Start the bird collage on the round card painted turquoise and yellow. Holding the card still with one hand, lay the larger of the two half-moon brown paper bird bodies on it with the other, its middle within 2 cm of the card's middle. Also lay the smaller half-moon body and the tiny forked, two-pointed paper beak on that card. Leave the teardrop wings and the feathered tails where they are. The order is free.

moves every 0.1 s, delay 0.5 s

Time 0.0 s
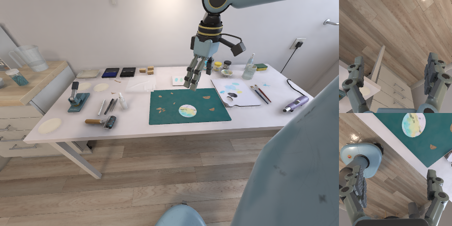C546 R528560350501600500565499576104e604487331 L380582253500600500434500424104e439543203

hold
R500502500e500502500 L500502500
R500508500e500507500 L500508500e500508500
R500516500e500515501 L500516500e500516500
R500523500e500526498 L501524500e501522499
R500527500e500535496 L501527500e501524499
R500526499e500531497 L500526499e501523499
R500522499e500520501 L500522499e500522500
R500520500e499515503 L500520500e500522500
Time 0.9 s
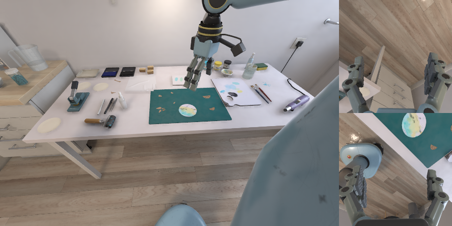C546 R528560350501600500565499576104e604486331 L380582253500600499434500424104e439542203

R500520500e499512504 L500520500e500522501
R500520500e499511505 L500520500e499522500
R500518500e498501508 L500518500e499522500
R500513500e490470518 L500513500e498520501
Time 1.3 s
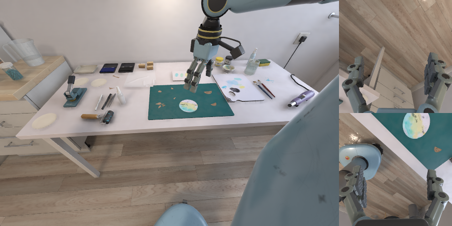C546 R528562350501600500565499576104e604489330 L380584253500600499434500424104e439542203

Re490466516
hold
hold
hold
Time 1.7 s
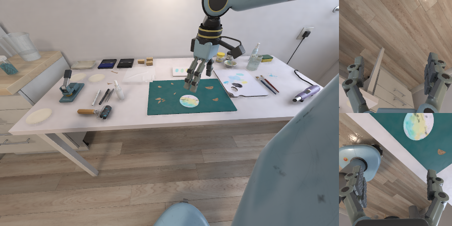C546 R528561350501600500565499576104e604486331 L381583253500600499434500424104e439542203

hold
R501507506500503500500
R500514510500506500500
R500519512500507500500
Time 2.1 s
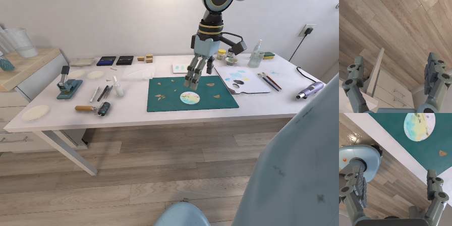C546 R528559350501600500565499576104e601473336 L381581253500600500434500424104e439543203

R499519513500507500500
R499520515501508499500
R500528521501512500500
R500537529501516500500
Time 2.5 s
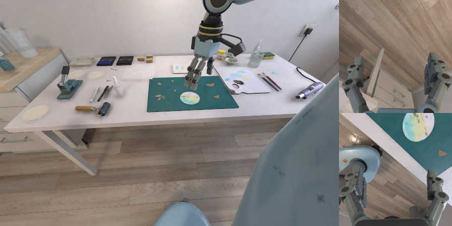C546 R529561351501600500567499574104e602477335 L381582253500600500434500424104e439543203

R500543533501518500500
R499544533501518500500
R499544534501518500500
R499541532501517499500
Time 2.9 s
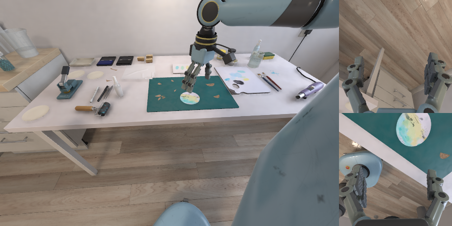C546 R528569357501600500575500566104e601504326 L381582253500600500434500424104e439543203

R499526520501511499500
R500510508
R501500501502501500500
hold
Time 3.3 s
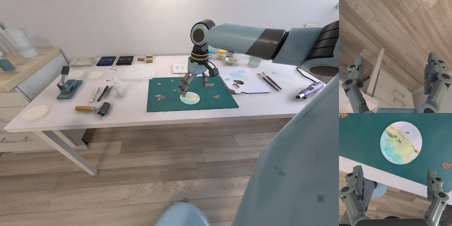C546 R528586371500600499589500545104e590523319 L381581253500600499434500424104e439543203

hold
R498508502500500500496
R497515502
R498517501
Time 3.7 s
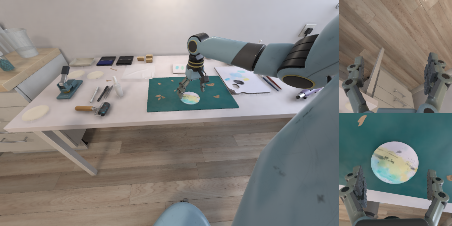C546 R528595378500600499594500533104e580530318 L381582253500600499434500424104e439543203

R499512501
R500510500501500500500
R500509500
R500507499
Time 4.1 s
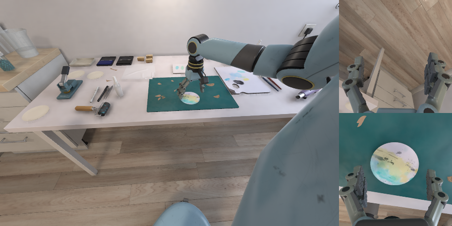C546 R528596379500600500594500533102e579531318 L381582253500600499434500424104e439543203

hold
hold
R500502499500500500490
R500500499
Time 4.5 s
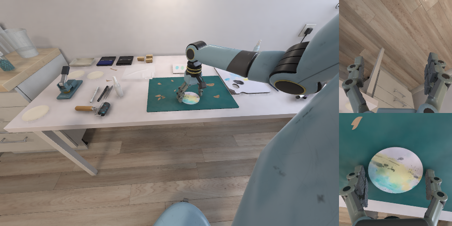C546 R527602379500600500594500533100e576533317 L381581253500600499434500424104e439543203

R500500499
R501501500
hold
R501501500
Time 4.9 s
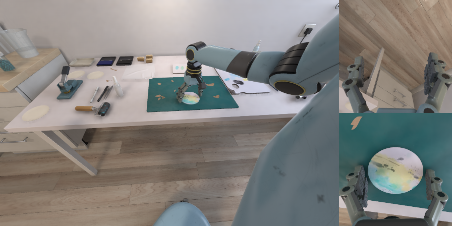C546 R527602379500600501594500533101e575533317 L381582253500600500434500424104e439543204

R501499500
R501495500
R500491500
R500489500
R500492500
hold
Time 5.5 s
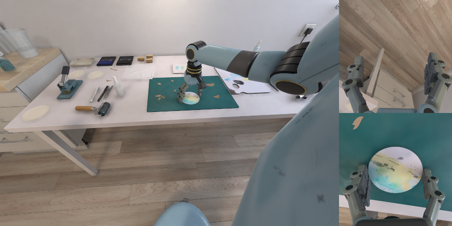C546 R527602379500600501594500533092e576533317 L381582253500600500434500424104e439543203

hold
hold
R494498498500497500500 L503498507501495494500
R488495496500494500500 L507497516502489488500
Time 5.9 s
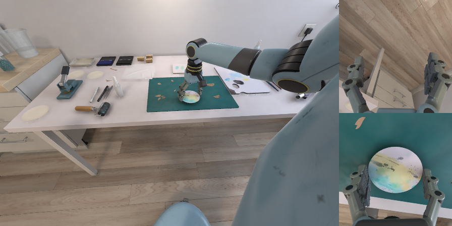C546 R527599379500600501594500533092e577532317 L381581253500600499434500424104e439543203

R479492493500492500500 L509496520503486486500
R474491491500492500500 L509496520504486485500
R465488488500492500500 L509495520504487485500
R458485486500492500500 L509495520504487485500
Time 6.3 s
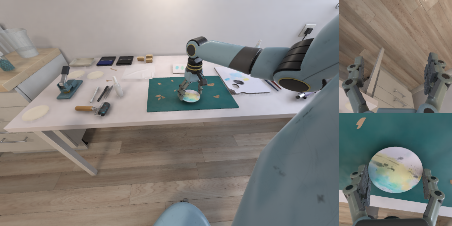C546 R527598379500600501594499533092e578532317 L381582253501600500435500424104e439543203

R454484485499492500500 L509495520503486485500
R455484484499492500500 L509495519503486485500
R455484485500493500500 L508495520504486485500
R455484485500493500500 L508495520504486486500
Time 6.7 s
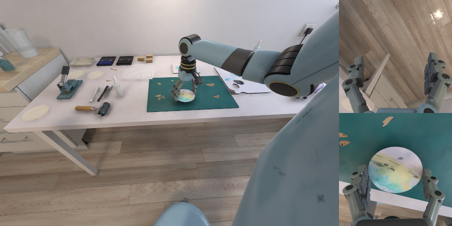C546 R518595376500600501590500543092e573534316 L384580261520598506452515413104e433539207

R455484485500492500500 L509495520504486486500
R455484484500492500500 L509495520504487485500
R455484484500492500500 L509495520504487485500
R455484484500492500500 L508494520503486485500
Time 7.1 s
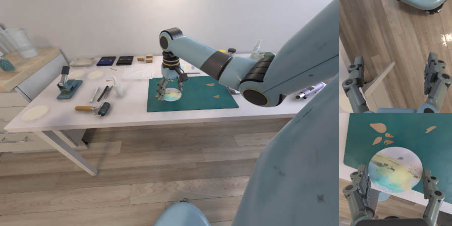C546 R500589370500600500585500553092e558540314 L388578270538591515474526407104e427534210

R455484485500492500500 L508495521503486486500
R455484485500492500500 L507495521504486486500
R455484484500493500500 L507495521504486486500
R455484484500493501500 L507494520504486485500
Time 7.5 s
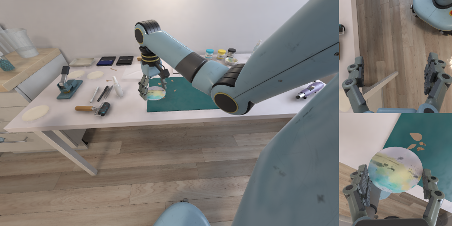C546 R482582364500600500579500562092e540542310 L391577278552581528499534406104e424531212

R456484484500492501500 L508494520504486485500
R456485485501492500500 L508495520504486485500
R455488484501492500500 L508495520503486486500
R454492484500492501500 L507495520503486486500
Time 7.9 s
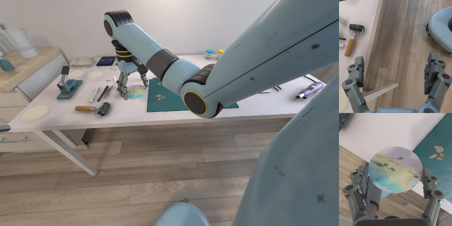C546 R466577358501600500572499569092e522540305 L394575286559570541521535409104e422529213

R454495483500492501500 L507495520504486486500
R454498484500492501500 L507495520504486485500
R455499484500493501500 L507495520504486485500
R458499485500495501500 L506494520503486486500
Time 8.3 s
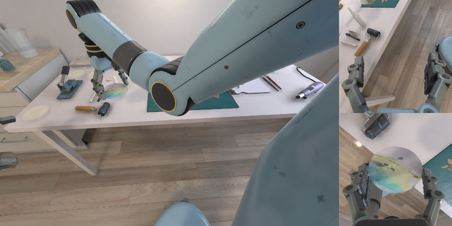C546 R447571352501600500564499577092e505534301 L397573294563554556546532417104e422529213

R466499488 L507495520503486486500
R476499491501499501500 L507494521504486486500
R488499496 L507495520504486485500
R496500499 L506494520504486485500
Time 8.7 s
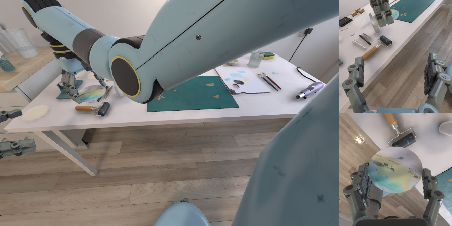C546 R428569346501600500555499583092e492524299 L400571303560539570567524430104e425531213

L506495520503487486500
L505495519503487487500
L504497511502491491500
hold
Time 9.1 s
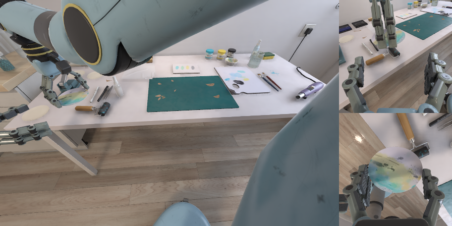C546 R414569341501600500551499586092e482511299 L402569311551524583583511445104e431535213

L500499500
hold
L501500502
L506505512
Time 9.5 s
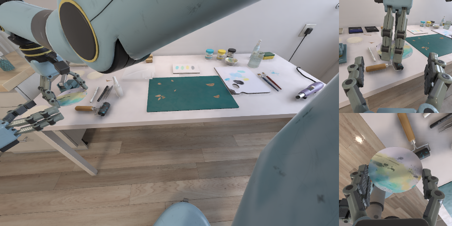C546 R413569340500600501551499586092e481510299 L404567320538511592592495462104e437538214

L510509523
L512508529
L511504528
L509500522
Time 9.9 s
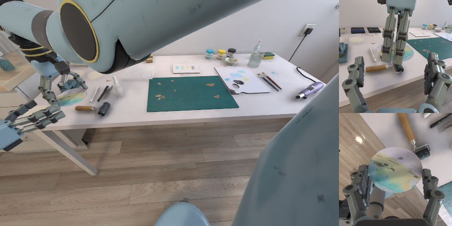C546 R413569340500600501551499586092e481510299 L405567321535509593594493466104e439538214

L507499516
L504500508
L501500503
hold
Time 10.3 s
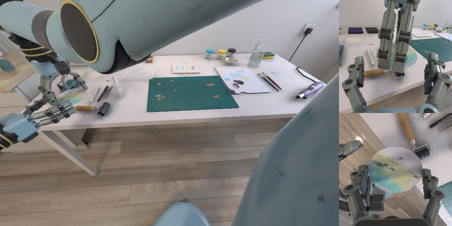C546 R413569340500600501551499586092e481510299 L409570330535508593593493465104e437533221

hold
L501499500500500500491
hold
hold
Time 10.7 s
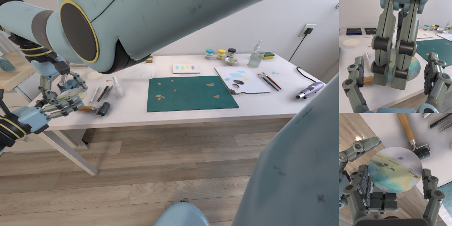C546 R413569340500600501551499586092e481510299 L411570336535508593594493466104e434527227

L500500500
hold
hold
hold
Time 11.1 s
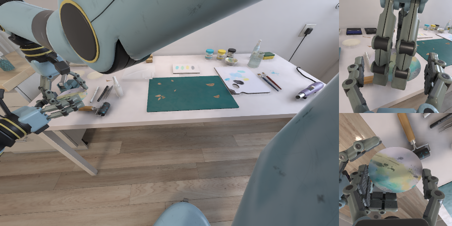C546 R413569340500600501551499586092e481510299 L411570336535509593594493466101e434527228

hold
hold
L501499500500500501495
hold
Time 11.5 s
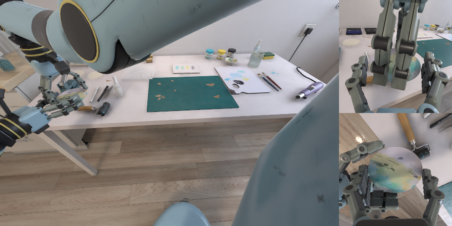C546 R413569340500600501551499586092e481510299 L411570336535509593594493466095e434526228

hold
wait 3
R500499500500500500512
hold
hold
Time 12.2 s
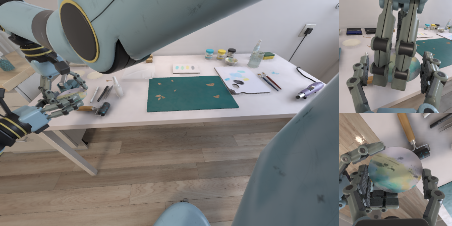C546 R413569340500600501551499586092e481510299 L411570336535509593594493466091e435527228

hold
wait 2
R500494499
R500485500
R504476502
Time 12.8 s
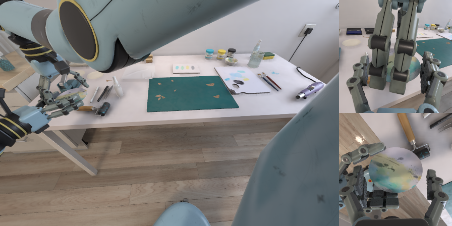C546 R413569340500600501551499586104e481510299 L411570336535509593594493466091e435527228

R512471505
R524476511
R538487518
R546497523 L500500500
R547501526500501500500
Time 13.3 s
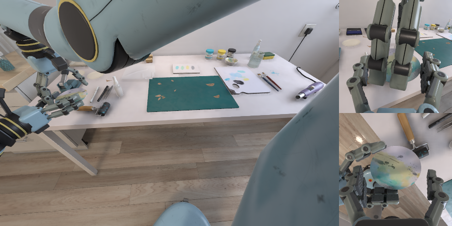C546 R413565341500600501551499586104e481510299 L411570336535509593594493466091e435527228

R545503527501502501460
R545506528501504502460
R545510527501505501460
R546513526501507500469
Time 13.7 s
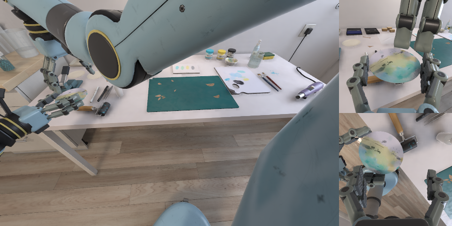C546 R424557346499600501551499586104e486517300 L411570336535509593594493465091e435527228

R547514523500508499500
R550514521500508499500
R551515520499508499500
R552515518498508498500
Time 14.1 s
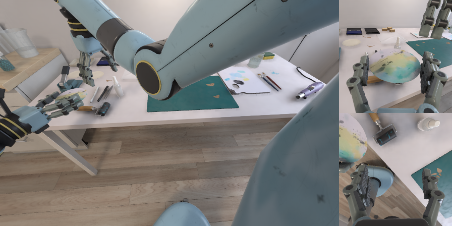C546 R442558357497600502554500584085e499527305 L411570336535509593594493466091e434527228

R552515517498507498500
R551515517498507498500
R550514519499508499500
R549514521499508500500
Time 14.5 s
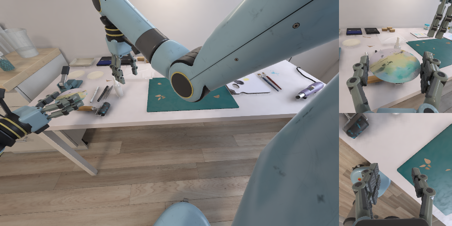C546 R459563365497600503562499579061e515533311 L411570336535509593594493466091e434527228

R548514521500508500500
R548515521500508500500
R548514521500508500500
R548514522500507500500
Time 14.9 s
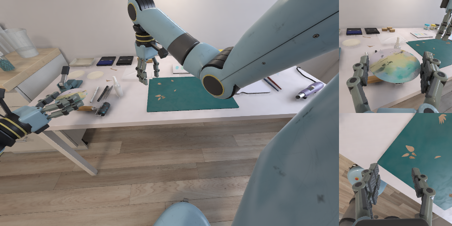C546 R480570372500600501569499572061e534536317 L411570336535509593594493466091e434527228

R548514522500507500500
R548515522500508500500
R548514521501508500500
R547514521501508500500
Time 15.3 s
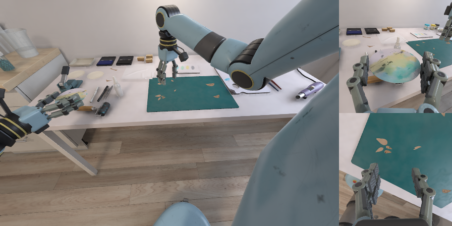C546 R502577382500600500578500563061e552534323 L411570336535509593594493466091e434527228

R547514521500507499500
R548514521500507499500
R548514521501507500500
R548514521501508500500
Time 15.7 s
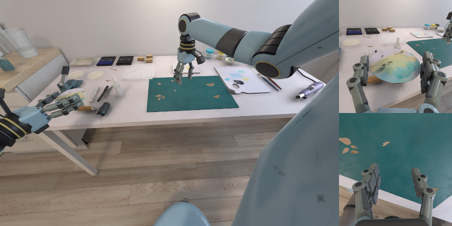C546 R519582390500600500583500555061e567528326 L411570336535509593594493466091e434527228

R547514521501508499500
R546514522501507499500
R536511517501505499500
R519505508
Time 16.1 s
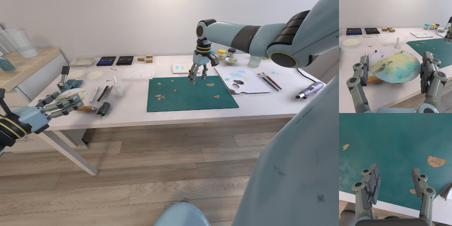C546 R541589400500600500589500545061e575522329 L411570336535509593594493466091e434527228

R504501502500501499500
hold
hold
R500500499
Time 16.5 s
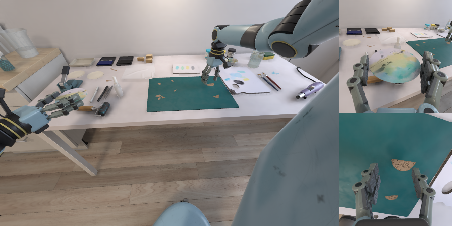C546 R560594409500600500594500535061e575518332 L411570336535509593594493466091e434527228

R499504500500501500500
R497512502500503500500
R495517502499504500500
R497514501
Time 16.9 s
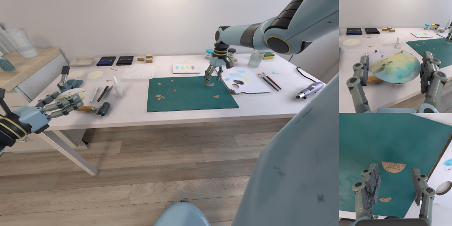C546 R563595410500600500594500533061e573516334 L411570336535509593594493466091e434527228

R499507500
R500505500
hold
hold
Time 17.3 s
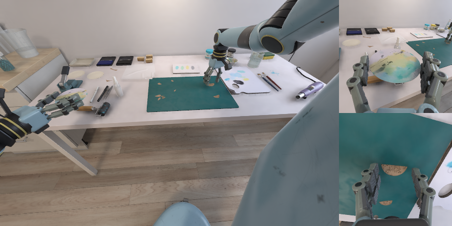C546 R562599411500600499595500530061e570517335 L411570336535509593594493466091e434527228

R500503499500500499490
R500501499500500499490
R500501499500500500490
R502501500500500500494
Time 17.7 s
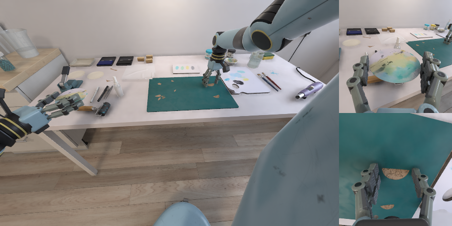C546 R562600412500600499596500529061e564516338 L411570336535509593594493466091e434527228

hold
hold
R500500499
R501499499
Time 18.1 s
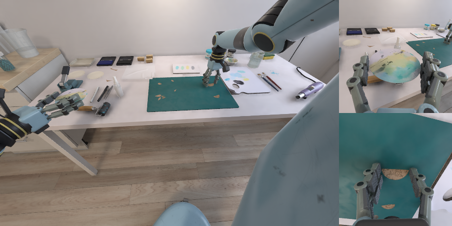C546 R561600411500600499596500529052e566516337 L411570336535509593594493466091e434527228

R501497500
R501496500
R500494500
R500494499
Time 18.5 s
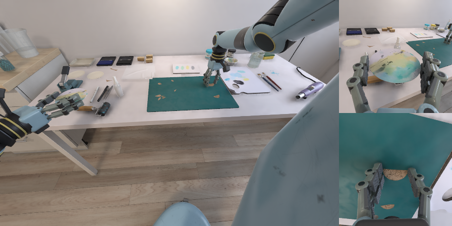C546 R562600411500600499596500529048e566516337 L411570336535509593594493466091e434527228

R500494500
R500495500
hold
R500498499
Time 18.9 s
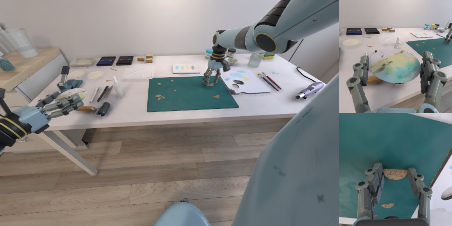C546 R562599411500600499596500529048e567516336 L411570336535509593594493466091e434527228

hold
hold
R498499499
R496498498
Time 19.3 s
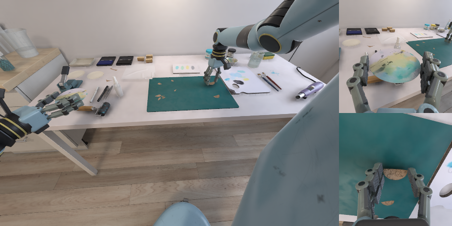C546 R562597411500600499596500530048e569516336 L411570336535509593594493466091e434527228

R494498497
R493497496
R490496495
R488495494
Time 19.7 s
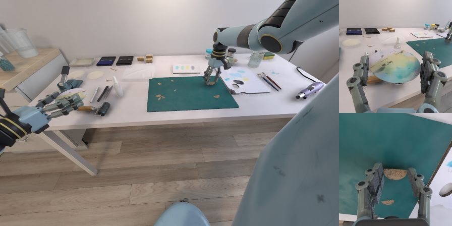C546 R562597411500600499596500529048e569516335 L411570336535509593594493466091e434527228

R487495494
R488496493
R487495493
R487495493500498500500
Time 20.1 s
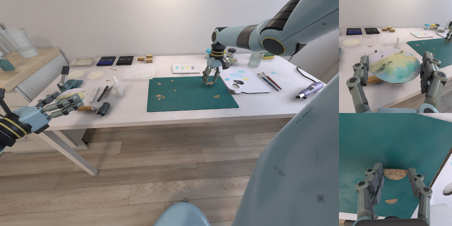C546 R559596410501600499596500530048e570517334 L411570336535509593594493466091e434527228

R487495494
R488496494500498501500
R487495494499498501500
R487495493499497500500
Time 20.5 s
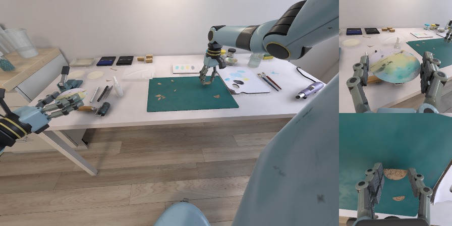C546 R554594407501600499596499530048e572519333 L411570336535509593594493466091e434527228

R487495493500498500500
R487495494500498500500
R488495494500498500500
R487495494500498500500
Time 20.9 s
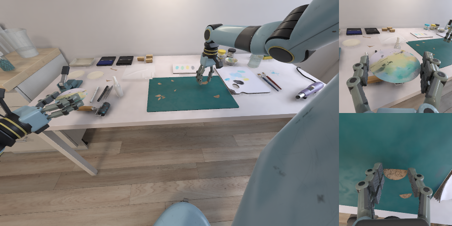C546 R548592405500600500595500532048e574520331 L411570336535509593594493466091e434527228

R487495494500498500500
R487495494500498501500
R487496494500498501500
R487496493500498500500
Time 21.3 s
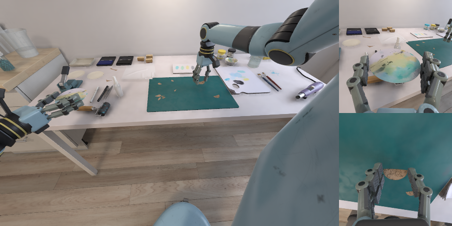C546 R544591402501600499594500535048e574521330 L411570336535509593594493466091e434527228

R487495493500498500500
R487495494499498500500
R487495494499497500500
R487495494500497500500
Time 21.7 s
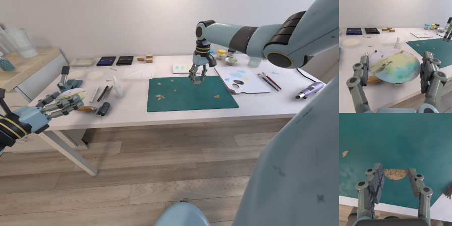C546 R538589400500600500593500538048e573523329 L411570336535509593594493466091e434527228

R487495493
R488495493500498500500
R487495494
R487495494500498501500
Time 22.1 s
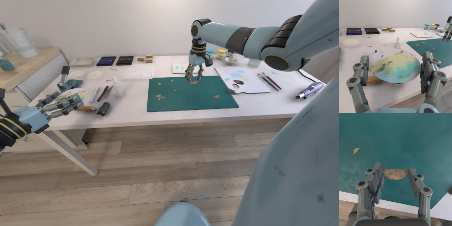C546 R532587397501600499591500541048e572524328 L411570336535509593594493466091e434527228

R486495494500498501500
R487495493500497500500
R487495494
R487495494500498500500
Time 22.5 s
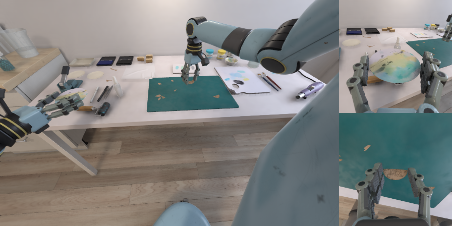C546 R528585395501600500590499543048e570526328 L411570336535509593594493466091e434527228

R487495494500498500500
R488496493500497500500
R487496493
R487495493499498500500
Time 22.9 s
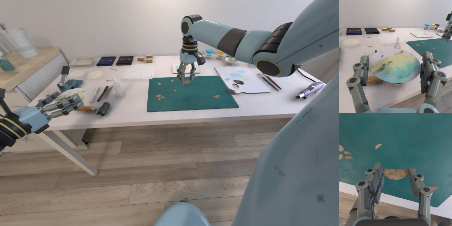C546 R522583392501600500588500547048e567527327 L411570336535509593594493466091e434527228

R487495494500498500500
R487495494500498500500
R487495493500498501500
R487495494500498500500
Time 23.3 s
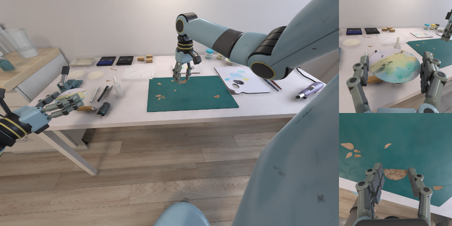C546 R517582390501600500587500550048e564529326 L411570336535509593594493466091e434527228

R487495494500498500500
R486495494500497500500
R487495494
R487495493500498500500
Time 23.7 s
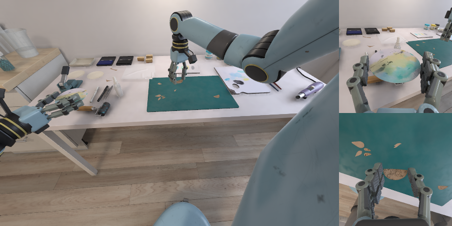C546 R511580387501600499586500552048e561530325 L411570336535509593594493466091e434527228

R487495493500498500500
R487495494500498500500
R487495493500498500500
R487495494500498500500
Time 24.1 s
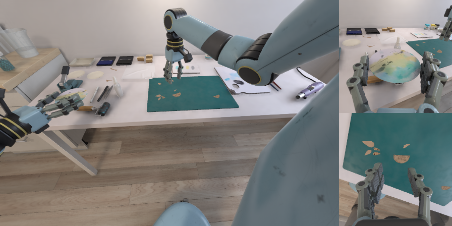C546 R506578385501600500584500555048e557532324 L411570336535509593594493466091e434527228

R487495494500497500500
R488496493
R487495493500498500500
R487495494500498500500
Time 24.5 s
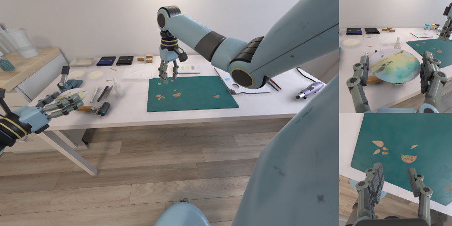C546 R500576382501600500582500557048e552533323 L411570336535509593594493466091e434527228

R487495494500498500500
R488496493500498500500
R489496494500498501500
R491496496500498500500
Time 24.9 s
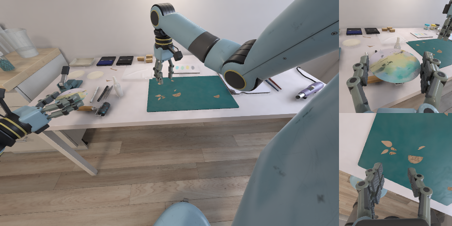C546 R495574379501600500581500559048e548534322 L411570336535509593594493466091e434527228

R493497497
R495498497500499500500
R497499498
hold
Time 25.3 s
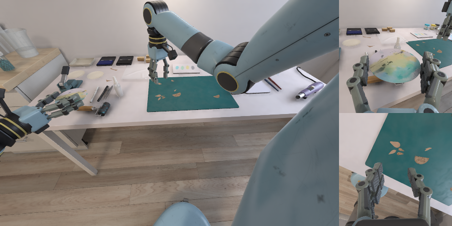C546 R490573377501600500579500562048e543535321 L411570336535509593594493466091e434527228

hold
hold
R517515505500502500509
R533530511500504500500
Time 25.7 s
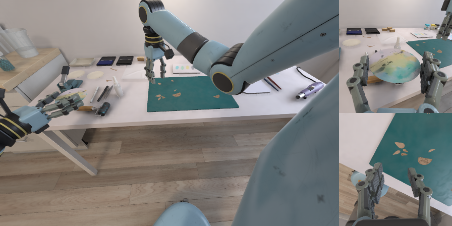C546 R487572376501600500578500563048e540535320 L411570336535509593594493466091e434527228

R543539515500506500500
R542537515500506501500
R541537514500505500500
R539535513501505500500
R526523509
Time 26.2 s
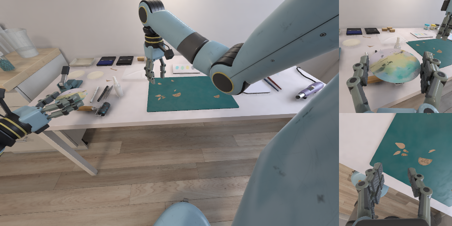C546 R489573377500600500578500563050e542535320 L411570336535509593594493466091e435527228

hold
hold
hold
hold
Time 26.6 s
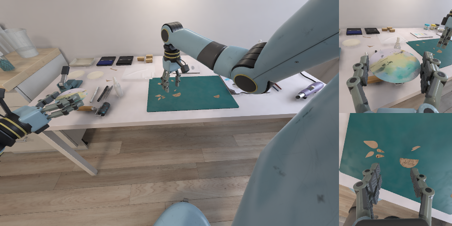C546 R505589383500600499583500556057e555535321 L411570336535509593594493466091e434527228

hold
R498508501499498500500
R497516503499496499500
R497517502
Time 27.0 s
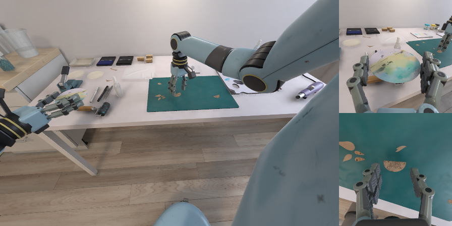C546 R512595385500600500584500554057e559535321 L411570336535509593594493466091e434527228

R498511501
hold
R501504500
hold
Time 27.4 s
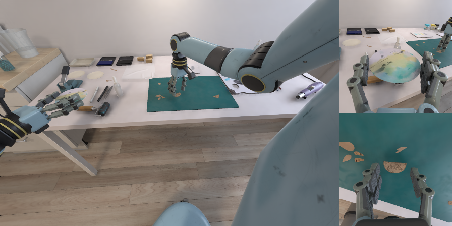C546 R511597386500600499583500556057e558535321 L411570336535509593594493466091e434527228

hold
R501502499500500500490
R501501500500500500490
R500501500499500500490
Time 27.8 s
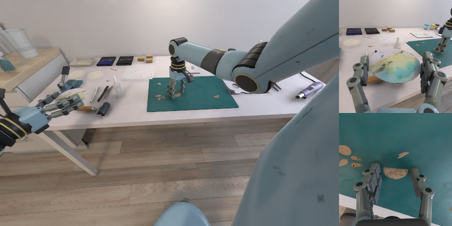C546 R511600387501600499582500557057e554535321 L411570336535509593594493466091e434527228

R500501499499500500493
hold
hold
R500500499
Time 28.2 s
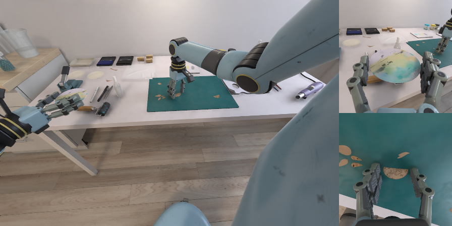C546 R511600386501600500582500557053e555535321 L411570336535509593594493466091e434527228

R500498499
R500497499
R500496500
R500495500
R500494500
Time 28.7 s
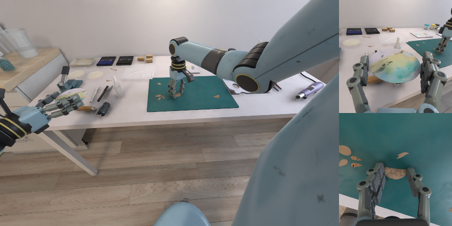C546 R511600386501600499582500557043e555535321 L411570336535509593594493466091e434527228

R501494499
R501494500
hold
hold
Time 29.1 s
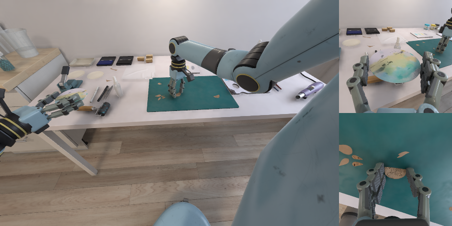C546 R511599386501600499582500557042e555535321 L411570336535509593594493466091e434527228

hold
R499499498
R498498497501499501500
R496498496501494501500
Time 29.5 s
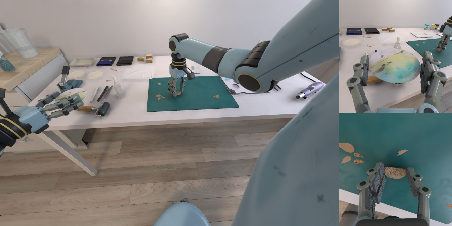C546 R511597386501600499582500557042e556535321 L411570336535509593594493466091e434527228

R496498496501489500500
R494497494500487500500
R493496493500487500500
R493496492500487500500
R493496492500486500500
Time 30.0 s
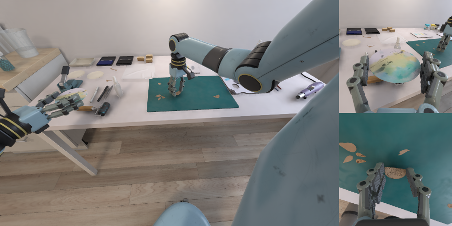C546 R511597386500600499582500557042e557535321 L411570336535509593594493466091e434527228

R493496492500486500500
R493496493500487500500
R493496493500487500500
R493496493500486500500
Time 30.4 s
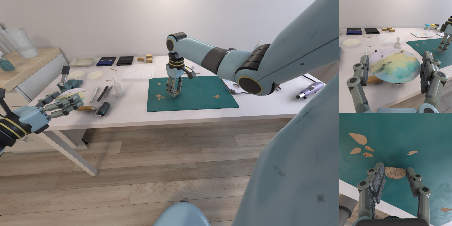C546 R508596384500600500571500570042e556536320 L411570336535509593594493466091e434527228

R493496492500486500500
R493496492500487500500
R492496492500487501500
R492496493500487501500
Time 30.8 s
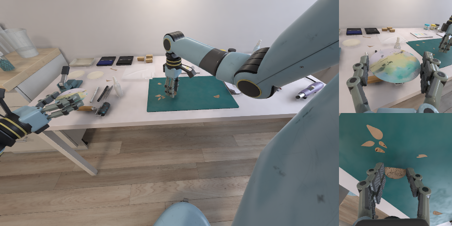C546 R505594380500600500555500584042e555537318 L411570336535509593594493466091e434527228

R493496493500486500500
R493495493500486500500
R493496492500487500500
R493496492500487500500
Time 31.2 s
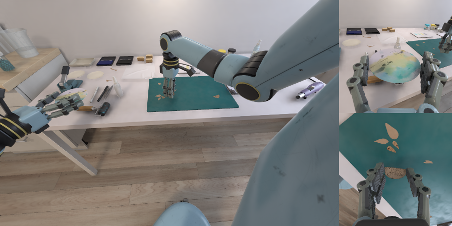C546 R502592377500600501537499593042e554538317 L411570336535509593594493466091e434527228

R493496492500486500500
R493496493500486500500
R492496493500487500500
R492496493500487500500
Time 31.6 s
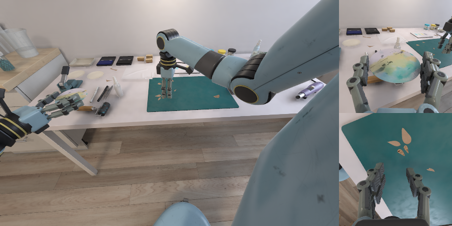C546 R499591374500600500518500598042e553539315 L411570336535509593594493466091e434527228

R492495493500487500500
R493495493500487500500
R492496493500486500500
R492496494500487500500
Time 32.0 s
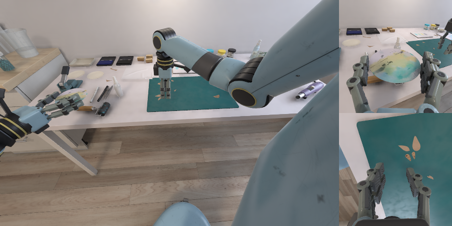C546 R496590371500600501499499600042e551540314 L411570336535509593594493466091e434527228

R491496495500492500500
R491495495
R491496495
R491495496
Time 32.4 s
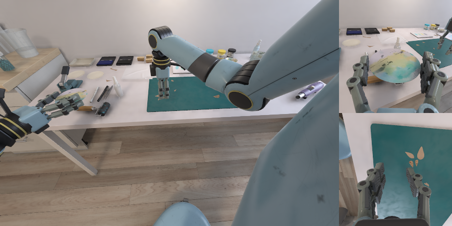C546 R493588369500600501483499598042e549541312 L411570336535509593594493466091e434527228

R491496496
R490495496
R490496497
R490495497
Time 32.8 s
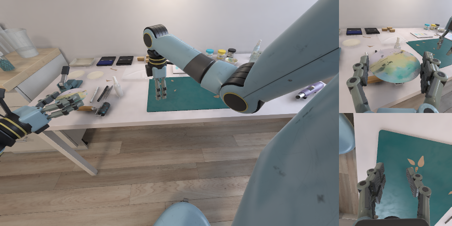C546 R489586366500600500471499596042e546542311 L411570336535509593594493466091e434527228

R491496497
R491495497
R491495497
R490496497
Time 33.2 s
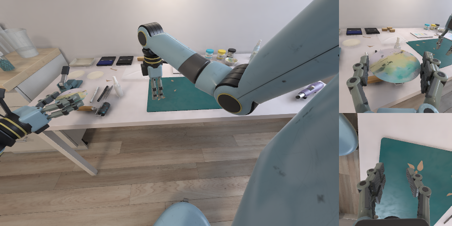C546 R485584365500600501471499596042e542542310 L411570336535509593594493466091e434527228

R490496497
R490496497
R490495497
R490495497
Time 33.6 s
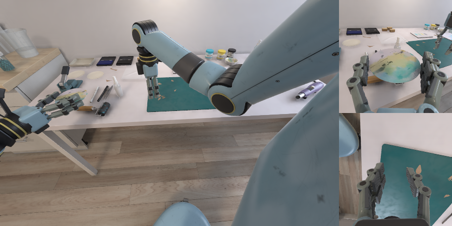C546 R482583364500600501471499596042e538542309 L411570336535509593594493466091e434527228

R491495497
R491495497
R490496497
R490496497
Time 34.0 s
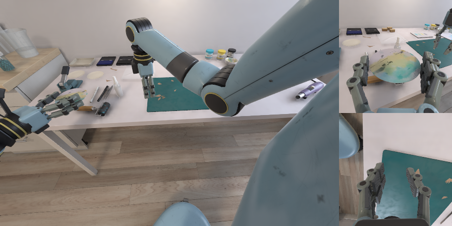C546 R477581363500600500471500596042e534542308 L411570336535509593594493466091e434527228

R490496497
R490495497
R490495497
R491495497
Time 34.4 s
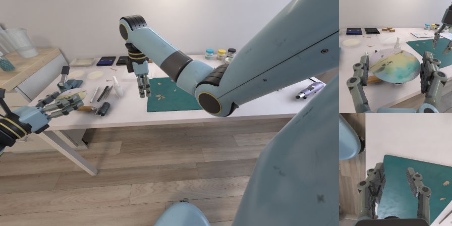C546 R473579362500600500471500596042e530541308 L411570336535509593594493466091e434527228

R491495497
R491495497
R492496498500499500500
R493497498
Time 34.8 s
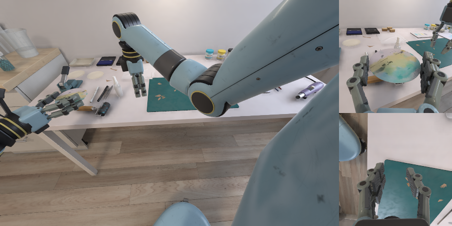C546 R470578361500600500471500596042e526541307 L411570336535509593594493466091e434527228

R495498498
R496498498
hold
hold
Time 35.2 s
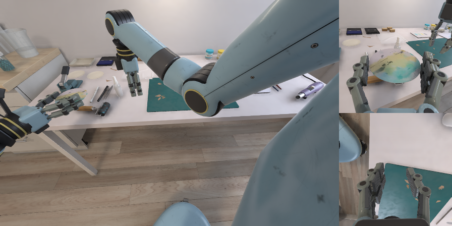C546 R465576360500600500471500596042e522540306 L411570336535509593594493466091e434527228

hold
R511502506500508500516
R522505511500516500500
R528507514500519500500
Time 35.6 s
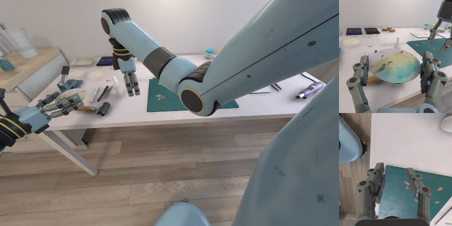C546 R463576359500600500470500595042e520539306 L411570336535509593594493466091e434527228

R528507513500519500500
R527506513500519500500
R528506513500519500500
R528506514500519500500
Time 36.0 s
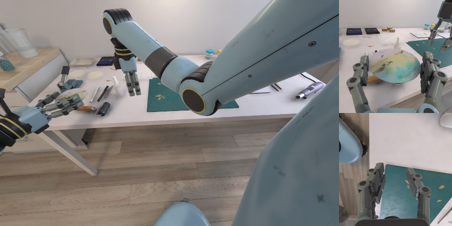C546 R466576361500600500477500597046e521539306 L411570336535509593594493466091e435527228

R528507514499519500500
R527506514500519500500
R528506513500519500500
R528506513500519500500
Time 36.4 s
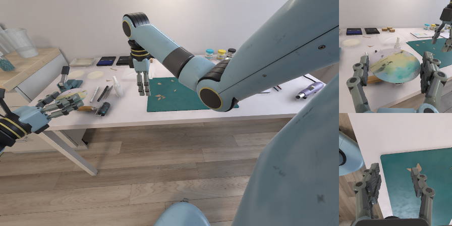C546 R476579365500600500501500600058e531540310 L411570336535509593594493466091e434527228

R528506513500519500500
R527506513500519499500
R527506513500519499500
R527507513500519500500
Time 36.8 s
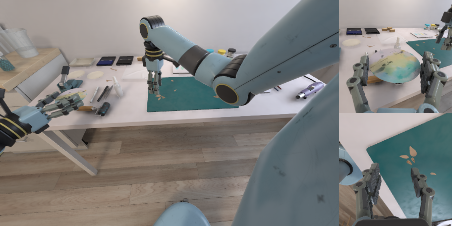C546 R487581371500600500528500596058e542539315 L411570336535509593594493466091e434527228

R528507513500518500500
R528506513500518500500
R526505512500518500500
R516503508500512500500
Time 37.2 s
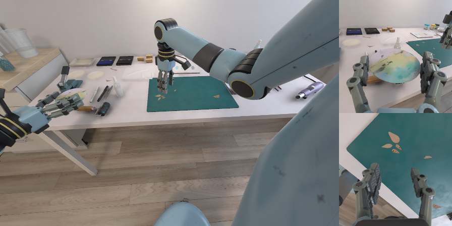C546 R498584376500600500553500585058e552537318 L411570336535509593594493466091e434527228

hold
hold
R500499500
hold
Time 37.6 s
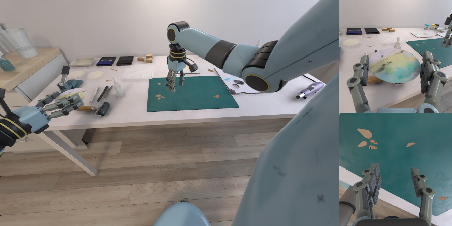C546 R510587383500600500575500566058e560534321 L411570336535509593594493466091e434527228

hold
R506497505501493496472
R512494512501486493500
R515491515501483491500
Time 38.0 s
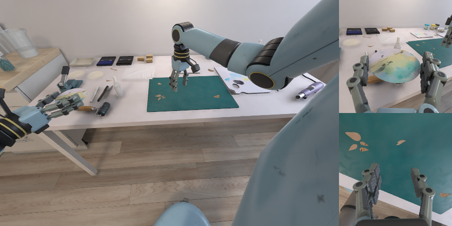C546 R513588384500600500580500560058e563533322 L411570336535509593594493466091e434527228

R515491516502483491500
R515491515502483490500
R515491516502483490500
R515492516502483490500
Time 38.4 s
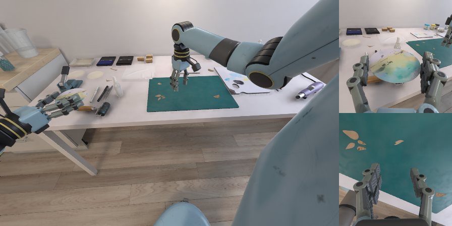C546 R514587385502600500578498563057e563533322 L411570336535509593594493466091e434527228

R515492516502483491500
R515491516502483491500
R515491516502483490500
R515491516502483490500
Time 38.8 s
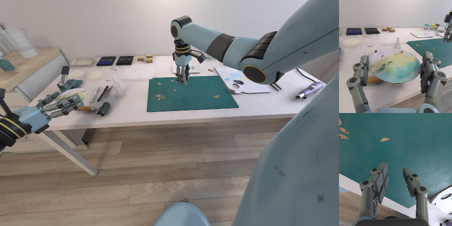C546 R521583392516599505557487581030e560531325 L411570336535509593594493466091e434527228

R514491516502483490500
R515491516502484491500
R515492516502484491500
R515492516502483491500
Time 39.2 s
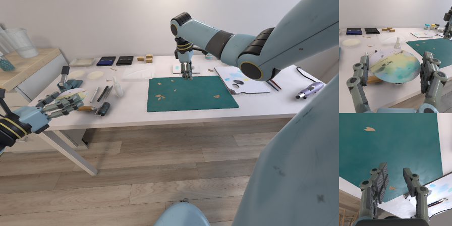C546 R527580399526596512534479592030e558530327 L411570336535509593594493466091e434527228

R514491516502483490500
R514490517502483490500
R514491516501483491500
R514491516501483491500
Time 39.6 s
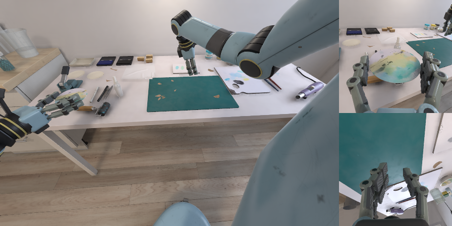C546 R533577406535591521509474596030e558529327 L411570336535509593594493466091e434527228

R515491516502483491500
R514491516502483491500
R514491517502483491500
R514491517502483491500 L500499499
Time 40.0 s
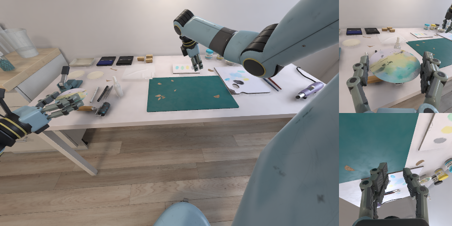C546 R538574412540586531485473595030e560528328 L411570336535509593594493466091e434527228

R514492516502483491500 L499500497
R514491516502483491500 L499500494
R514491516502484491500 L498500492
R514490516502484491500 L497499490
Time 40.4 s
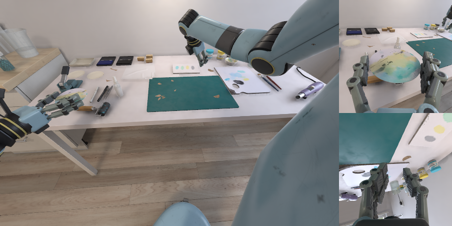C546 R544570419542579544456476586030e565527328 L411570336535509593594493466091e434527228

R513491516502483491500 L495500489
R513491516502483491500 L495500488
R514491516502483491500 L495499487
R514491516501483491500 L496499488
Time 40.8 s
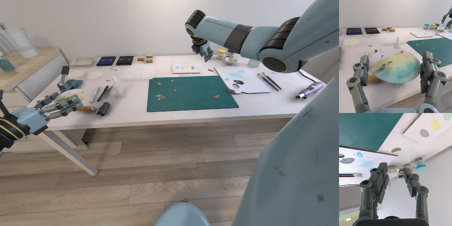C546 R550566426540573556434481573030e571525328 L411570334535509593594493465091e435528227

R514490516501483491500 L496499488
R513490516502483491500 L496500490
R513491515502483491500 L497500491
R514491515502483491500 L498500494
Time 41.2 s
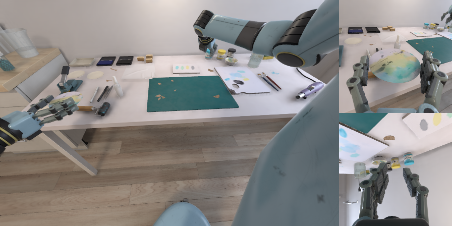C546 R555563432536567565419488557030e578522328 L409570331535509593594493466091e436532223

R513492514501485492500 L499499496
R508494509501490495500
R503497504
hold
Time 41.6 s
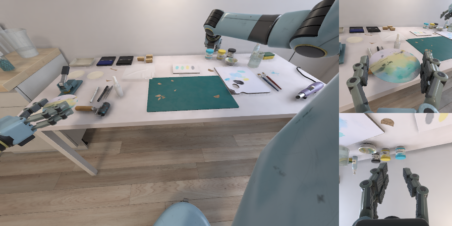C546 R561559440527561575405501533030e585516329 L407570326535509593594493466091e438535219

hold
R500500499
R500501499 L500499500
R500504499e500504500 Le501505499
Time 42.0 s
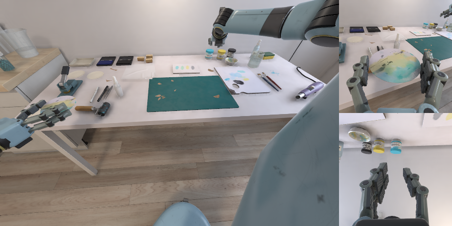C546 R565557445518557580402510516030e591511329 L406570324535509593594493465091e438536217

R500507500e500507501 Le503511498
R500511500e501510501 Le504516497
R500513500e501512501 L500498499e505519497
R500515499e501514501 Le505521497
R500517499e501516501 Le505523498
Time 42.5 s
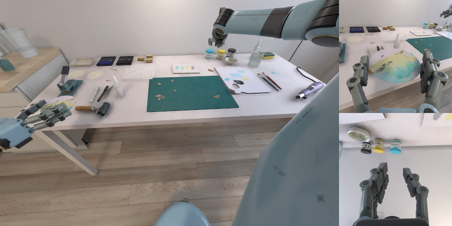C546 R565557445518557580402510516030e591511329 L406570324535509593594493466091e438536217

R501519500e501518501 Le505524499
R501521500e501519501 Le504525499
R500521500e501519501 Le503525500
R500521500e501520501 Le503524500
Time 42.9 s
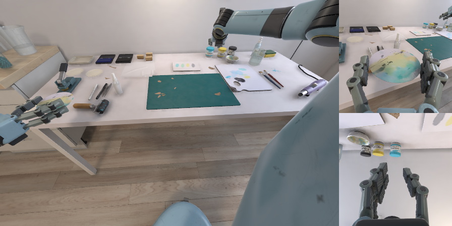C546 R565557445518557580402510516030e591511329 L406566324535509593594493465091e440538216

R500522500e500520501 Le502524501
R500522500e501519501 Le502523501
R500521499e502518501 Le501523501
R500519499e502517502 Le501523502
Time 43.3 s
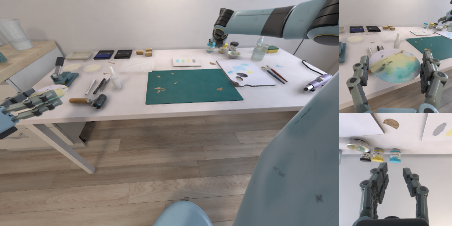C546 R565557444518557580402510516030e591509329 L407556324535509593594493466091e442538215

R500517500e503515503 L500500499e500523502
R500515500e503513503 Le500520502
R501512500e502510502 L500500500e500515502
R501509500e501508501 Le499511502
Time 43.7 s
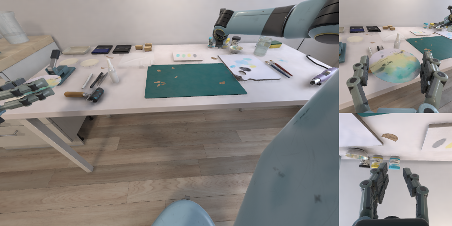C546 R565558444518557580402510516030e592508329 L407547324535509593594493466091e444539215

R500507500e500506501
R499505499
hold
R500500499
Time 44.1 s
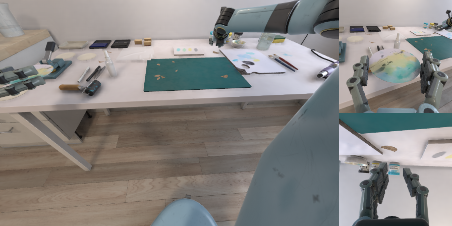C546 R566556444518557580402510516030e593507330 L407540323535509593594493466091e444541215

hold
hold
R501502512
R500505525
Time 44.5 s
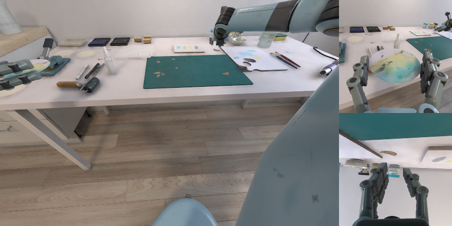C546 R566556444518557580402510516030e594506330 L407536323535509593594493465091e444541216

R499508531 L500501500
R499508529
R499507525
R499508519500499499500
R499509511
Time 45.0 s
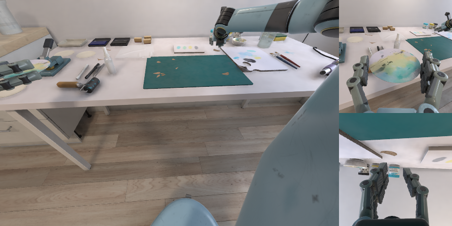C546 R566556446518557580402510516030e592508331 L407536323535509593594494465091e444541216

R499510504
R499509500
R500508499
hold
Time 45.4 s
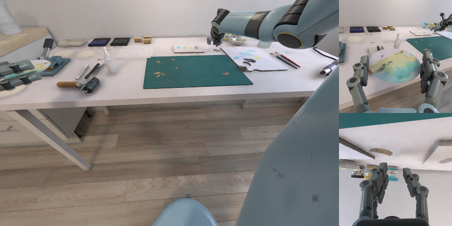C546 R566559458518558580402509516030e575514336 L407536323535509593594493466091e445541216

hold
hold
R501502497500502500500
R501501495500505501500
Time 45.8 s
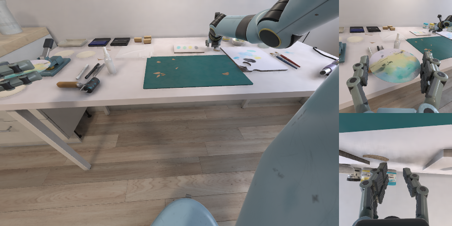C546 R566563461518558580402510515030e568514338 L407536323535509593594493465091e444541216

R500501492499509501500
R500501491499512500500
R500501490500514500500
R501501489500515500500
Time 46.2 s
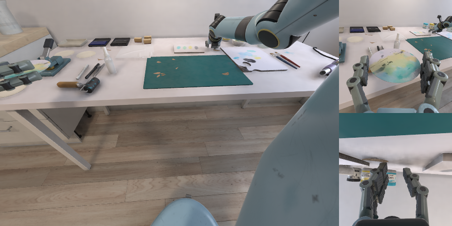C546 R566564461518557580402510515030e568514338 L407536323535509593594493465091e444541216

R501501488500515500500
R501501489500516500500
R500501489500516500500
R500501489499516500500
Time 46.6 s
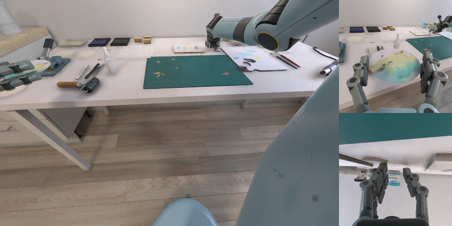C546 R566564458527557577404510525030e567516337 L407536323535509593594493465091e444541216

R501501488499516500500
R501501489500516500500
R501500491500514500500
R500500493499510500500
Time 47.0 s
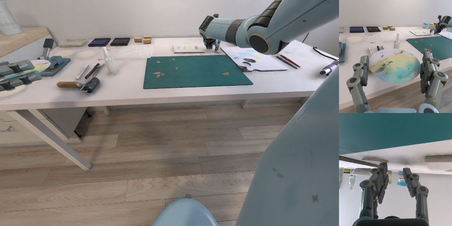C546 R567564454542557571411510545030e562517337 L407536323535509593594493465091e444541216

R500501495499506500500
hold
hold
R501500499500500500500
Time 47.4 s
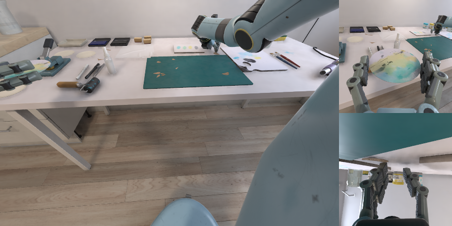C546 R567564450556557560423510563030e554516340 L407536323535509593594493465091e444541216

hold
hold
R500498499
R500496499500499500500
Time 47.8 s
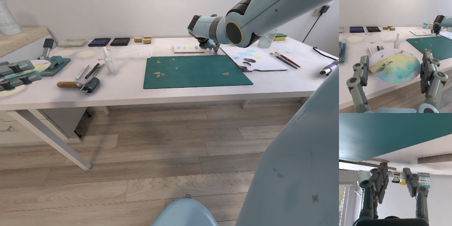C546 R567564448562557554429510570030e549514341 L407536323535509593594493465091e445541216

R500496500500492500500
R500497500500485500500
R499499499500481501500
R498499499500480501500
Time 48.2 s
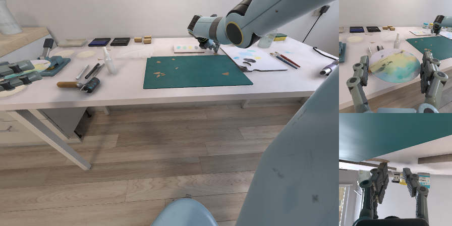C546 R567564448562557554429510570030e549515341 L407536323535509593594493465091e444541216

R498500498500480500500
R498500498500479500500
R499499498500479501500
R499498498500479501500
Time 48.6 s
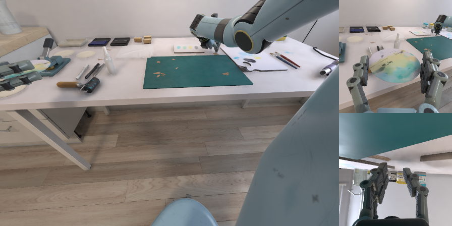C546 R567563448556557560423511563030e557518338 L407536323535509593594493465091e444541216

R498499498500480501500
R498500498500481501500
R499502499500487501500
R500504500
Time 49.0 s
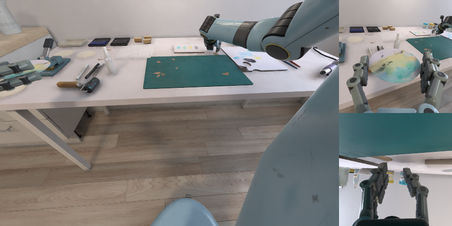C546 R565563447537557573408511538030e574519332 L407536323535509593594493465091e444541216

R501503503500502500500
R502501505500506500500
R504501508500512500500
R505501508500517500500
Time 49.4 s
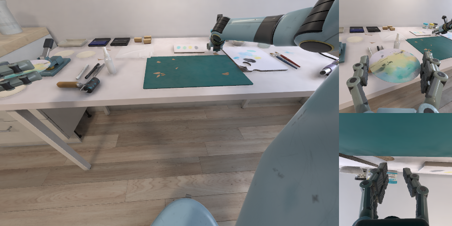C546 R564563446516557580401510512030e588513329 L407536323535509593594493465091e444541216

R505501507500520500500
R506501504500520500500
R506501500500520500500
R505501497500520499500
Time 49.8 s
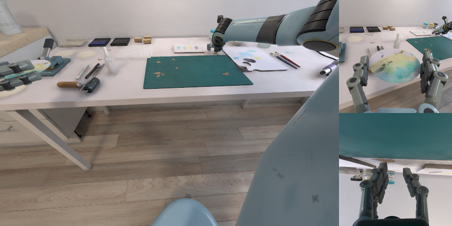C546 R564564447514557581401510509030e587514330 L407536323535509593594493465091e444541216

R502501494500519499500
R500501493500518500500
R500501492500516500500
R499501493500513500500
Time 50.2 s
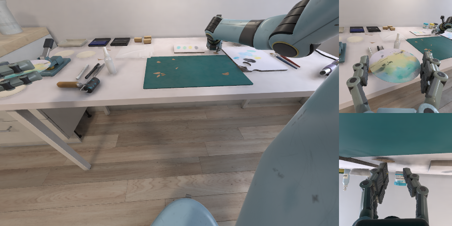C546 R567564450534558574407510535030e574518333 L407536323535509593594493466091e445541216

R500500495500508499500
hold
hold
hold
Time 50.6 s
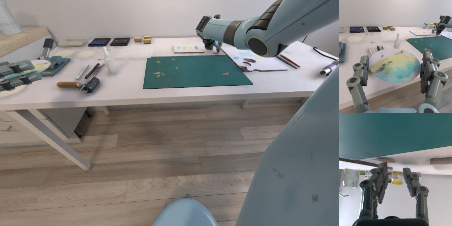C546 R569564449552557563419510558030e561518337 L407536323535509593594493466091e445541216

R500501497
R501501495
R501501492
R501501492
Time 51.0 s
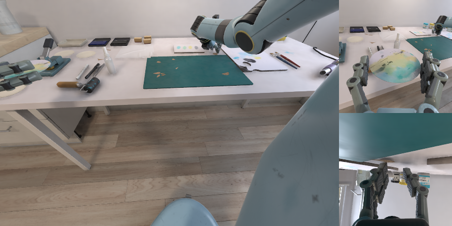C546 R569564447560557556427510567030e555517339 L407536323535509593594493465091e445541216

R501501492
R501501492
R501501493
R501500494
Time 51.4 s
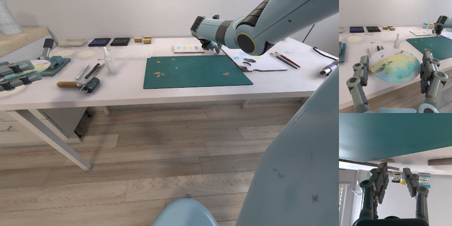C546 R569564446560557556427510567030e556518338 L407536323535509593594493465091e444541216

R501497497
R501494498
R501492498500495501500
R499493495500489501500
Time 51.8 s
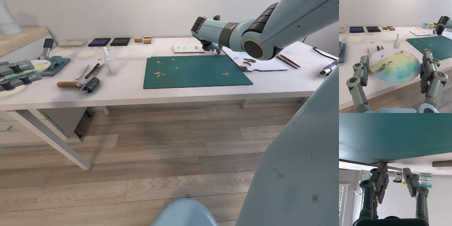C546 R569564443560557557427510567030e560520336 L407536323535509593594493465091e444541216

R494495490500485500500
R489498487500484500500
R491502490500489500500
R496505495500494501500
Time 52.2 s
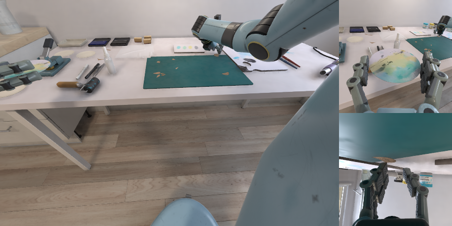C546 R569563441559557557426510567030e563521335 L407536323535509593594493465091e444541216

R499506499
R500505500
R500503500
hold
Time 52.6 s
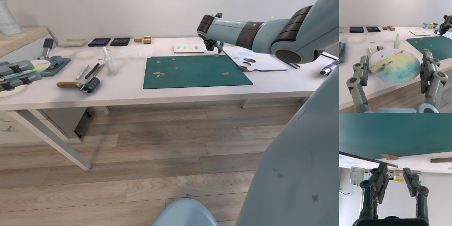C546 R566561437547557567414510551030e577520330 L407536323535509593594493465091e444541216

hold
R498501497500498500500
R496501493500497500500
R493501489499497500500
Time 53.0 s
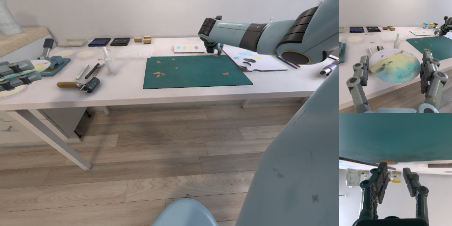C546 R565563437545557569413510548030e580520329 L407536323535509593594493465091e444541216

R491501485499497501500
R488500480500496501500
R485500475500496500500
R483500473500497500500
R482500473500497500500
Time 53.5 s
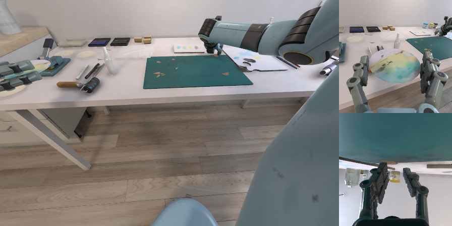C546 R565563436543557570412510546030e581520328 L407536323535509593594493465091e444541216

R483500473500497501500
R483500472499496500500
R483500472499496500500
R483500473500497500500
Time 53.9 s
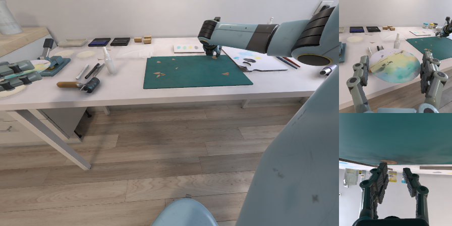C546 R560563428539557572410510541030e586520325 L407536323535509593594493465091e444541216

R483500473500497500500
R482500473500496500500
R482500472499496500500
R483500472500497500500
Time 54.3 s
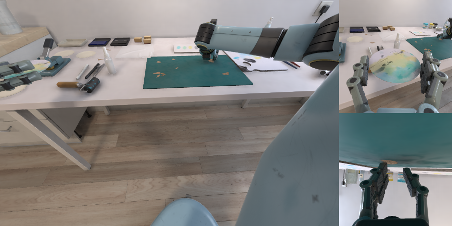C546 R552563417536557574408510537030e590521321 L407536323535509593594493465091e444541216

R484500472500497500500
R485500472500497500500
R485500472500496500500
R485500471500496500500
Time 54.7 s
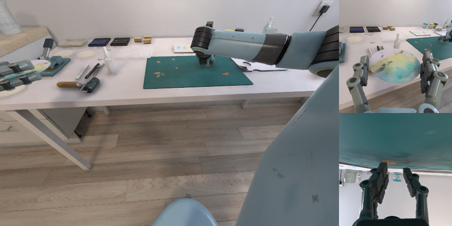C546 R546564407533557575406510533030e592524316 L407536323535509593594493465091e444541216

R486499471500496500500
R487499471500497500500
R488500471500497500500
R488500470500497500500
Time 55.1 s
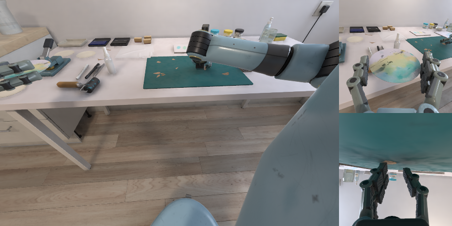C546 R539564396529557577405510528030e591529310 L407536323535509593594493465091e444541216

R489500470500496500500
R489500471500496500500
R491500475500497500500
R492500479500497500500
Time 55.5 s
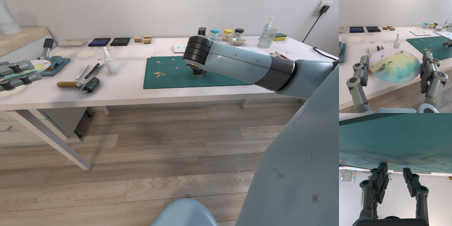C546 R533564382524557578403510522030e590535300 L407536323535509593594493465091e444541216

R494500485500496500500
R496500489
R499500494500498500500
hold
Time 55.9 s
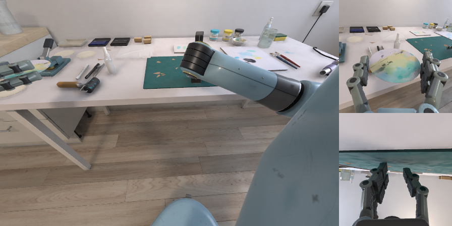C546 R528564370520557580402510517030e587541287 L407536323535509593594493465091e444541216

R500499500
hold
R500499501
R502496503500502500500
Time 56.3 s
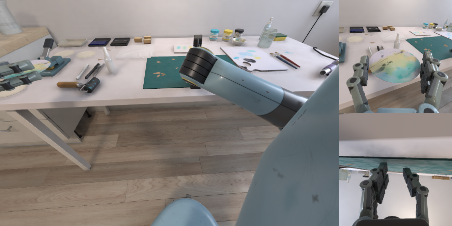C546 R526564364517557580401510513030e585544278 L407536323535509593594493465091e444541216

R504492508500505500500
R506491516500506501500
R509494524500506500500
R512497532500506500500
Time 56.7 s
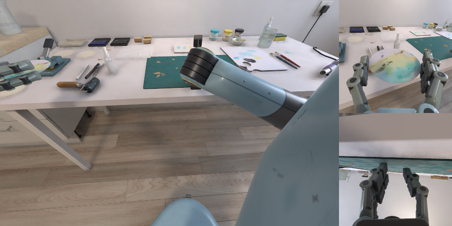C546 R526564363516557581401510512030e585544278 L407536323535509593594493465091e444541216

R513498537500507500500
R514498539500507500500
R514498537500506500500
R512499531500506500500
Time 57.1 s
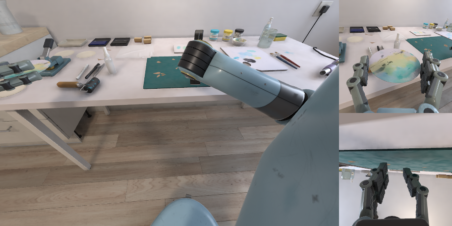C546 R527561367520557579402510518030e585543284 L407536323535509593594493465091e445541216

R509501523500506500500
R505504514500506500500
R502507506500505500500
R500509501500503500500
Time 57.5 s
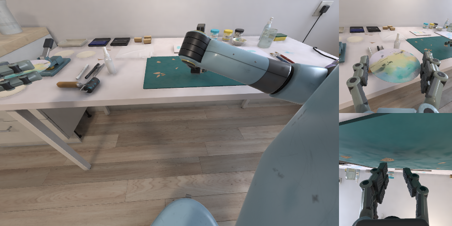C546 R533561382528557577404510527030e587537300 L407536323535509593594493465091e445541216

R500509499
R500506499
hold
hold
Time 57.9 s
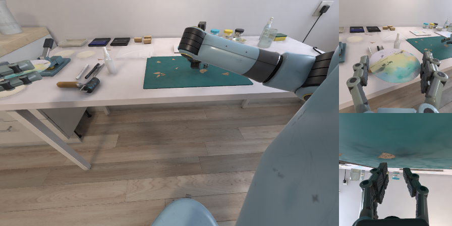C546 R536562391534557574407510535030e585534308 L407536323535509593594493465091e445541216

R499502496499498500500
R498501492499495500500
R496501488500493501500
R495501485500493501500
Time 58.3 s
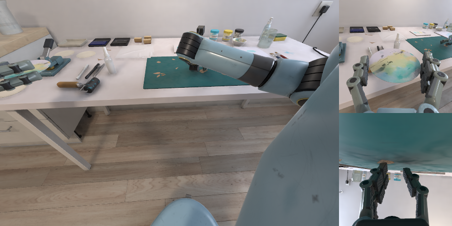C546 R536564392536557574408510537030e583536306 L407536323535509593594493465091e444541216

R492501481500494501500
R491501478499494500500
R491501476499494500500
R491501476499494500500
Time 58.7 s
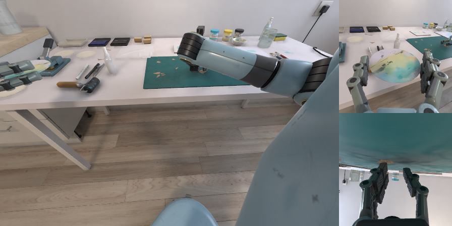C546 R535564390533557575406511533030e584536305 L407537323535509593594493465091e444541216

R491501476500494501500
R491501476500493501500
R492501475500493500500
R494501475499493500500
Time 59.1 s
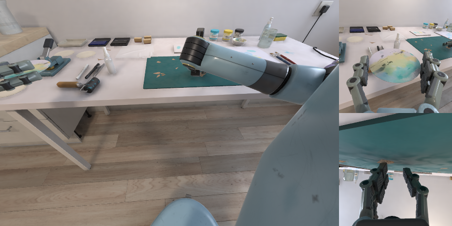C546 R532564382526557578404511524030e587537300 L407536323535509593594493465091e444541216

R495501475499494500500
R497501475500494501500
R499501477500494501500
R501501480499494500500
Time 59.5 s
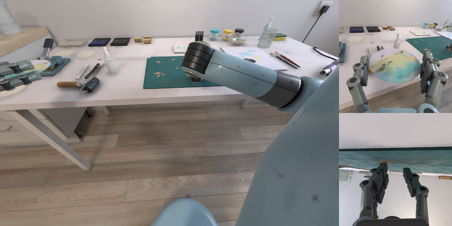C546 R529564374519557580402510516030e589539292 L407536323535509593594493465091e444541216

R501502483499496500500
R501502485
R501502487
R501502488
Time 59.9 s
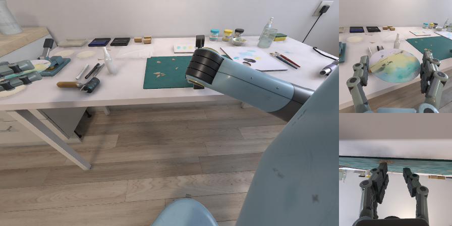C546 R527564364512557581401510507030e590541281 L407536323535509593594493465091e444541216

R501501490
R501501491
R501501492
R500501493
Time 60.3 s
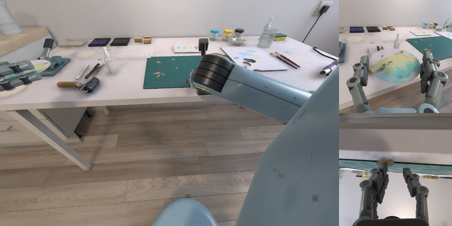C546 R527565356507557582401510502030e593540274 L407536323535509593594493465091e444541216

hold
R500501498
hold
hold
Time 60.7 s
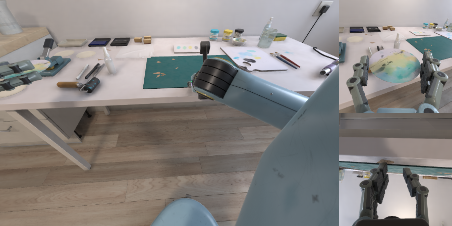C546 R527565353507557582401510502030e593540267 L407536323535509593594493465091e444541216

R501501497
R501501494
R501501491
R501501491
R501501492
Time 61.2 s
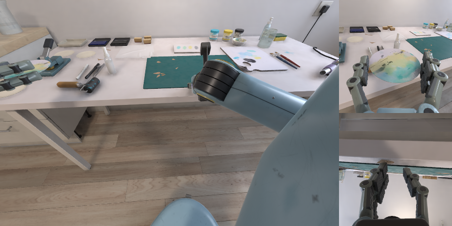C546 R527565351507557582401510502030e592541264 L407536323535509593594493465091e444541216

R501501493
hold
hold
hold
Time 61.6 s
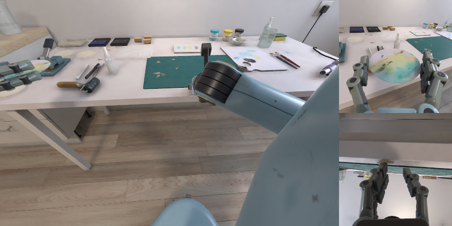C546 R527565349507557582401510502030e591541261 L407536323535509593594493465091e444541216

R500499500
R500496500
R500492500501501504500
R500490499502502508500
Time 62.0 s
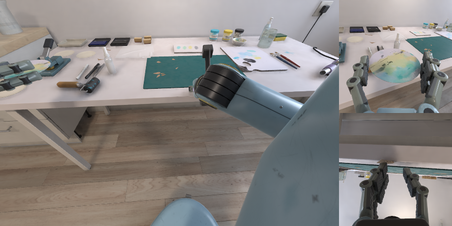C546 R528565346507557582401510502030e590541257 L407536323535509593594493465091e444541216

R500490497503504512500
R501492495504505516500
R502494493504506518500
R504496491504506519500
R504498491505506519500
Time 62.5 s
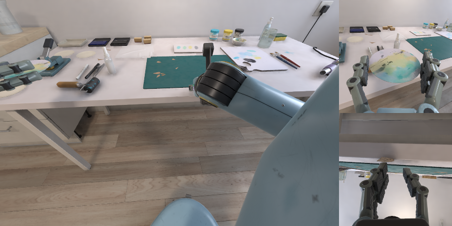C546 R528564346507557582400508502030e591540257 L407536323535509593594493465091e444541216

R503498490505506518500
R503498490505506518500
R503498490504506519500
R503499490504506519500
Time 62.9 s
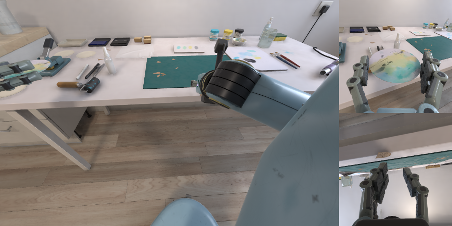C546 R528560344500554584401487509030e596537256 L407536323535509593594493465091e444541216

R503499490504506518500
R504499490505506518500
R504499490505506518500
R504500490504506518500
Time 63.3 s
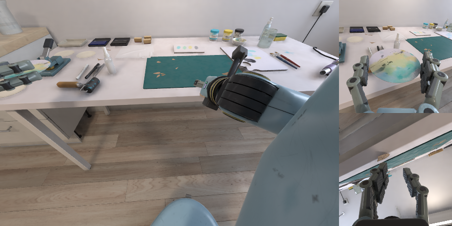C546 R529560341495549587408464515030e600531248 L407536323535509593594493465091e444541216

R503502491504506519500
R502505494505506519500
R501508496505506519500
R500509498504506518500
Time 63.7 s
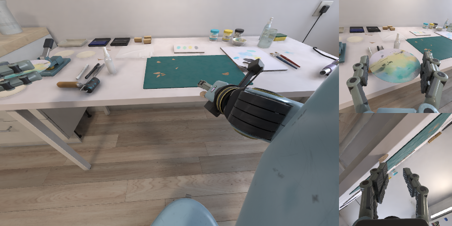C546 R531559337490540591424438519030e601527239 L407536323535509593594493465091e444541216

R500509500504506518500
R501509501504506519500
R501510501504506519500
R500510501504506519500
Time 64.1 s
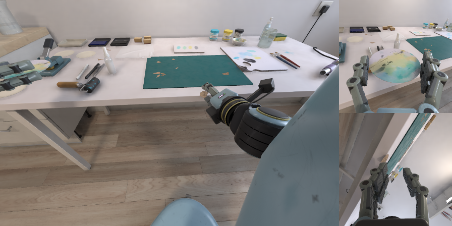C546 R532560333489532594445419521030e599524230 L407536323535509593594493465091e444541216

R500509501504506518500
R500509500503504514500
R500509500502503509500
R500506500
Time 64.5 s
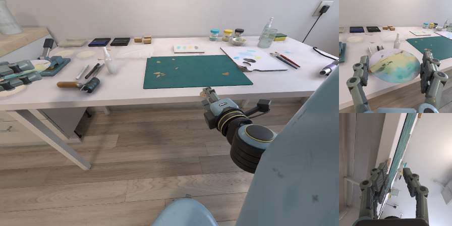C546 R532564333490523597470406519030e596525228 L407536323535509593594493465091e444541216

hold
R500500500
hold
R500500501
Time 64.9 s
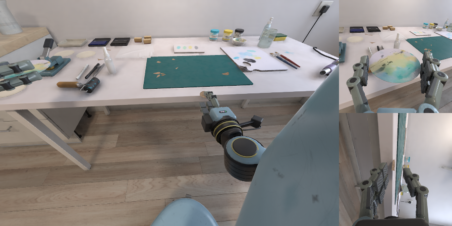C546 R532567334492516598493401515030e592528228 L407536323535509593594493465091e444541216

R501500506502500500500
R502500512504500501500
R501500514504500501500
R500500512503500500500
R500500507
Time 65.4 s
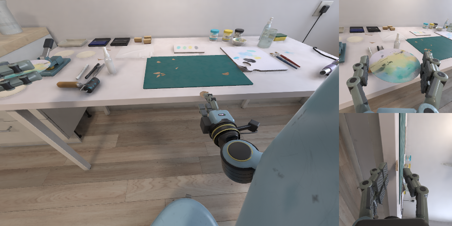C546 R532569334493514599499401514030e591529228 L407536323535509593594493465091e444541216

R500499504
hold
hold
R500500500
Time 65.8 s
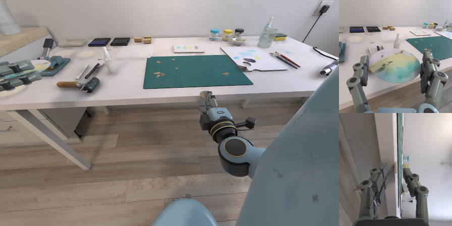C546 R533569338493509599500400509030e592531233 L407536323535509593594493465091e444541216

R500500500500500500470
hold
hold
hold
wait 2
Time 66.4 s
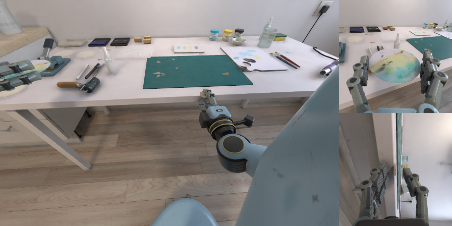C546 R533569340493509599499400509030e593532236 L407536323535509593594493465091e444541216

hold
hold
hold
hold
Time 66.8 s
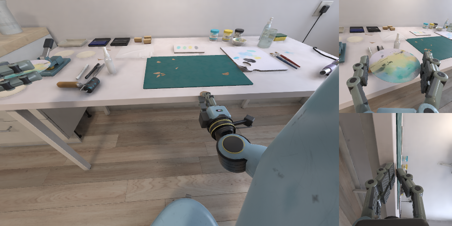C546 R533569340493509599499400509002e593532236 L407536323535509593594493465091e444541216

R500496500
R500492499500499500500
R500487499498495498500
R498484500496491495500
R489483505495488493500
R479484511495486493500
R471488515495485493500
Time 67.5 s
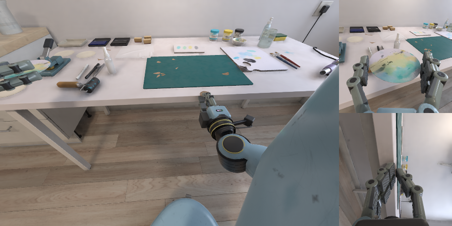C546 R533569340493509599499400509002e593532236 L407536323535509593594493465091e444541216

R468493517495485493500
R466496517495485492500
R466497517494485492500
R467496517494484492500
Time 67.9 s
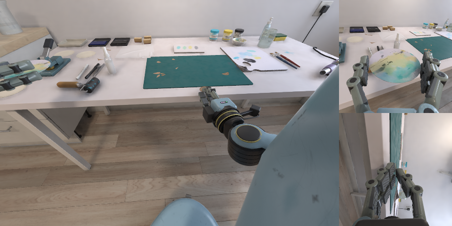C546 R531563340483514597492401513002e601528240 L407536323535509593594493465091e444541216

R467496518494484493500
R467497518494485493500
R467497517494485492500
R467497516494485492500
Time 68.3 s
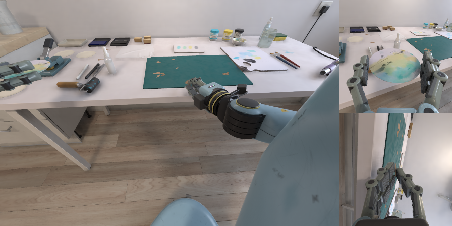C546 R520560346467522592480403517002e605529255 L407536323535509593594493465091e444541216

R470497516494486493500
R481498510496491495500
R493499504498496498500
hold
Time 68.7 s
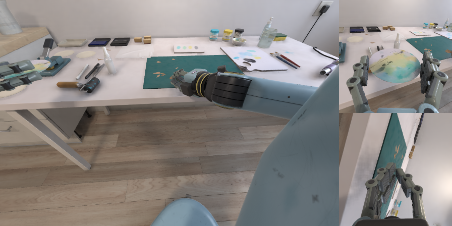C546 R504559354450535579464408518002e605530276 L407536323535509593594493466091e444541216

R501500499
hold
hold
R500499500
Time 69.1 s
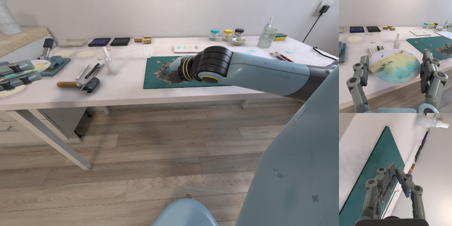C546 R492558360441546566452414517002e601530292 L407537323535509593594493466091e445541216

R500497500 L500500500
R500493500e500495501 Le499495499
R500490500e500491499 Le499490498
R500487499e499489497 Le499486498
R500486499e499487497 Le500485498
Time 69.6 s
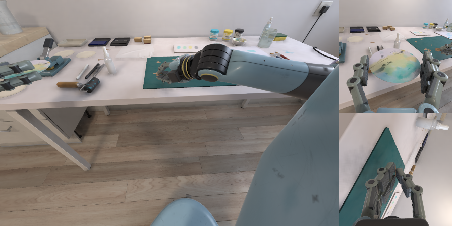C546 R492558360440546566452414517002e601530293 L407536323535509593594493465091e444541216

R500483500e499485498 Le499482498
R500481500e499483498 L500501500e499479498
R500479500e499481498 Le498477498
R501478500e499480497 Le497476499
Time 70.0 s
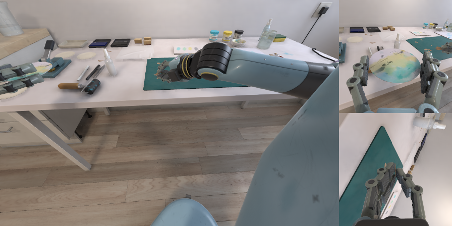C546 R492557360440546566452414517002e601530294 L407538324535509593594494465091e444540216

R501478500e499480498 Le497475499
R500478499e499480498 Le496475500
R500478499e499480498 Le496475501
R500478500e499480498 Le495474501
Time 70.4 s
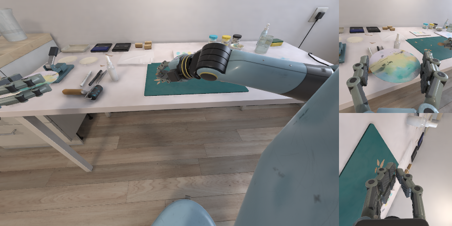C546 R492557360440546566452414517002e600532293 L407547324535509593594493465091e444541215

R500479500e499480498 Le494473502
R500481500e499482498 Le494475503
R500483500e500484499 L500499500e494478503
R500485500e500486499 Le495481503
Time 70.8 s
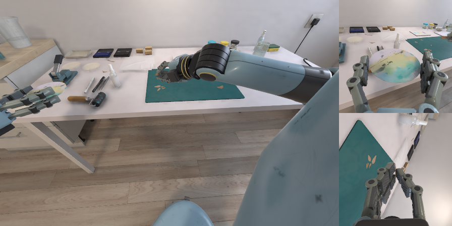C546 R492558360440546566452414517002e600534292 L407556324535509593594493465091e442541215

R500487499e500488499 Le495483503
R500490499e500491500 Le496487502
R500494500e500494500
R500497500
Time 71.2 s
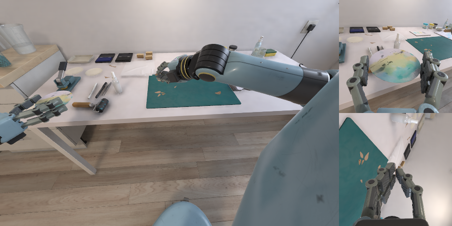C546 R491558361440546566452414517002e599534292 L406565324535508593594493465091e440539216

hold
hold
R481498498498493497500 L501498501
R462497495496487494500 L502499503
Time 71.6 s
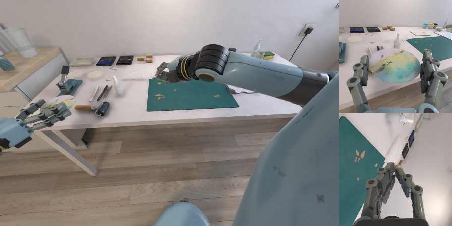C546 R491558361440547565452414517002e599534291 L406570324535509593594493465091e438536217

R450496494495483492500 L503500507
R450496493495482492500 L503499509
R451495492495481492500 L505498512
R451496492495481492500 L506499513
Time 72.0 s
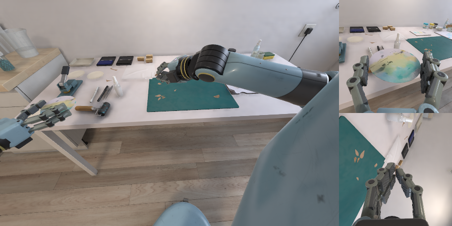C546 R491558361440546566452414517002e599534291 L406570324535509593594493466091e438536218

R450496492495482492500 L506499514
R451496492495482492500 L505499514
R452495492495482492500 L505499513
R453495492495482493500 L504500511
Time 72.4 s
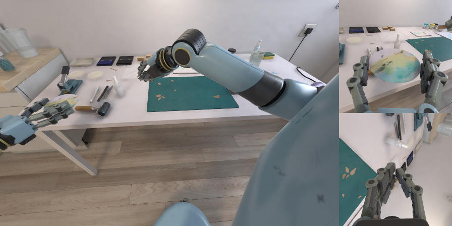C546 R472557358433557548439421510002e580544292 L408570327535509593594493466091e438535219

R452496491496482493500 L503500508
R453497490496482492500 L502499505
R455498486496483492500
R458501482496483492500
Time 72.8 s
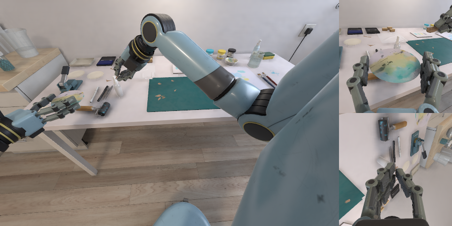C546 R455557356431567529430428500002e554549296 L410570332535509593594493466091e436531224

R462504478496483492500
R467504477496483492500
R475504480496483492500
R483503485496484493500
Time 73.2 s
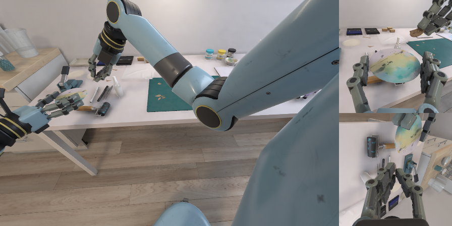C546 R433555352435576504424437484002e528544300 L411570336535509593594493466091e435527228

R492501492497490496500
R498499497499496498500
R501499500
hold
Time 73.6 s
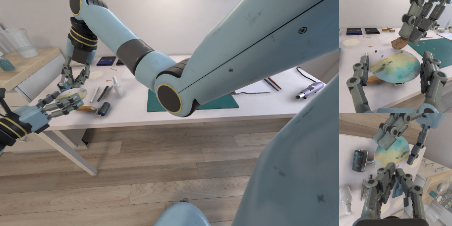C546 R418557343446583485423444469002e508535302 L411570336535509593594493466091e435527228

R500501500500500501500
R501504500498500504500
R502508500497500507500
R502508500496501508500
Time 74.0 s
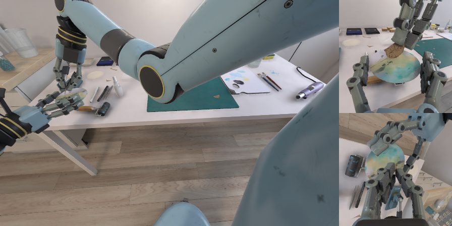C546 R414558341453585475424447461002e500528304 L411570336535509593594493466091e434527228

R501506500497501507500
R501503500498500504500
R500501500499500502514
hold
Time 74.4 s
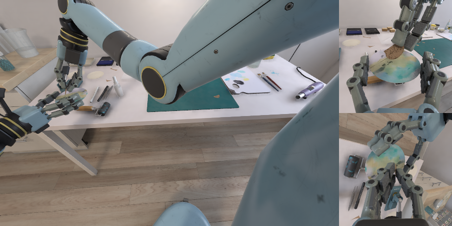C546 R415559341451583474426444462002e501529304 L411570336535509593594493466091e435527228

hold
R501499499
hold
R502499500
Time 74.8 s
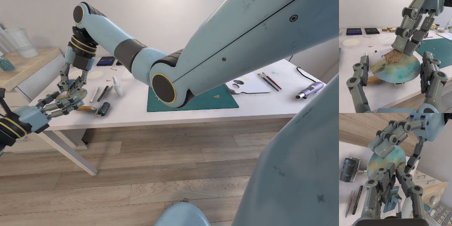C546 R415562341444578472431437464002e506532305 L411570336535509593594493466091e434527228

R503500501
R506500503
R508500504
R509499504
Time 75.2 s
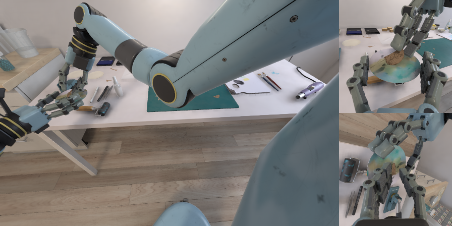C546 R415562341444578471431437465016e506532305 L411570336535509593594493466091e434527228

R509499504
R508499504
R508500504
R508500504
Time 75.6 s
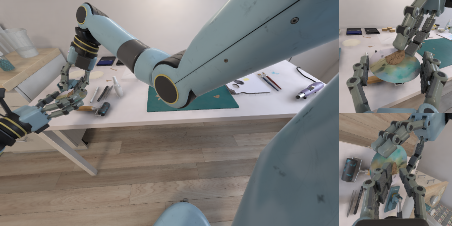C546 R417562342444578471431437465016e507532305 L411570336535509593594493466091e434527228

R508500504
hold
hold
hold
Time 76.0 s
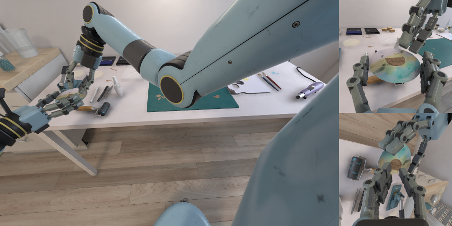C546 R420561343444578471431437465016e509533306 L411570336535509593594493466091e434527228

R500499500
R501499500
R500495500498508498500
R499488500494522494500
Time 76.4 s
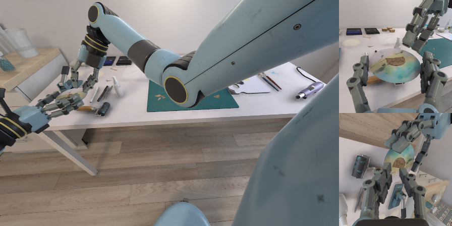C546 R422562345444578471431437465016e512534307 L411570336535509593594493466091e434527228

R498483500491533491500
R498481500490538490500
R498483500490539490500
R498486500490538490500
R498492500489538490500
R497496500490538490500
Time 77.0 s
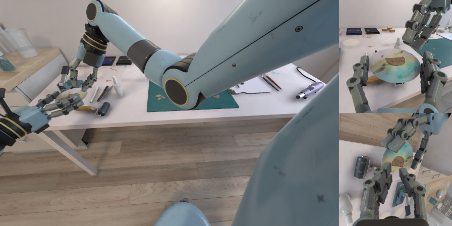C546 R422561345443578474427438471016e512535306 L411570336535509593594493466091e434527228

R496499499490538490500
R495500497490538490500
R494501496490538489540
R493500496490538489540
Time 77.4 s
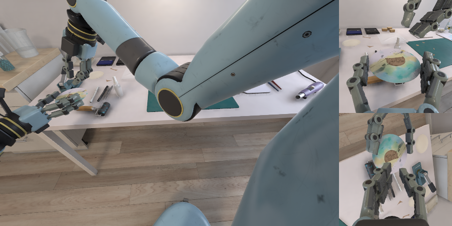C546 R422553345446584495418450529016e507536299 L411569336535509593594493466091e434527228

R492500495490538490540
R492500495490538490540
R492500494490538490540
R492499495490539490540
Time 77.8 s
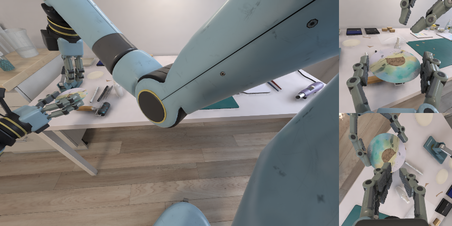C546 R420552345459591508442467574016e499533293 L411569336535509593594493466091e434527228

R493499494490539490540
R493499494490538491500
R494504495492530493500
R497512498496515496500
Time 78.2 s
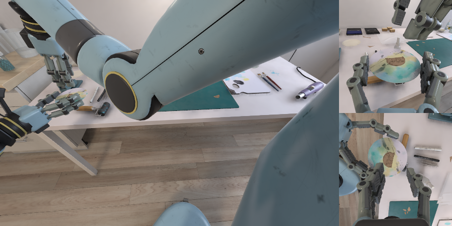C546 R417553343479597511486486598051e490525292 L411570336535509593594493466091e434527228

R500521499499504499500
R501526499
R501525499
R500519500
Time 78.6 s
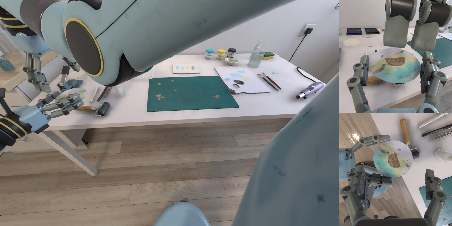C546 R414553341497600503539498592104e482512297 L411570336535509593594493466091e435527228

R500512500
R501505500
hold
hold
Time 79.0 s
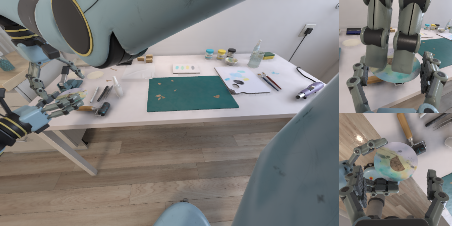C546 R413561340501600500552499586104e480509299 L411570336535509593594493466091e434527228

hold
R500505500
R501509500500500500492
R501507500
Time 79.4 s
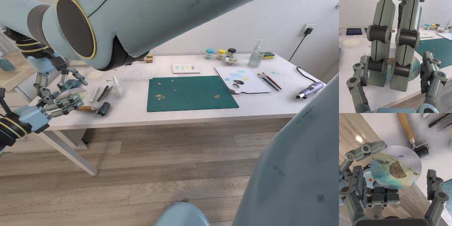C546 R413566340501600500551499586104e481510299 L411570336535509593594493466091e434527228

hold
hold
hold
R500500500
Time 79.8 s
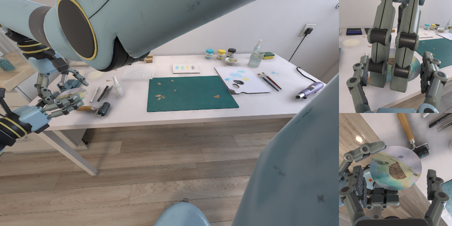C546 R413567340501600500551499586104e481510299 L411570336535509593594493466091e434527228

hold
hold
hold
hold
hold
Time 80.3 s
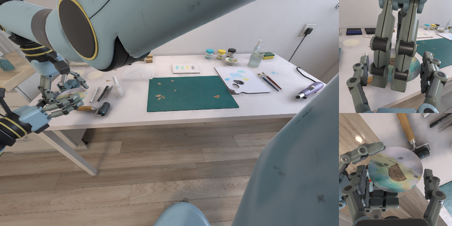C546 R413569341501600500551499586096e481510300 L411570336535509593594493466091e434527228

R501500500500500500496
hold
hold
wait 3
L500500500500500500513
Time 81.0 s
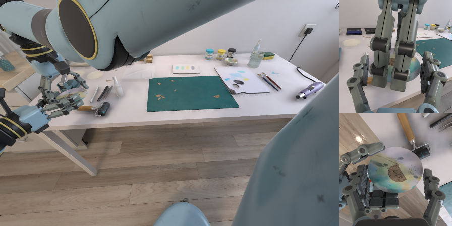C546 R413569341501600500551499586093e481510300 L411570336535509593594493466091e434527228

hold
hold
hold
R500499500
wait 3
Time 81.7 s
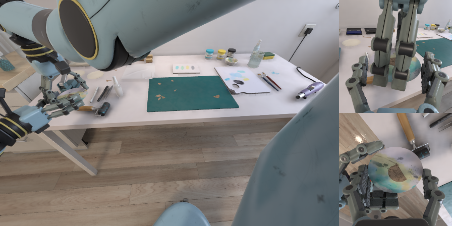C546 R413569341501600500551499586092e481510300 L411570336535509593594493466099e434526228

L498499493
L493499481
L488500466
L483500456
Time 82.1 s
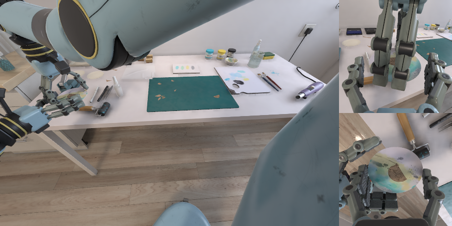C546 R413569341501600500551499586092e481509300 L411570336535509593594493466104e434526228

R502500500 L483500455
R506500502 L485500460
R512501504 L490500473
R517501505500502500500 L496500487
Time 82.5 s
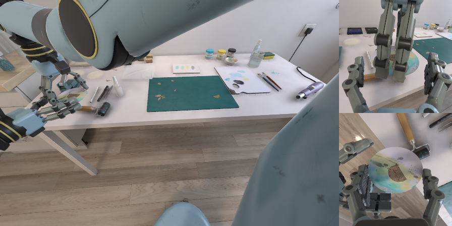C546 R413569341501600500551500586092e481509300 L409570331535509593594493466104e436530225

R523502507500504500500 L500499497
R531503510500506500500
R539504513500507500500
R543505514500508500500
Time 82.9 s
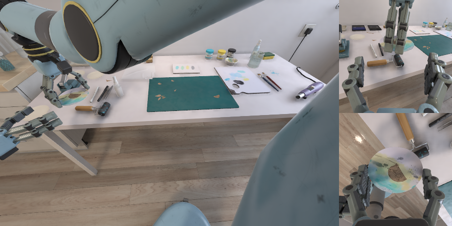C546 R414569341501600500551499586092e482511300 L403570314535510593594493466104e438540211

R544505514500509499500
R544506514499509499500
R544508514499508499500
R544510515500508499500
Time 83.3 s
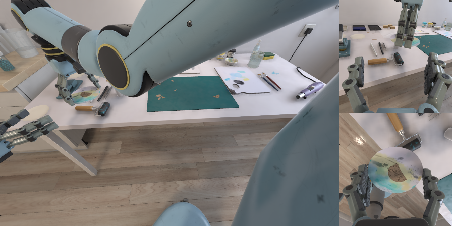C546 R423570344500600500555500583092e488520298 L402570313535509593594493465104e438541209

R543511514500509500500
R542511514500509500500
R543512514500508499500
R543512515500508499500
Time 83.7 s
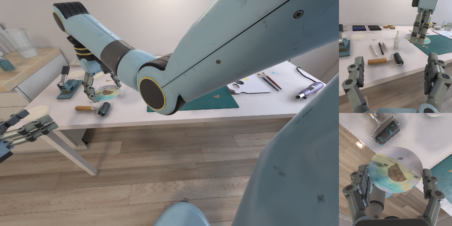C546 R443572350500600500566500575092e501531299 L402570313535509593594493465104e438541209

R543511514499508500500
R543511514499508500500
R543511514500508500500
R543511515500509499500
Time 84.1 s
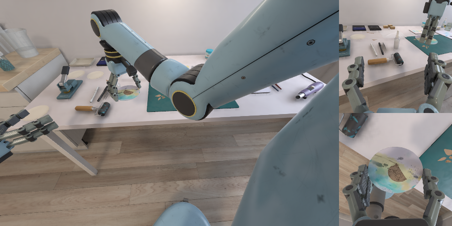C546 R460577356500600501574500567092e515539303 L402570313535509593594493465104e438541209

R543511514500509499500
R543511514500508500500
R543512514500508500500
R543512514500508500500
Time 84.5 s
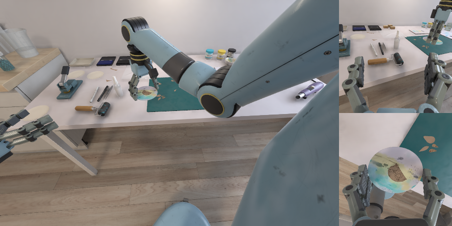C546 R478581362500600500581500558092e531542307 L402570313535509593594493465104e438541209

R543511514500508500500
R543511514500508500500
R543511514500508500500
R543511514500507500500
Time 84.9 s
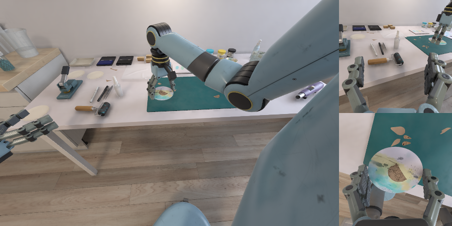C546 R493585367500600500587499549092e549542312 L402570313535509593594493465104e438541209

R539511513
R530514509500502500500
R518515505
R508514502
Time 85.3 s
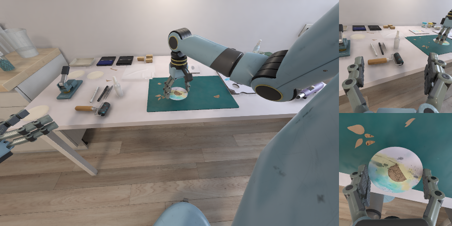C546 R512591374500600500593500538092e565537316 L402570313535509593594493465104e438541209

R502512500
R500509499
R500505500
hold
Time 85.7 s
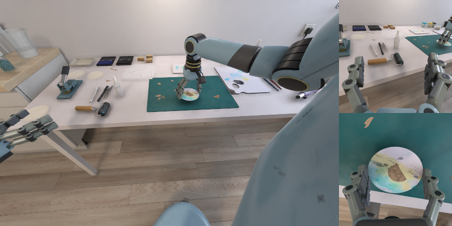C546 R526596378500600500595500533092e577532318 L402570313535509593594493465104e438541209

R500500500
hold
hold
hold
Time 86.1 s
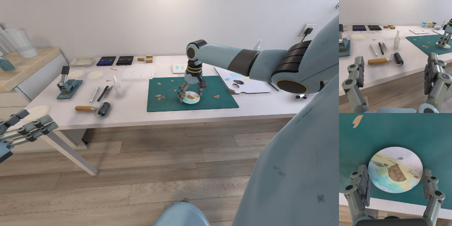C546 R528601379500600500595500533092e577533317 L402570313535509593594493465104e438541209

R500500500
R500501500
hold
R500501499500500500512
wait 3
R500499500
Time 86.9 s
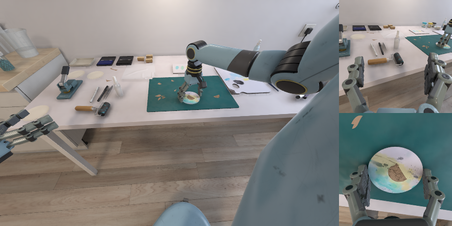C546 R527601379500600500595500533092e576533317 L402570313535509593594493465104e438541209

R500496500500499500500
R500492500500497500500
R499487501500491501500
R496484503499485502500
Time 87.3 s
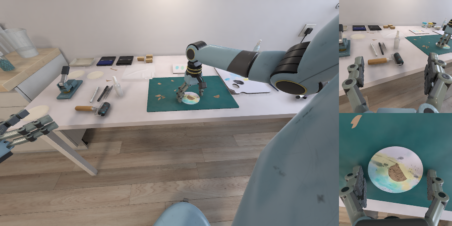C546 R527602379500600500595500533104e576533317 L402570313535509593594493465104e438541209

R488487508498481502500
R480493512498481502466
R476498514498481502500
R475499516499481502500
R475499515499481502500
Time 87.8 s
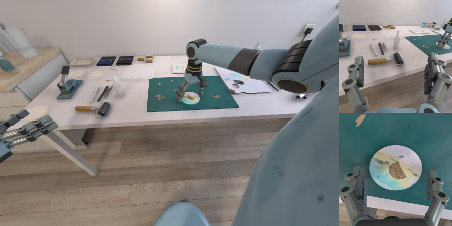C546 R527600379500600500594500535104e577532317 L402570313535509593594493465104e438541209

R475499515499481502500
R476499515499481502500
R477499514500482502500
R485499509500488501500
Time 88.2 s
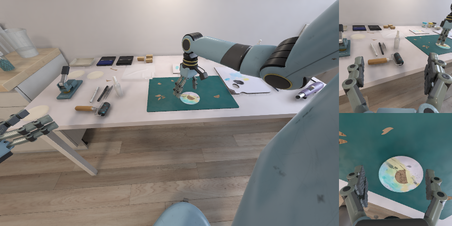C546 R521596383497600496579504561095e569532321 L402570313535509593594493466104e438541209

hold
hold
hold
hold
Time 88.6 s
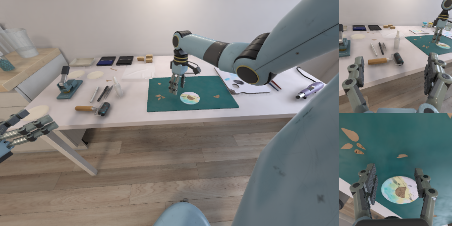C546 R512596389496600493562508578070e554531325 L402570313535509593594493466104e438541209

R497502496
R495505492500501500500
R495509491
R497510494500501500500
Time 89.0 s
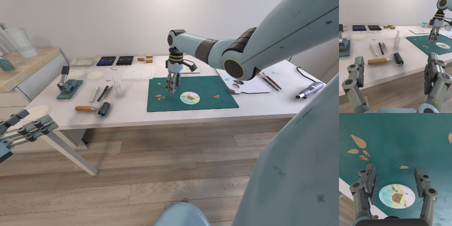C546 R507595392496600492551509586070e548530327 L402570313535509593594493465104e438541209

R499510496
R500507498
R500504499
hold
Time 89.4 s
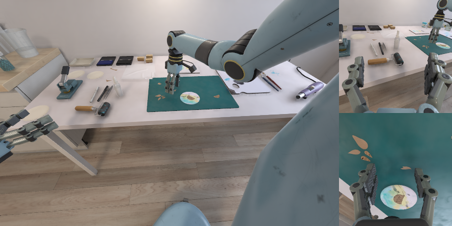C546 R506596391496600492551509586070e548531326 L402570313535509593594493465104e438541209

R500503499
hold
R501502498499499501500
R503501497498493501500
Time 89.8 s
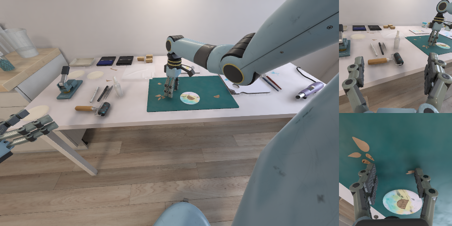C546 R505600389496600493552508585070e547532325 L402570313535509593594493465104e438541209

R506500496497485501500
R508500495497481501500
R510501495498481501500
R511501494499481500500
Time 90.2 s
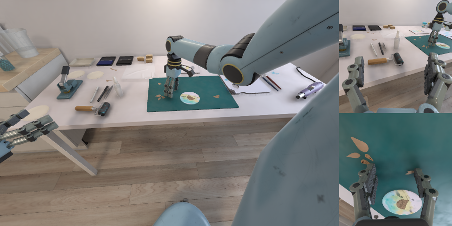C546 R505600389496600493552508585070e547532325 L402570313535509593594493465104e438541209

R512501494499481500500
R512501495499481500500
R512501496499481500500
R512502496499480500500
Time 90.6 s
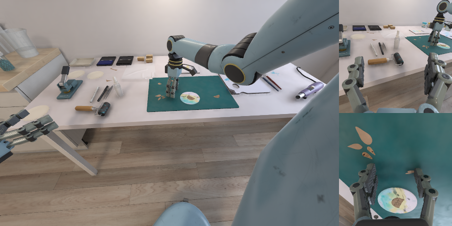C546 R507600388496600491537510593070e548532325 L402570313535509593594493465104e438541209

R513502496499480500500
R513502496499481500500
R512502497499481499500
R512502497499481499500
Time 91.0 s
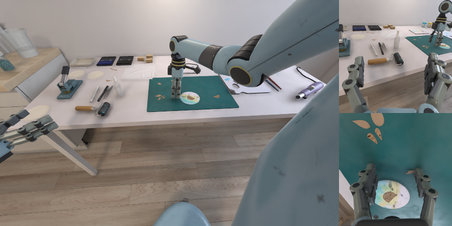C546 R511600387499599490511510599070e552532324 L402570313535509593594493465104e438541209

R512501498499481499500
R512501498499481500500
R512502498499481500500
R511502498499481499500
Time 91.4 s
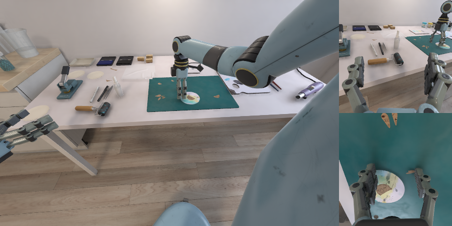C546 R515600386501600490483510598070e556533323 L402570313535509593594493465104e438541209

R509501498499482499500
R507501498499488499500
R505502497
hold
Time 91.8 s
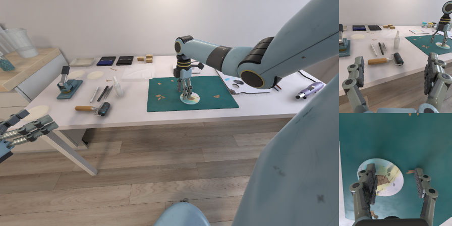C546 R519600385504600491457510590070e559533323 L402570313535509593594493465104e438541209

hold
hold
R502501498
R503501496
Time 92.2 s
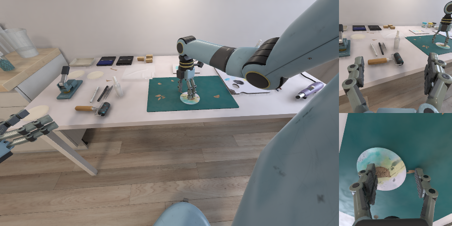C546 R522600385507599492438510578071e561533322 L402570313535509593594493465104e438541209

R504501495
R505501495
R505501495499500500500
R504501495
hold
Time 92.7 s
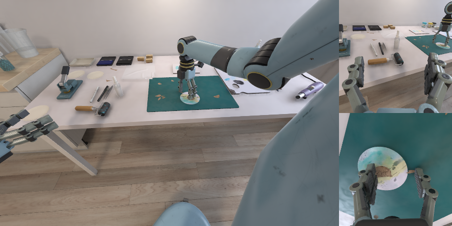C546 R523600384507599492437510577071e562533322 L402570313535509593594493465104e438541209

R502500498
R501499499
R501497500
R499496501
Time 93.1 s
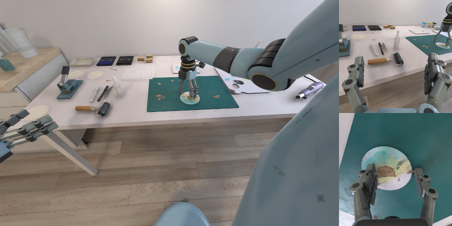C546 R524600383507599492437510577070e564533321 L402570313535509593594493465104e438541209

R497495503
R495497505
R494499506
R496500504
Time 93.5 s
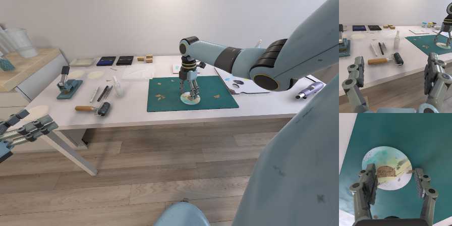C546 R525599382507599492437510577070e565533321 L402570313535509593594493465104e438541209

hold
R500500500
hold
R500500500
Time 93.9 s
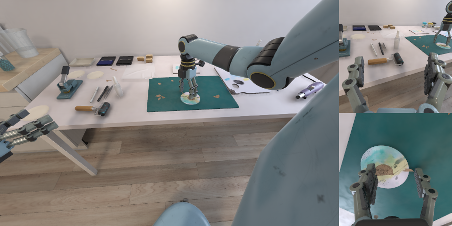C546 R524598383507599492437511577070e564533322 L402570313535509593594493465104e438541209

R501501499
R503503498
R503502497
R503500496
R503499494
R504500494
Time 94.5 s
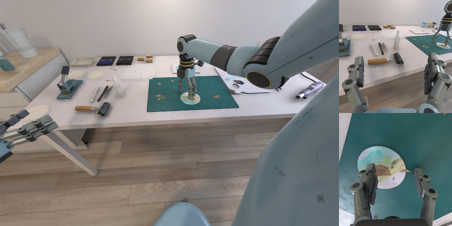C546 R523598384507599492437511577070e562533322 L402570313535509593594493465104e438541209

R503499495
R503499495
R502499495
R502499496
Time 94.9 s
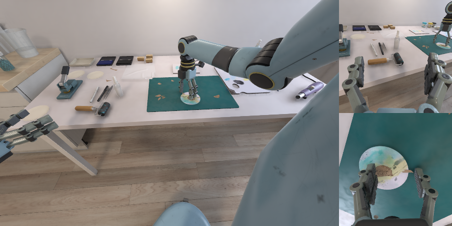C546 R524599383507599492437511577070e563533322 L402570313535509593594493465104e438541209

R500499499
R499498501
R498496502
R498494503
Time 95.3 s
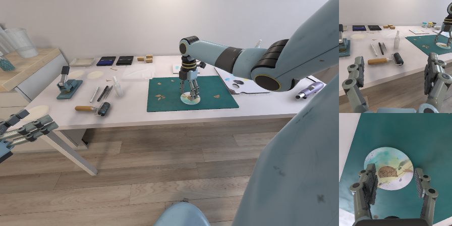C546 R525599381507599492437511577070e566533320 L402570313535509593594493465104e438541209

R497490504
R497488504
R498490502
R499496501
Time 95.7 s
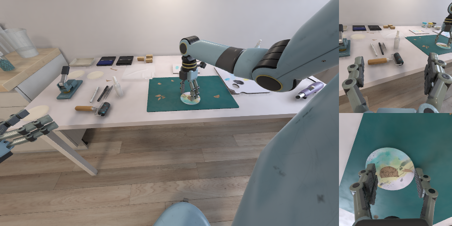C546 R525599381507599492437511577070e567533320 L402570313535509593594493465104e438541209

hold
hold
R506500499500508500500
R512500499500515500500
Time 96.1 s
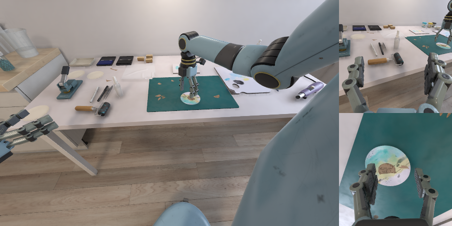C546 R524595382507599492437511577070e566532322 L402570313535509593594493465104e438541209

R516500499500519500500
R515500500500519500500
R515500499500519500500
R515499500500519500500
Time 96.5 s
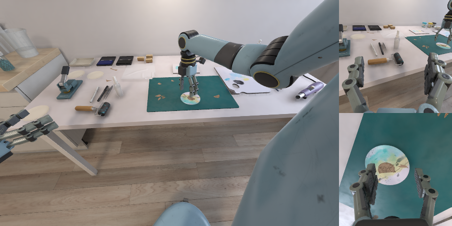C546 R524594382507599491438511578070e566532322 L402570313535509593594493465104e438541209

R515500499500519500500
R515500500500519500500
R515500500500519500500
R516499500500519500500
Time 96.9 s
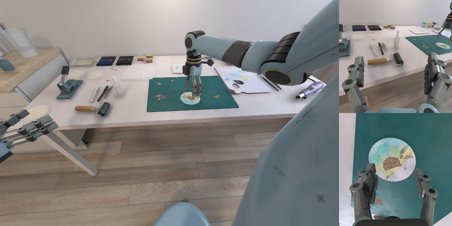C546 R530595382504599490460511591070e571530322 L402570313535509593594493465104e438541209

R516499499500519500500
R515500499500519500500
R515500500500519500500
R515500500500519500500
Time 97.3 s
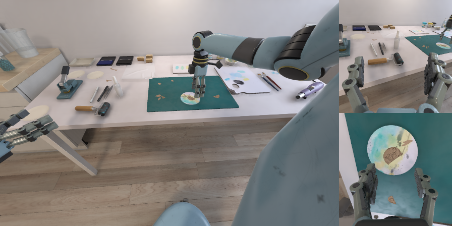C546 R535595382502599490483511598070e578527322 L402570313535509593594493465104e438541209

R515500499500519500500
R515499499500519500500
R515499500500519500500
R516500500500519500500
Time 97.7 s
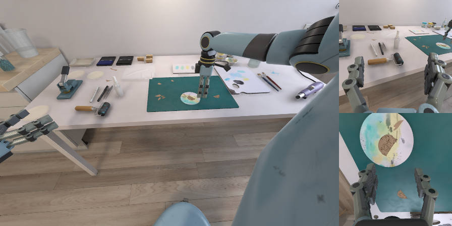C546 R542595382499599490514510598070e585523322 L402570313535509593594493465104e438541209

R516500500500519500500
R516500500500519500500
R515499500500519500500
R515500500500519500500
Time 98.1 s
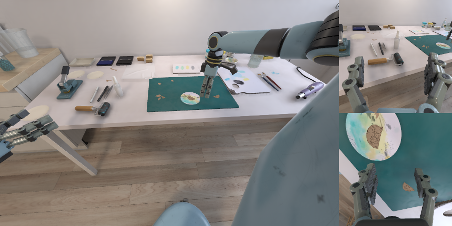C546 R548595382496599491540510591070e592518322 L402570313535509593594493465104e438541209

R515500499500519500500
R516499500500519500500
R516499500500519500500
R514499500500518500500
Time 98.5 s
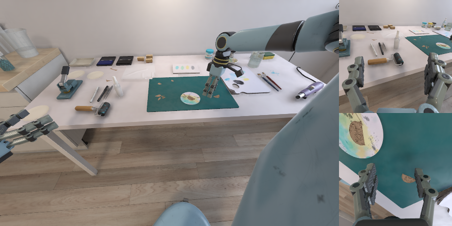C546 R554595382493599492563510577070e597513323 L402570313535509593594493465104e438541209

R509500499500511500500
R504499500500504500500
hold
hold
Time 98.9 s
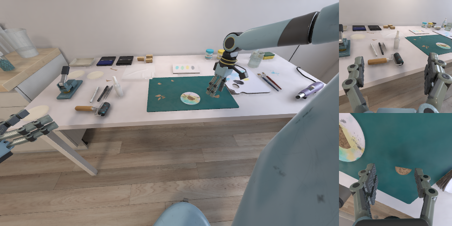C546 R559595382492599494580510559070e602506323 L402570313535509593594493465104e438541209

R493502497500501500500
R487505495
R485509495500501499500
R489511497500502499500
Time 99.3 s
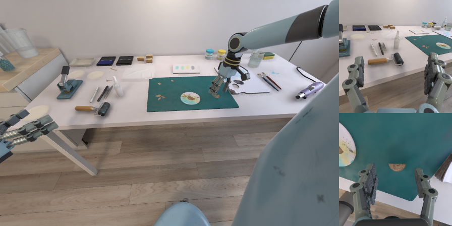C546 R563595382490599496589510545070e605502323 L402570313535509593594493465104e438541209

R494510498
R498508499
hold
hold
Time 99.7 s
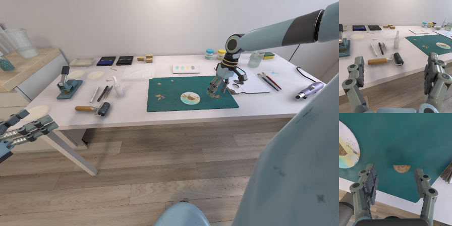C546 R560596381491599496589510544070e604504323 L402570313535509593594493465104e438541209

hold
hold
R497501501
R494500502
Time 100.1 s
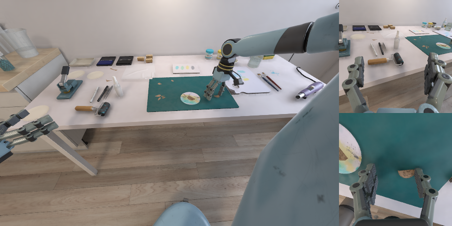C546 R558600380492600496590509542070e601511321 L402570313535509593594493465104e438541209

R491500503499500502500
R488501504
R484501506
R481501507
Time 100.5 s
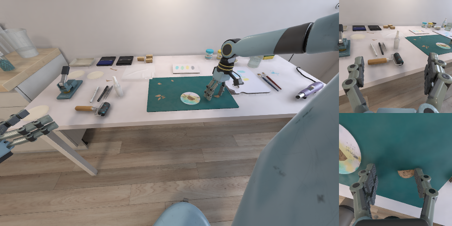C546 R558600380492600496590509542070e601511321 L402570313535509593594493465104e438541209

R480502508
R480502508500499500500
R479502508
R479502507
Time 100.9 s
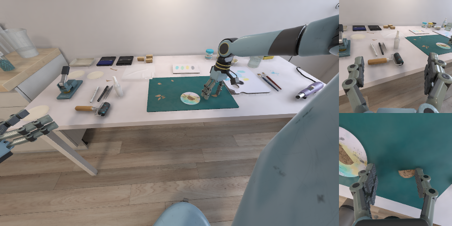C546 R555600382491599495590510542071e599514321 L402570313535509593594493465104e438541209

R479502506
R480502504
R482502500
R485502496
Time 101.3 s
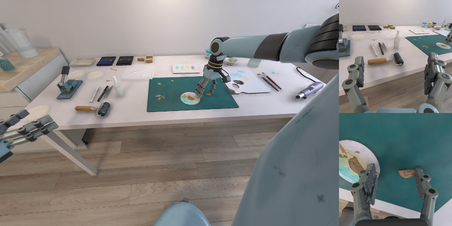C546 R547600385492600495590510543070e591520322 L402570313535509593594493466104e438541209

R489502495
R492502495
hold
hold
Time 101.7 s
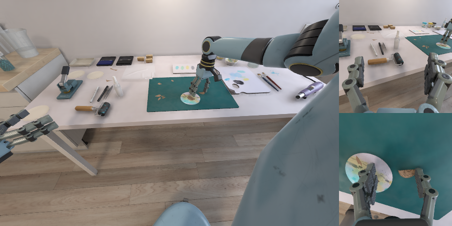C546 R539600388492600496590509543071e583525323 L402570313535509593594493466104e438541209

hold
R497501497
R495501495
R493501495
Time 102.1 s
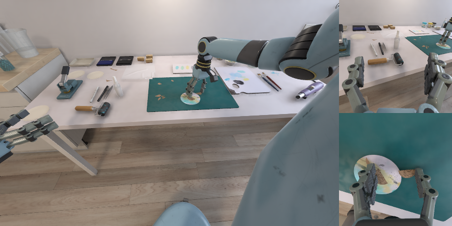C546 R535600386492600496590509543071e581527322 L402570313535509593594493465104e438541209

R494501495
R494501495
R495501495
R496500497
hold
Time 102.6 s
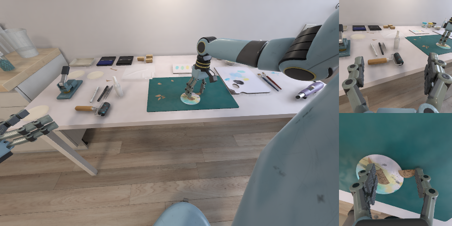C546 R534599385492600496590509543071e581527321 L402570313535509593594493465104e438541209

R500498500
R501496500
R504495502500500501500
R506496504
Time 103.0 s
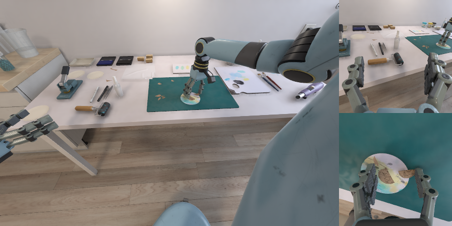C546 R532599384492600496590509543070e580528321 L402570313535509593594493465104e438541209

R507499505
R506501504
hold
hold
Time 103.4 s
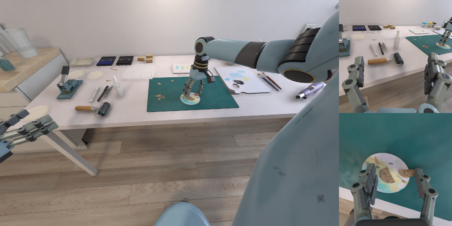C546 R531599383491600496590510543070e580528321 L402570313535509593594493465104e438541209

hold
R500500498500492500500
R500501497500484500500
R501501496500481500500
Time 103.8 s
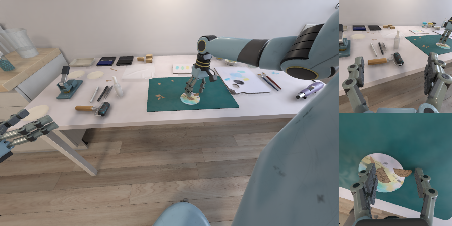C546 R534598385490599495590511543070e581526322 L402570313535509593594493465104e438541209

R501500496500481500500
R502500497500481500500
R502500497500482500500
R501500495500489500500
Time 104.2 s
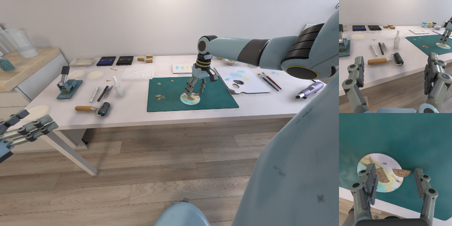C546 R534598385491599495588511546070e581526322 L402570313535509593594493465104e438541209

R499500494
R498499493500499500500
R497499493
R497499492
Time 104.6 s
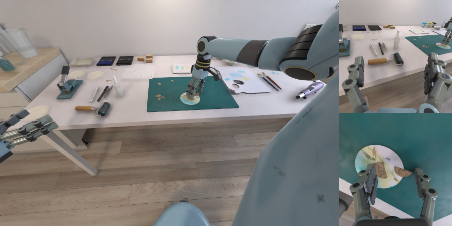C546 R534599384492599493575511566070e581527322 L402570313535509593594493465104e438541209

R497500492
R497500492
R498500493
R498499493
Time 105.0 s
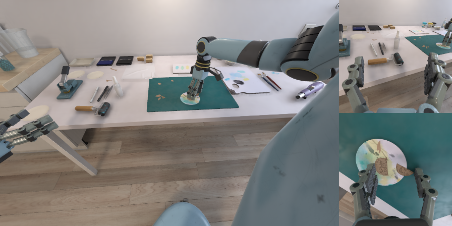C546 R534599382493599492565511575070e582527321 L402570313535509593594493465104e438541209

R498499494
R500499498
R501498501
R503495503
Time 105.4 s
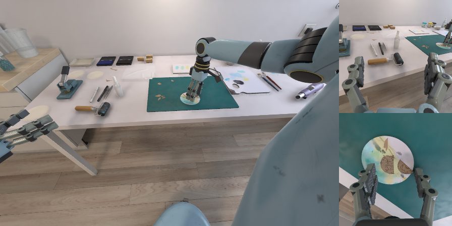C546 R533599378493599492565511575070e583527319 L402570313535509593594493465104e438541209

R503492503
R503488503
R502486503
R502489502
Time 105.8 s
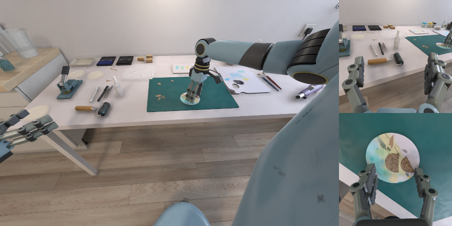C546 R532599376493599492565511575070e584528319 L402570313535509593594493465104e438541209

hold
hold
hold
R500486500500500500534
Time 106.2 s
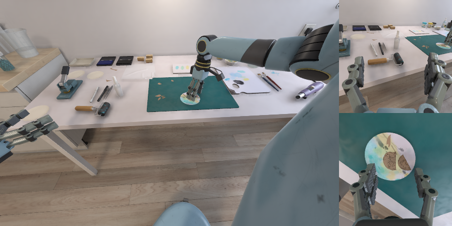C546 R533596378493599492565511575070e585525320 L402570313535509593594493465104e438541209

R500471500
R501457501
R501451501
R500454501
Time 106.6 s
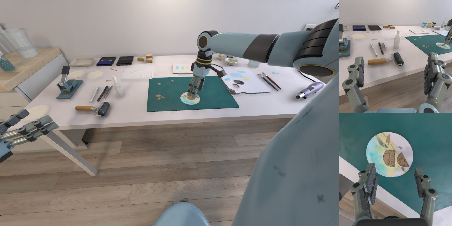C546 R534593378493599492565511575070e587524321 L402570313535509593594493465104e438541209

R500463500
R500478500
hold
hold
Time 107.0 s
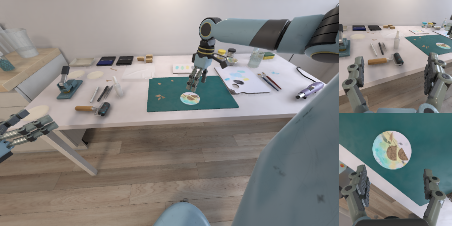C546 R534581378493599492565510576102e591517324 L402570313535509593594493465104e438541209

hold
hold
hold
hold
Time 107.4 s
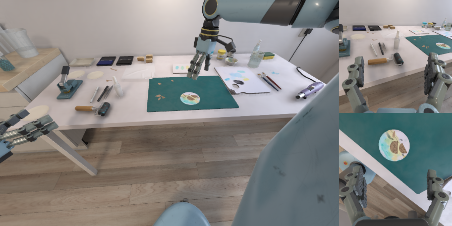C546 R534568378494599492565510576104e596505329 L402570313535509593594493465104e438541209

hold
hold
hold
hold
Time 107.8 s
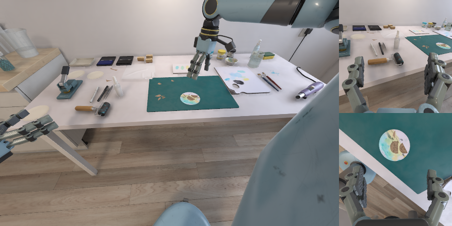C546 R534568378493599492565511576104e596505329 L402570313535509593594493465104e438541209

hold
hold
hold
hold
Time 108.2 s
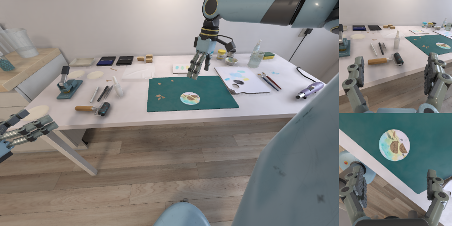C546 R534568378493599492565511576104e596505329 L402570313535509593594493465104e438541209

done
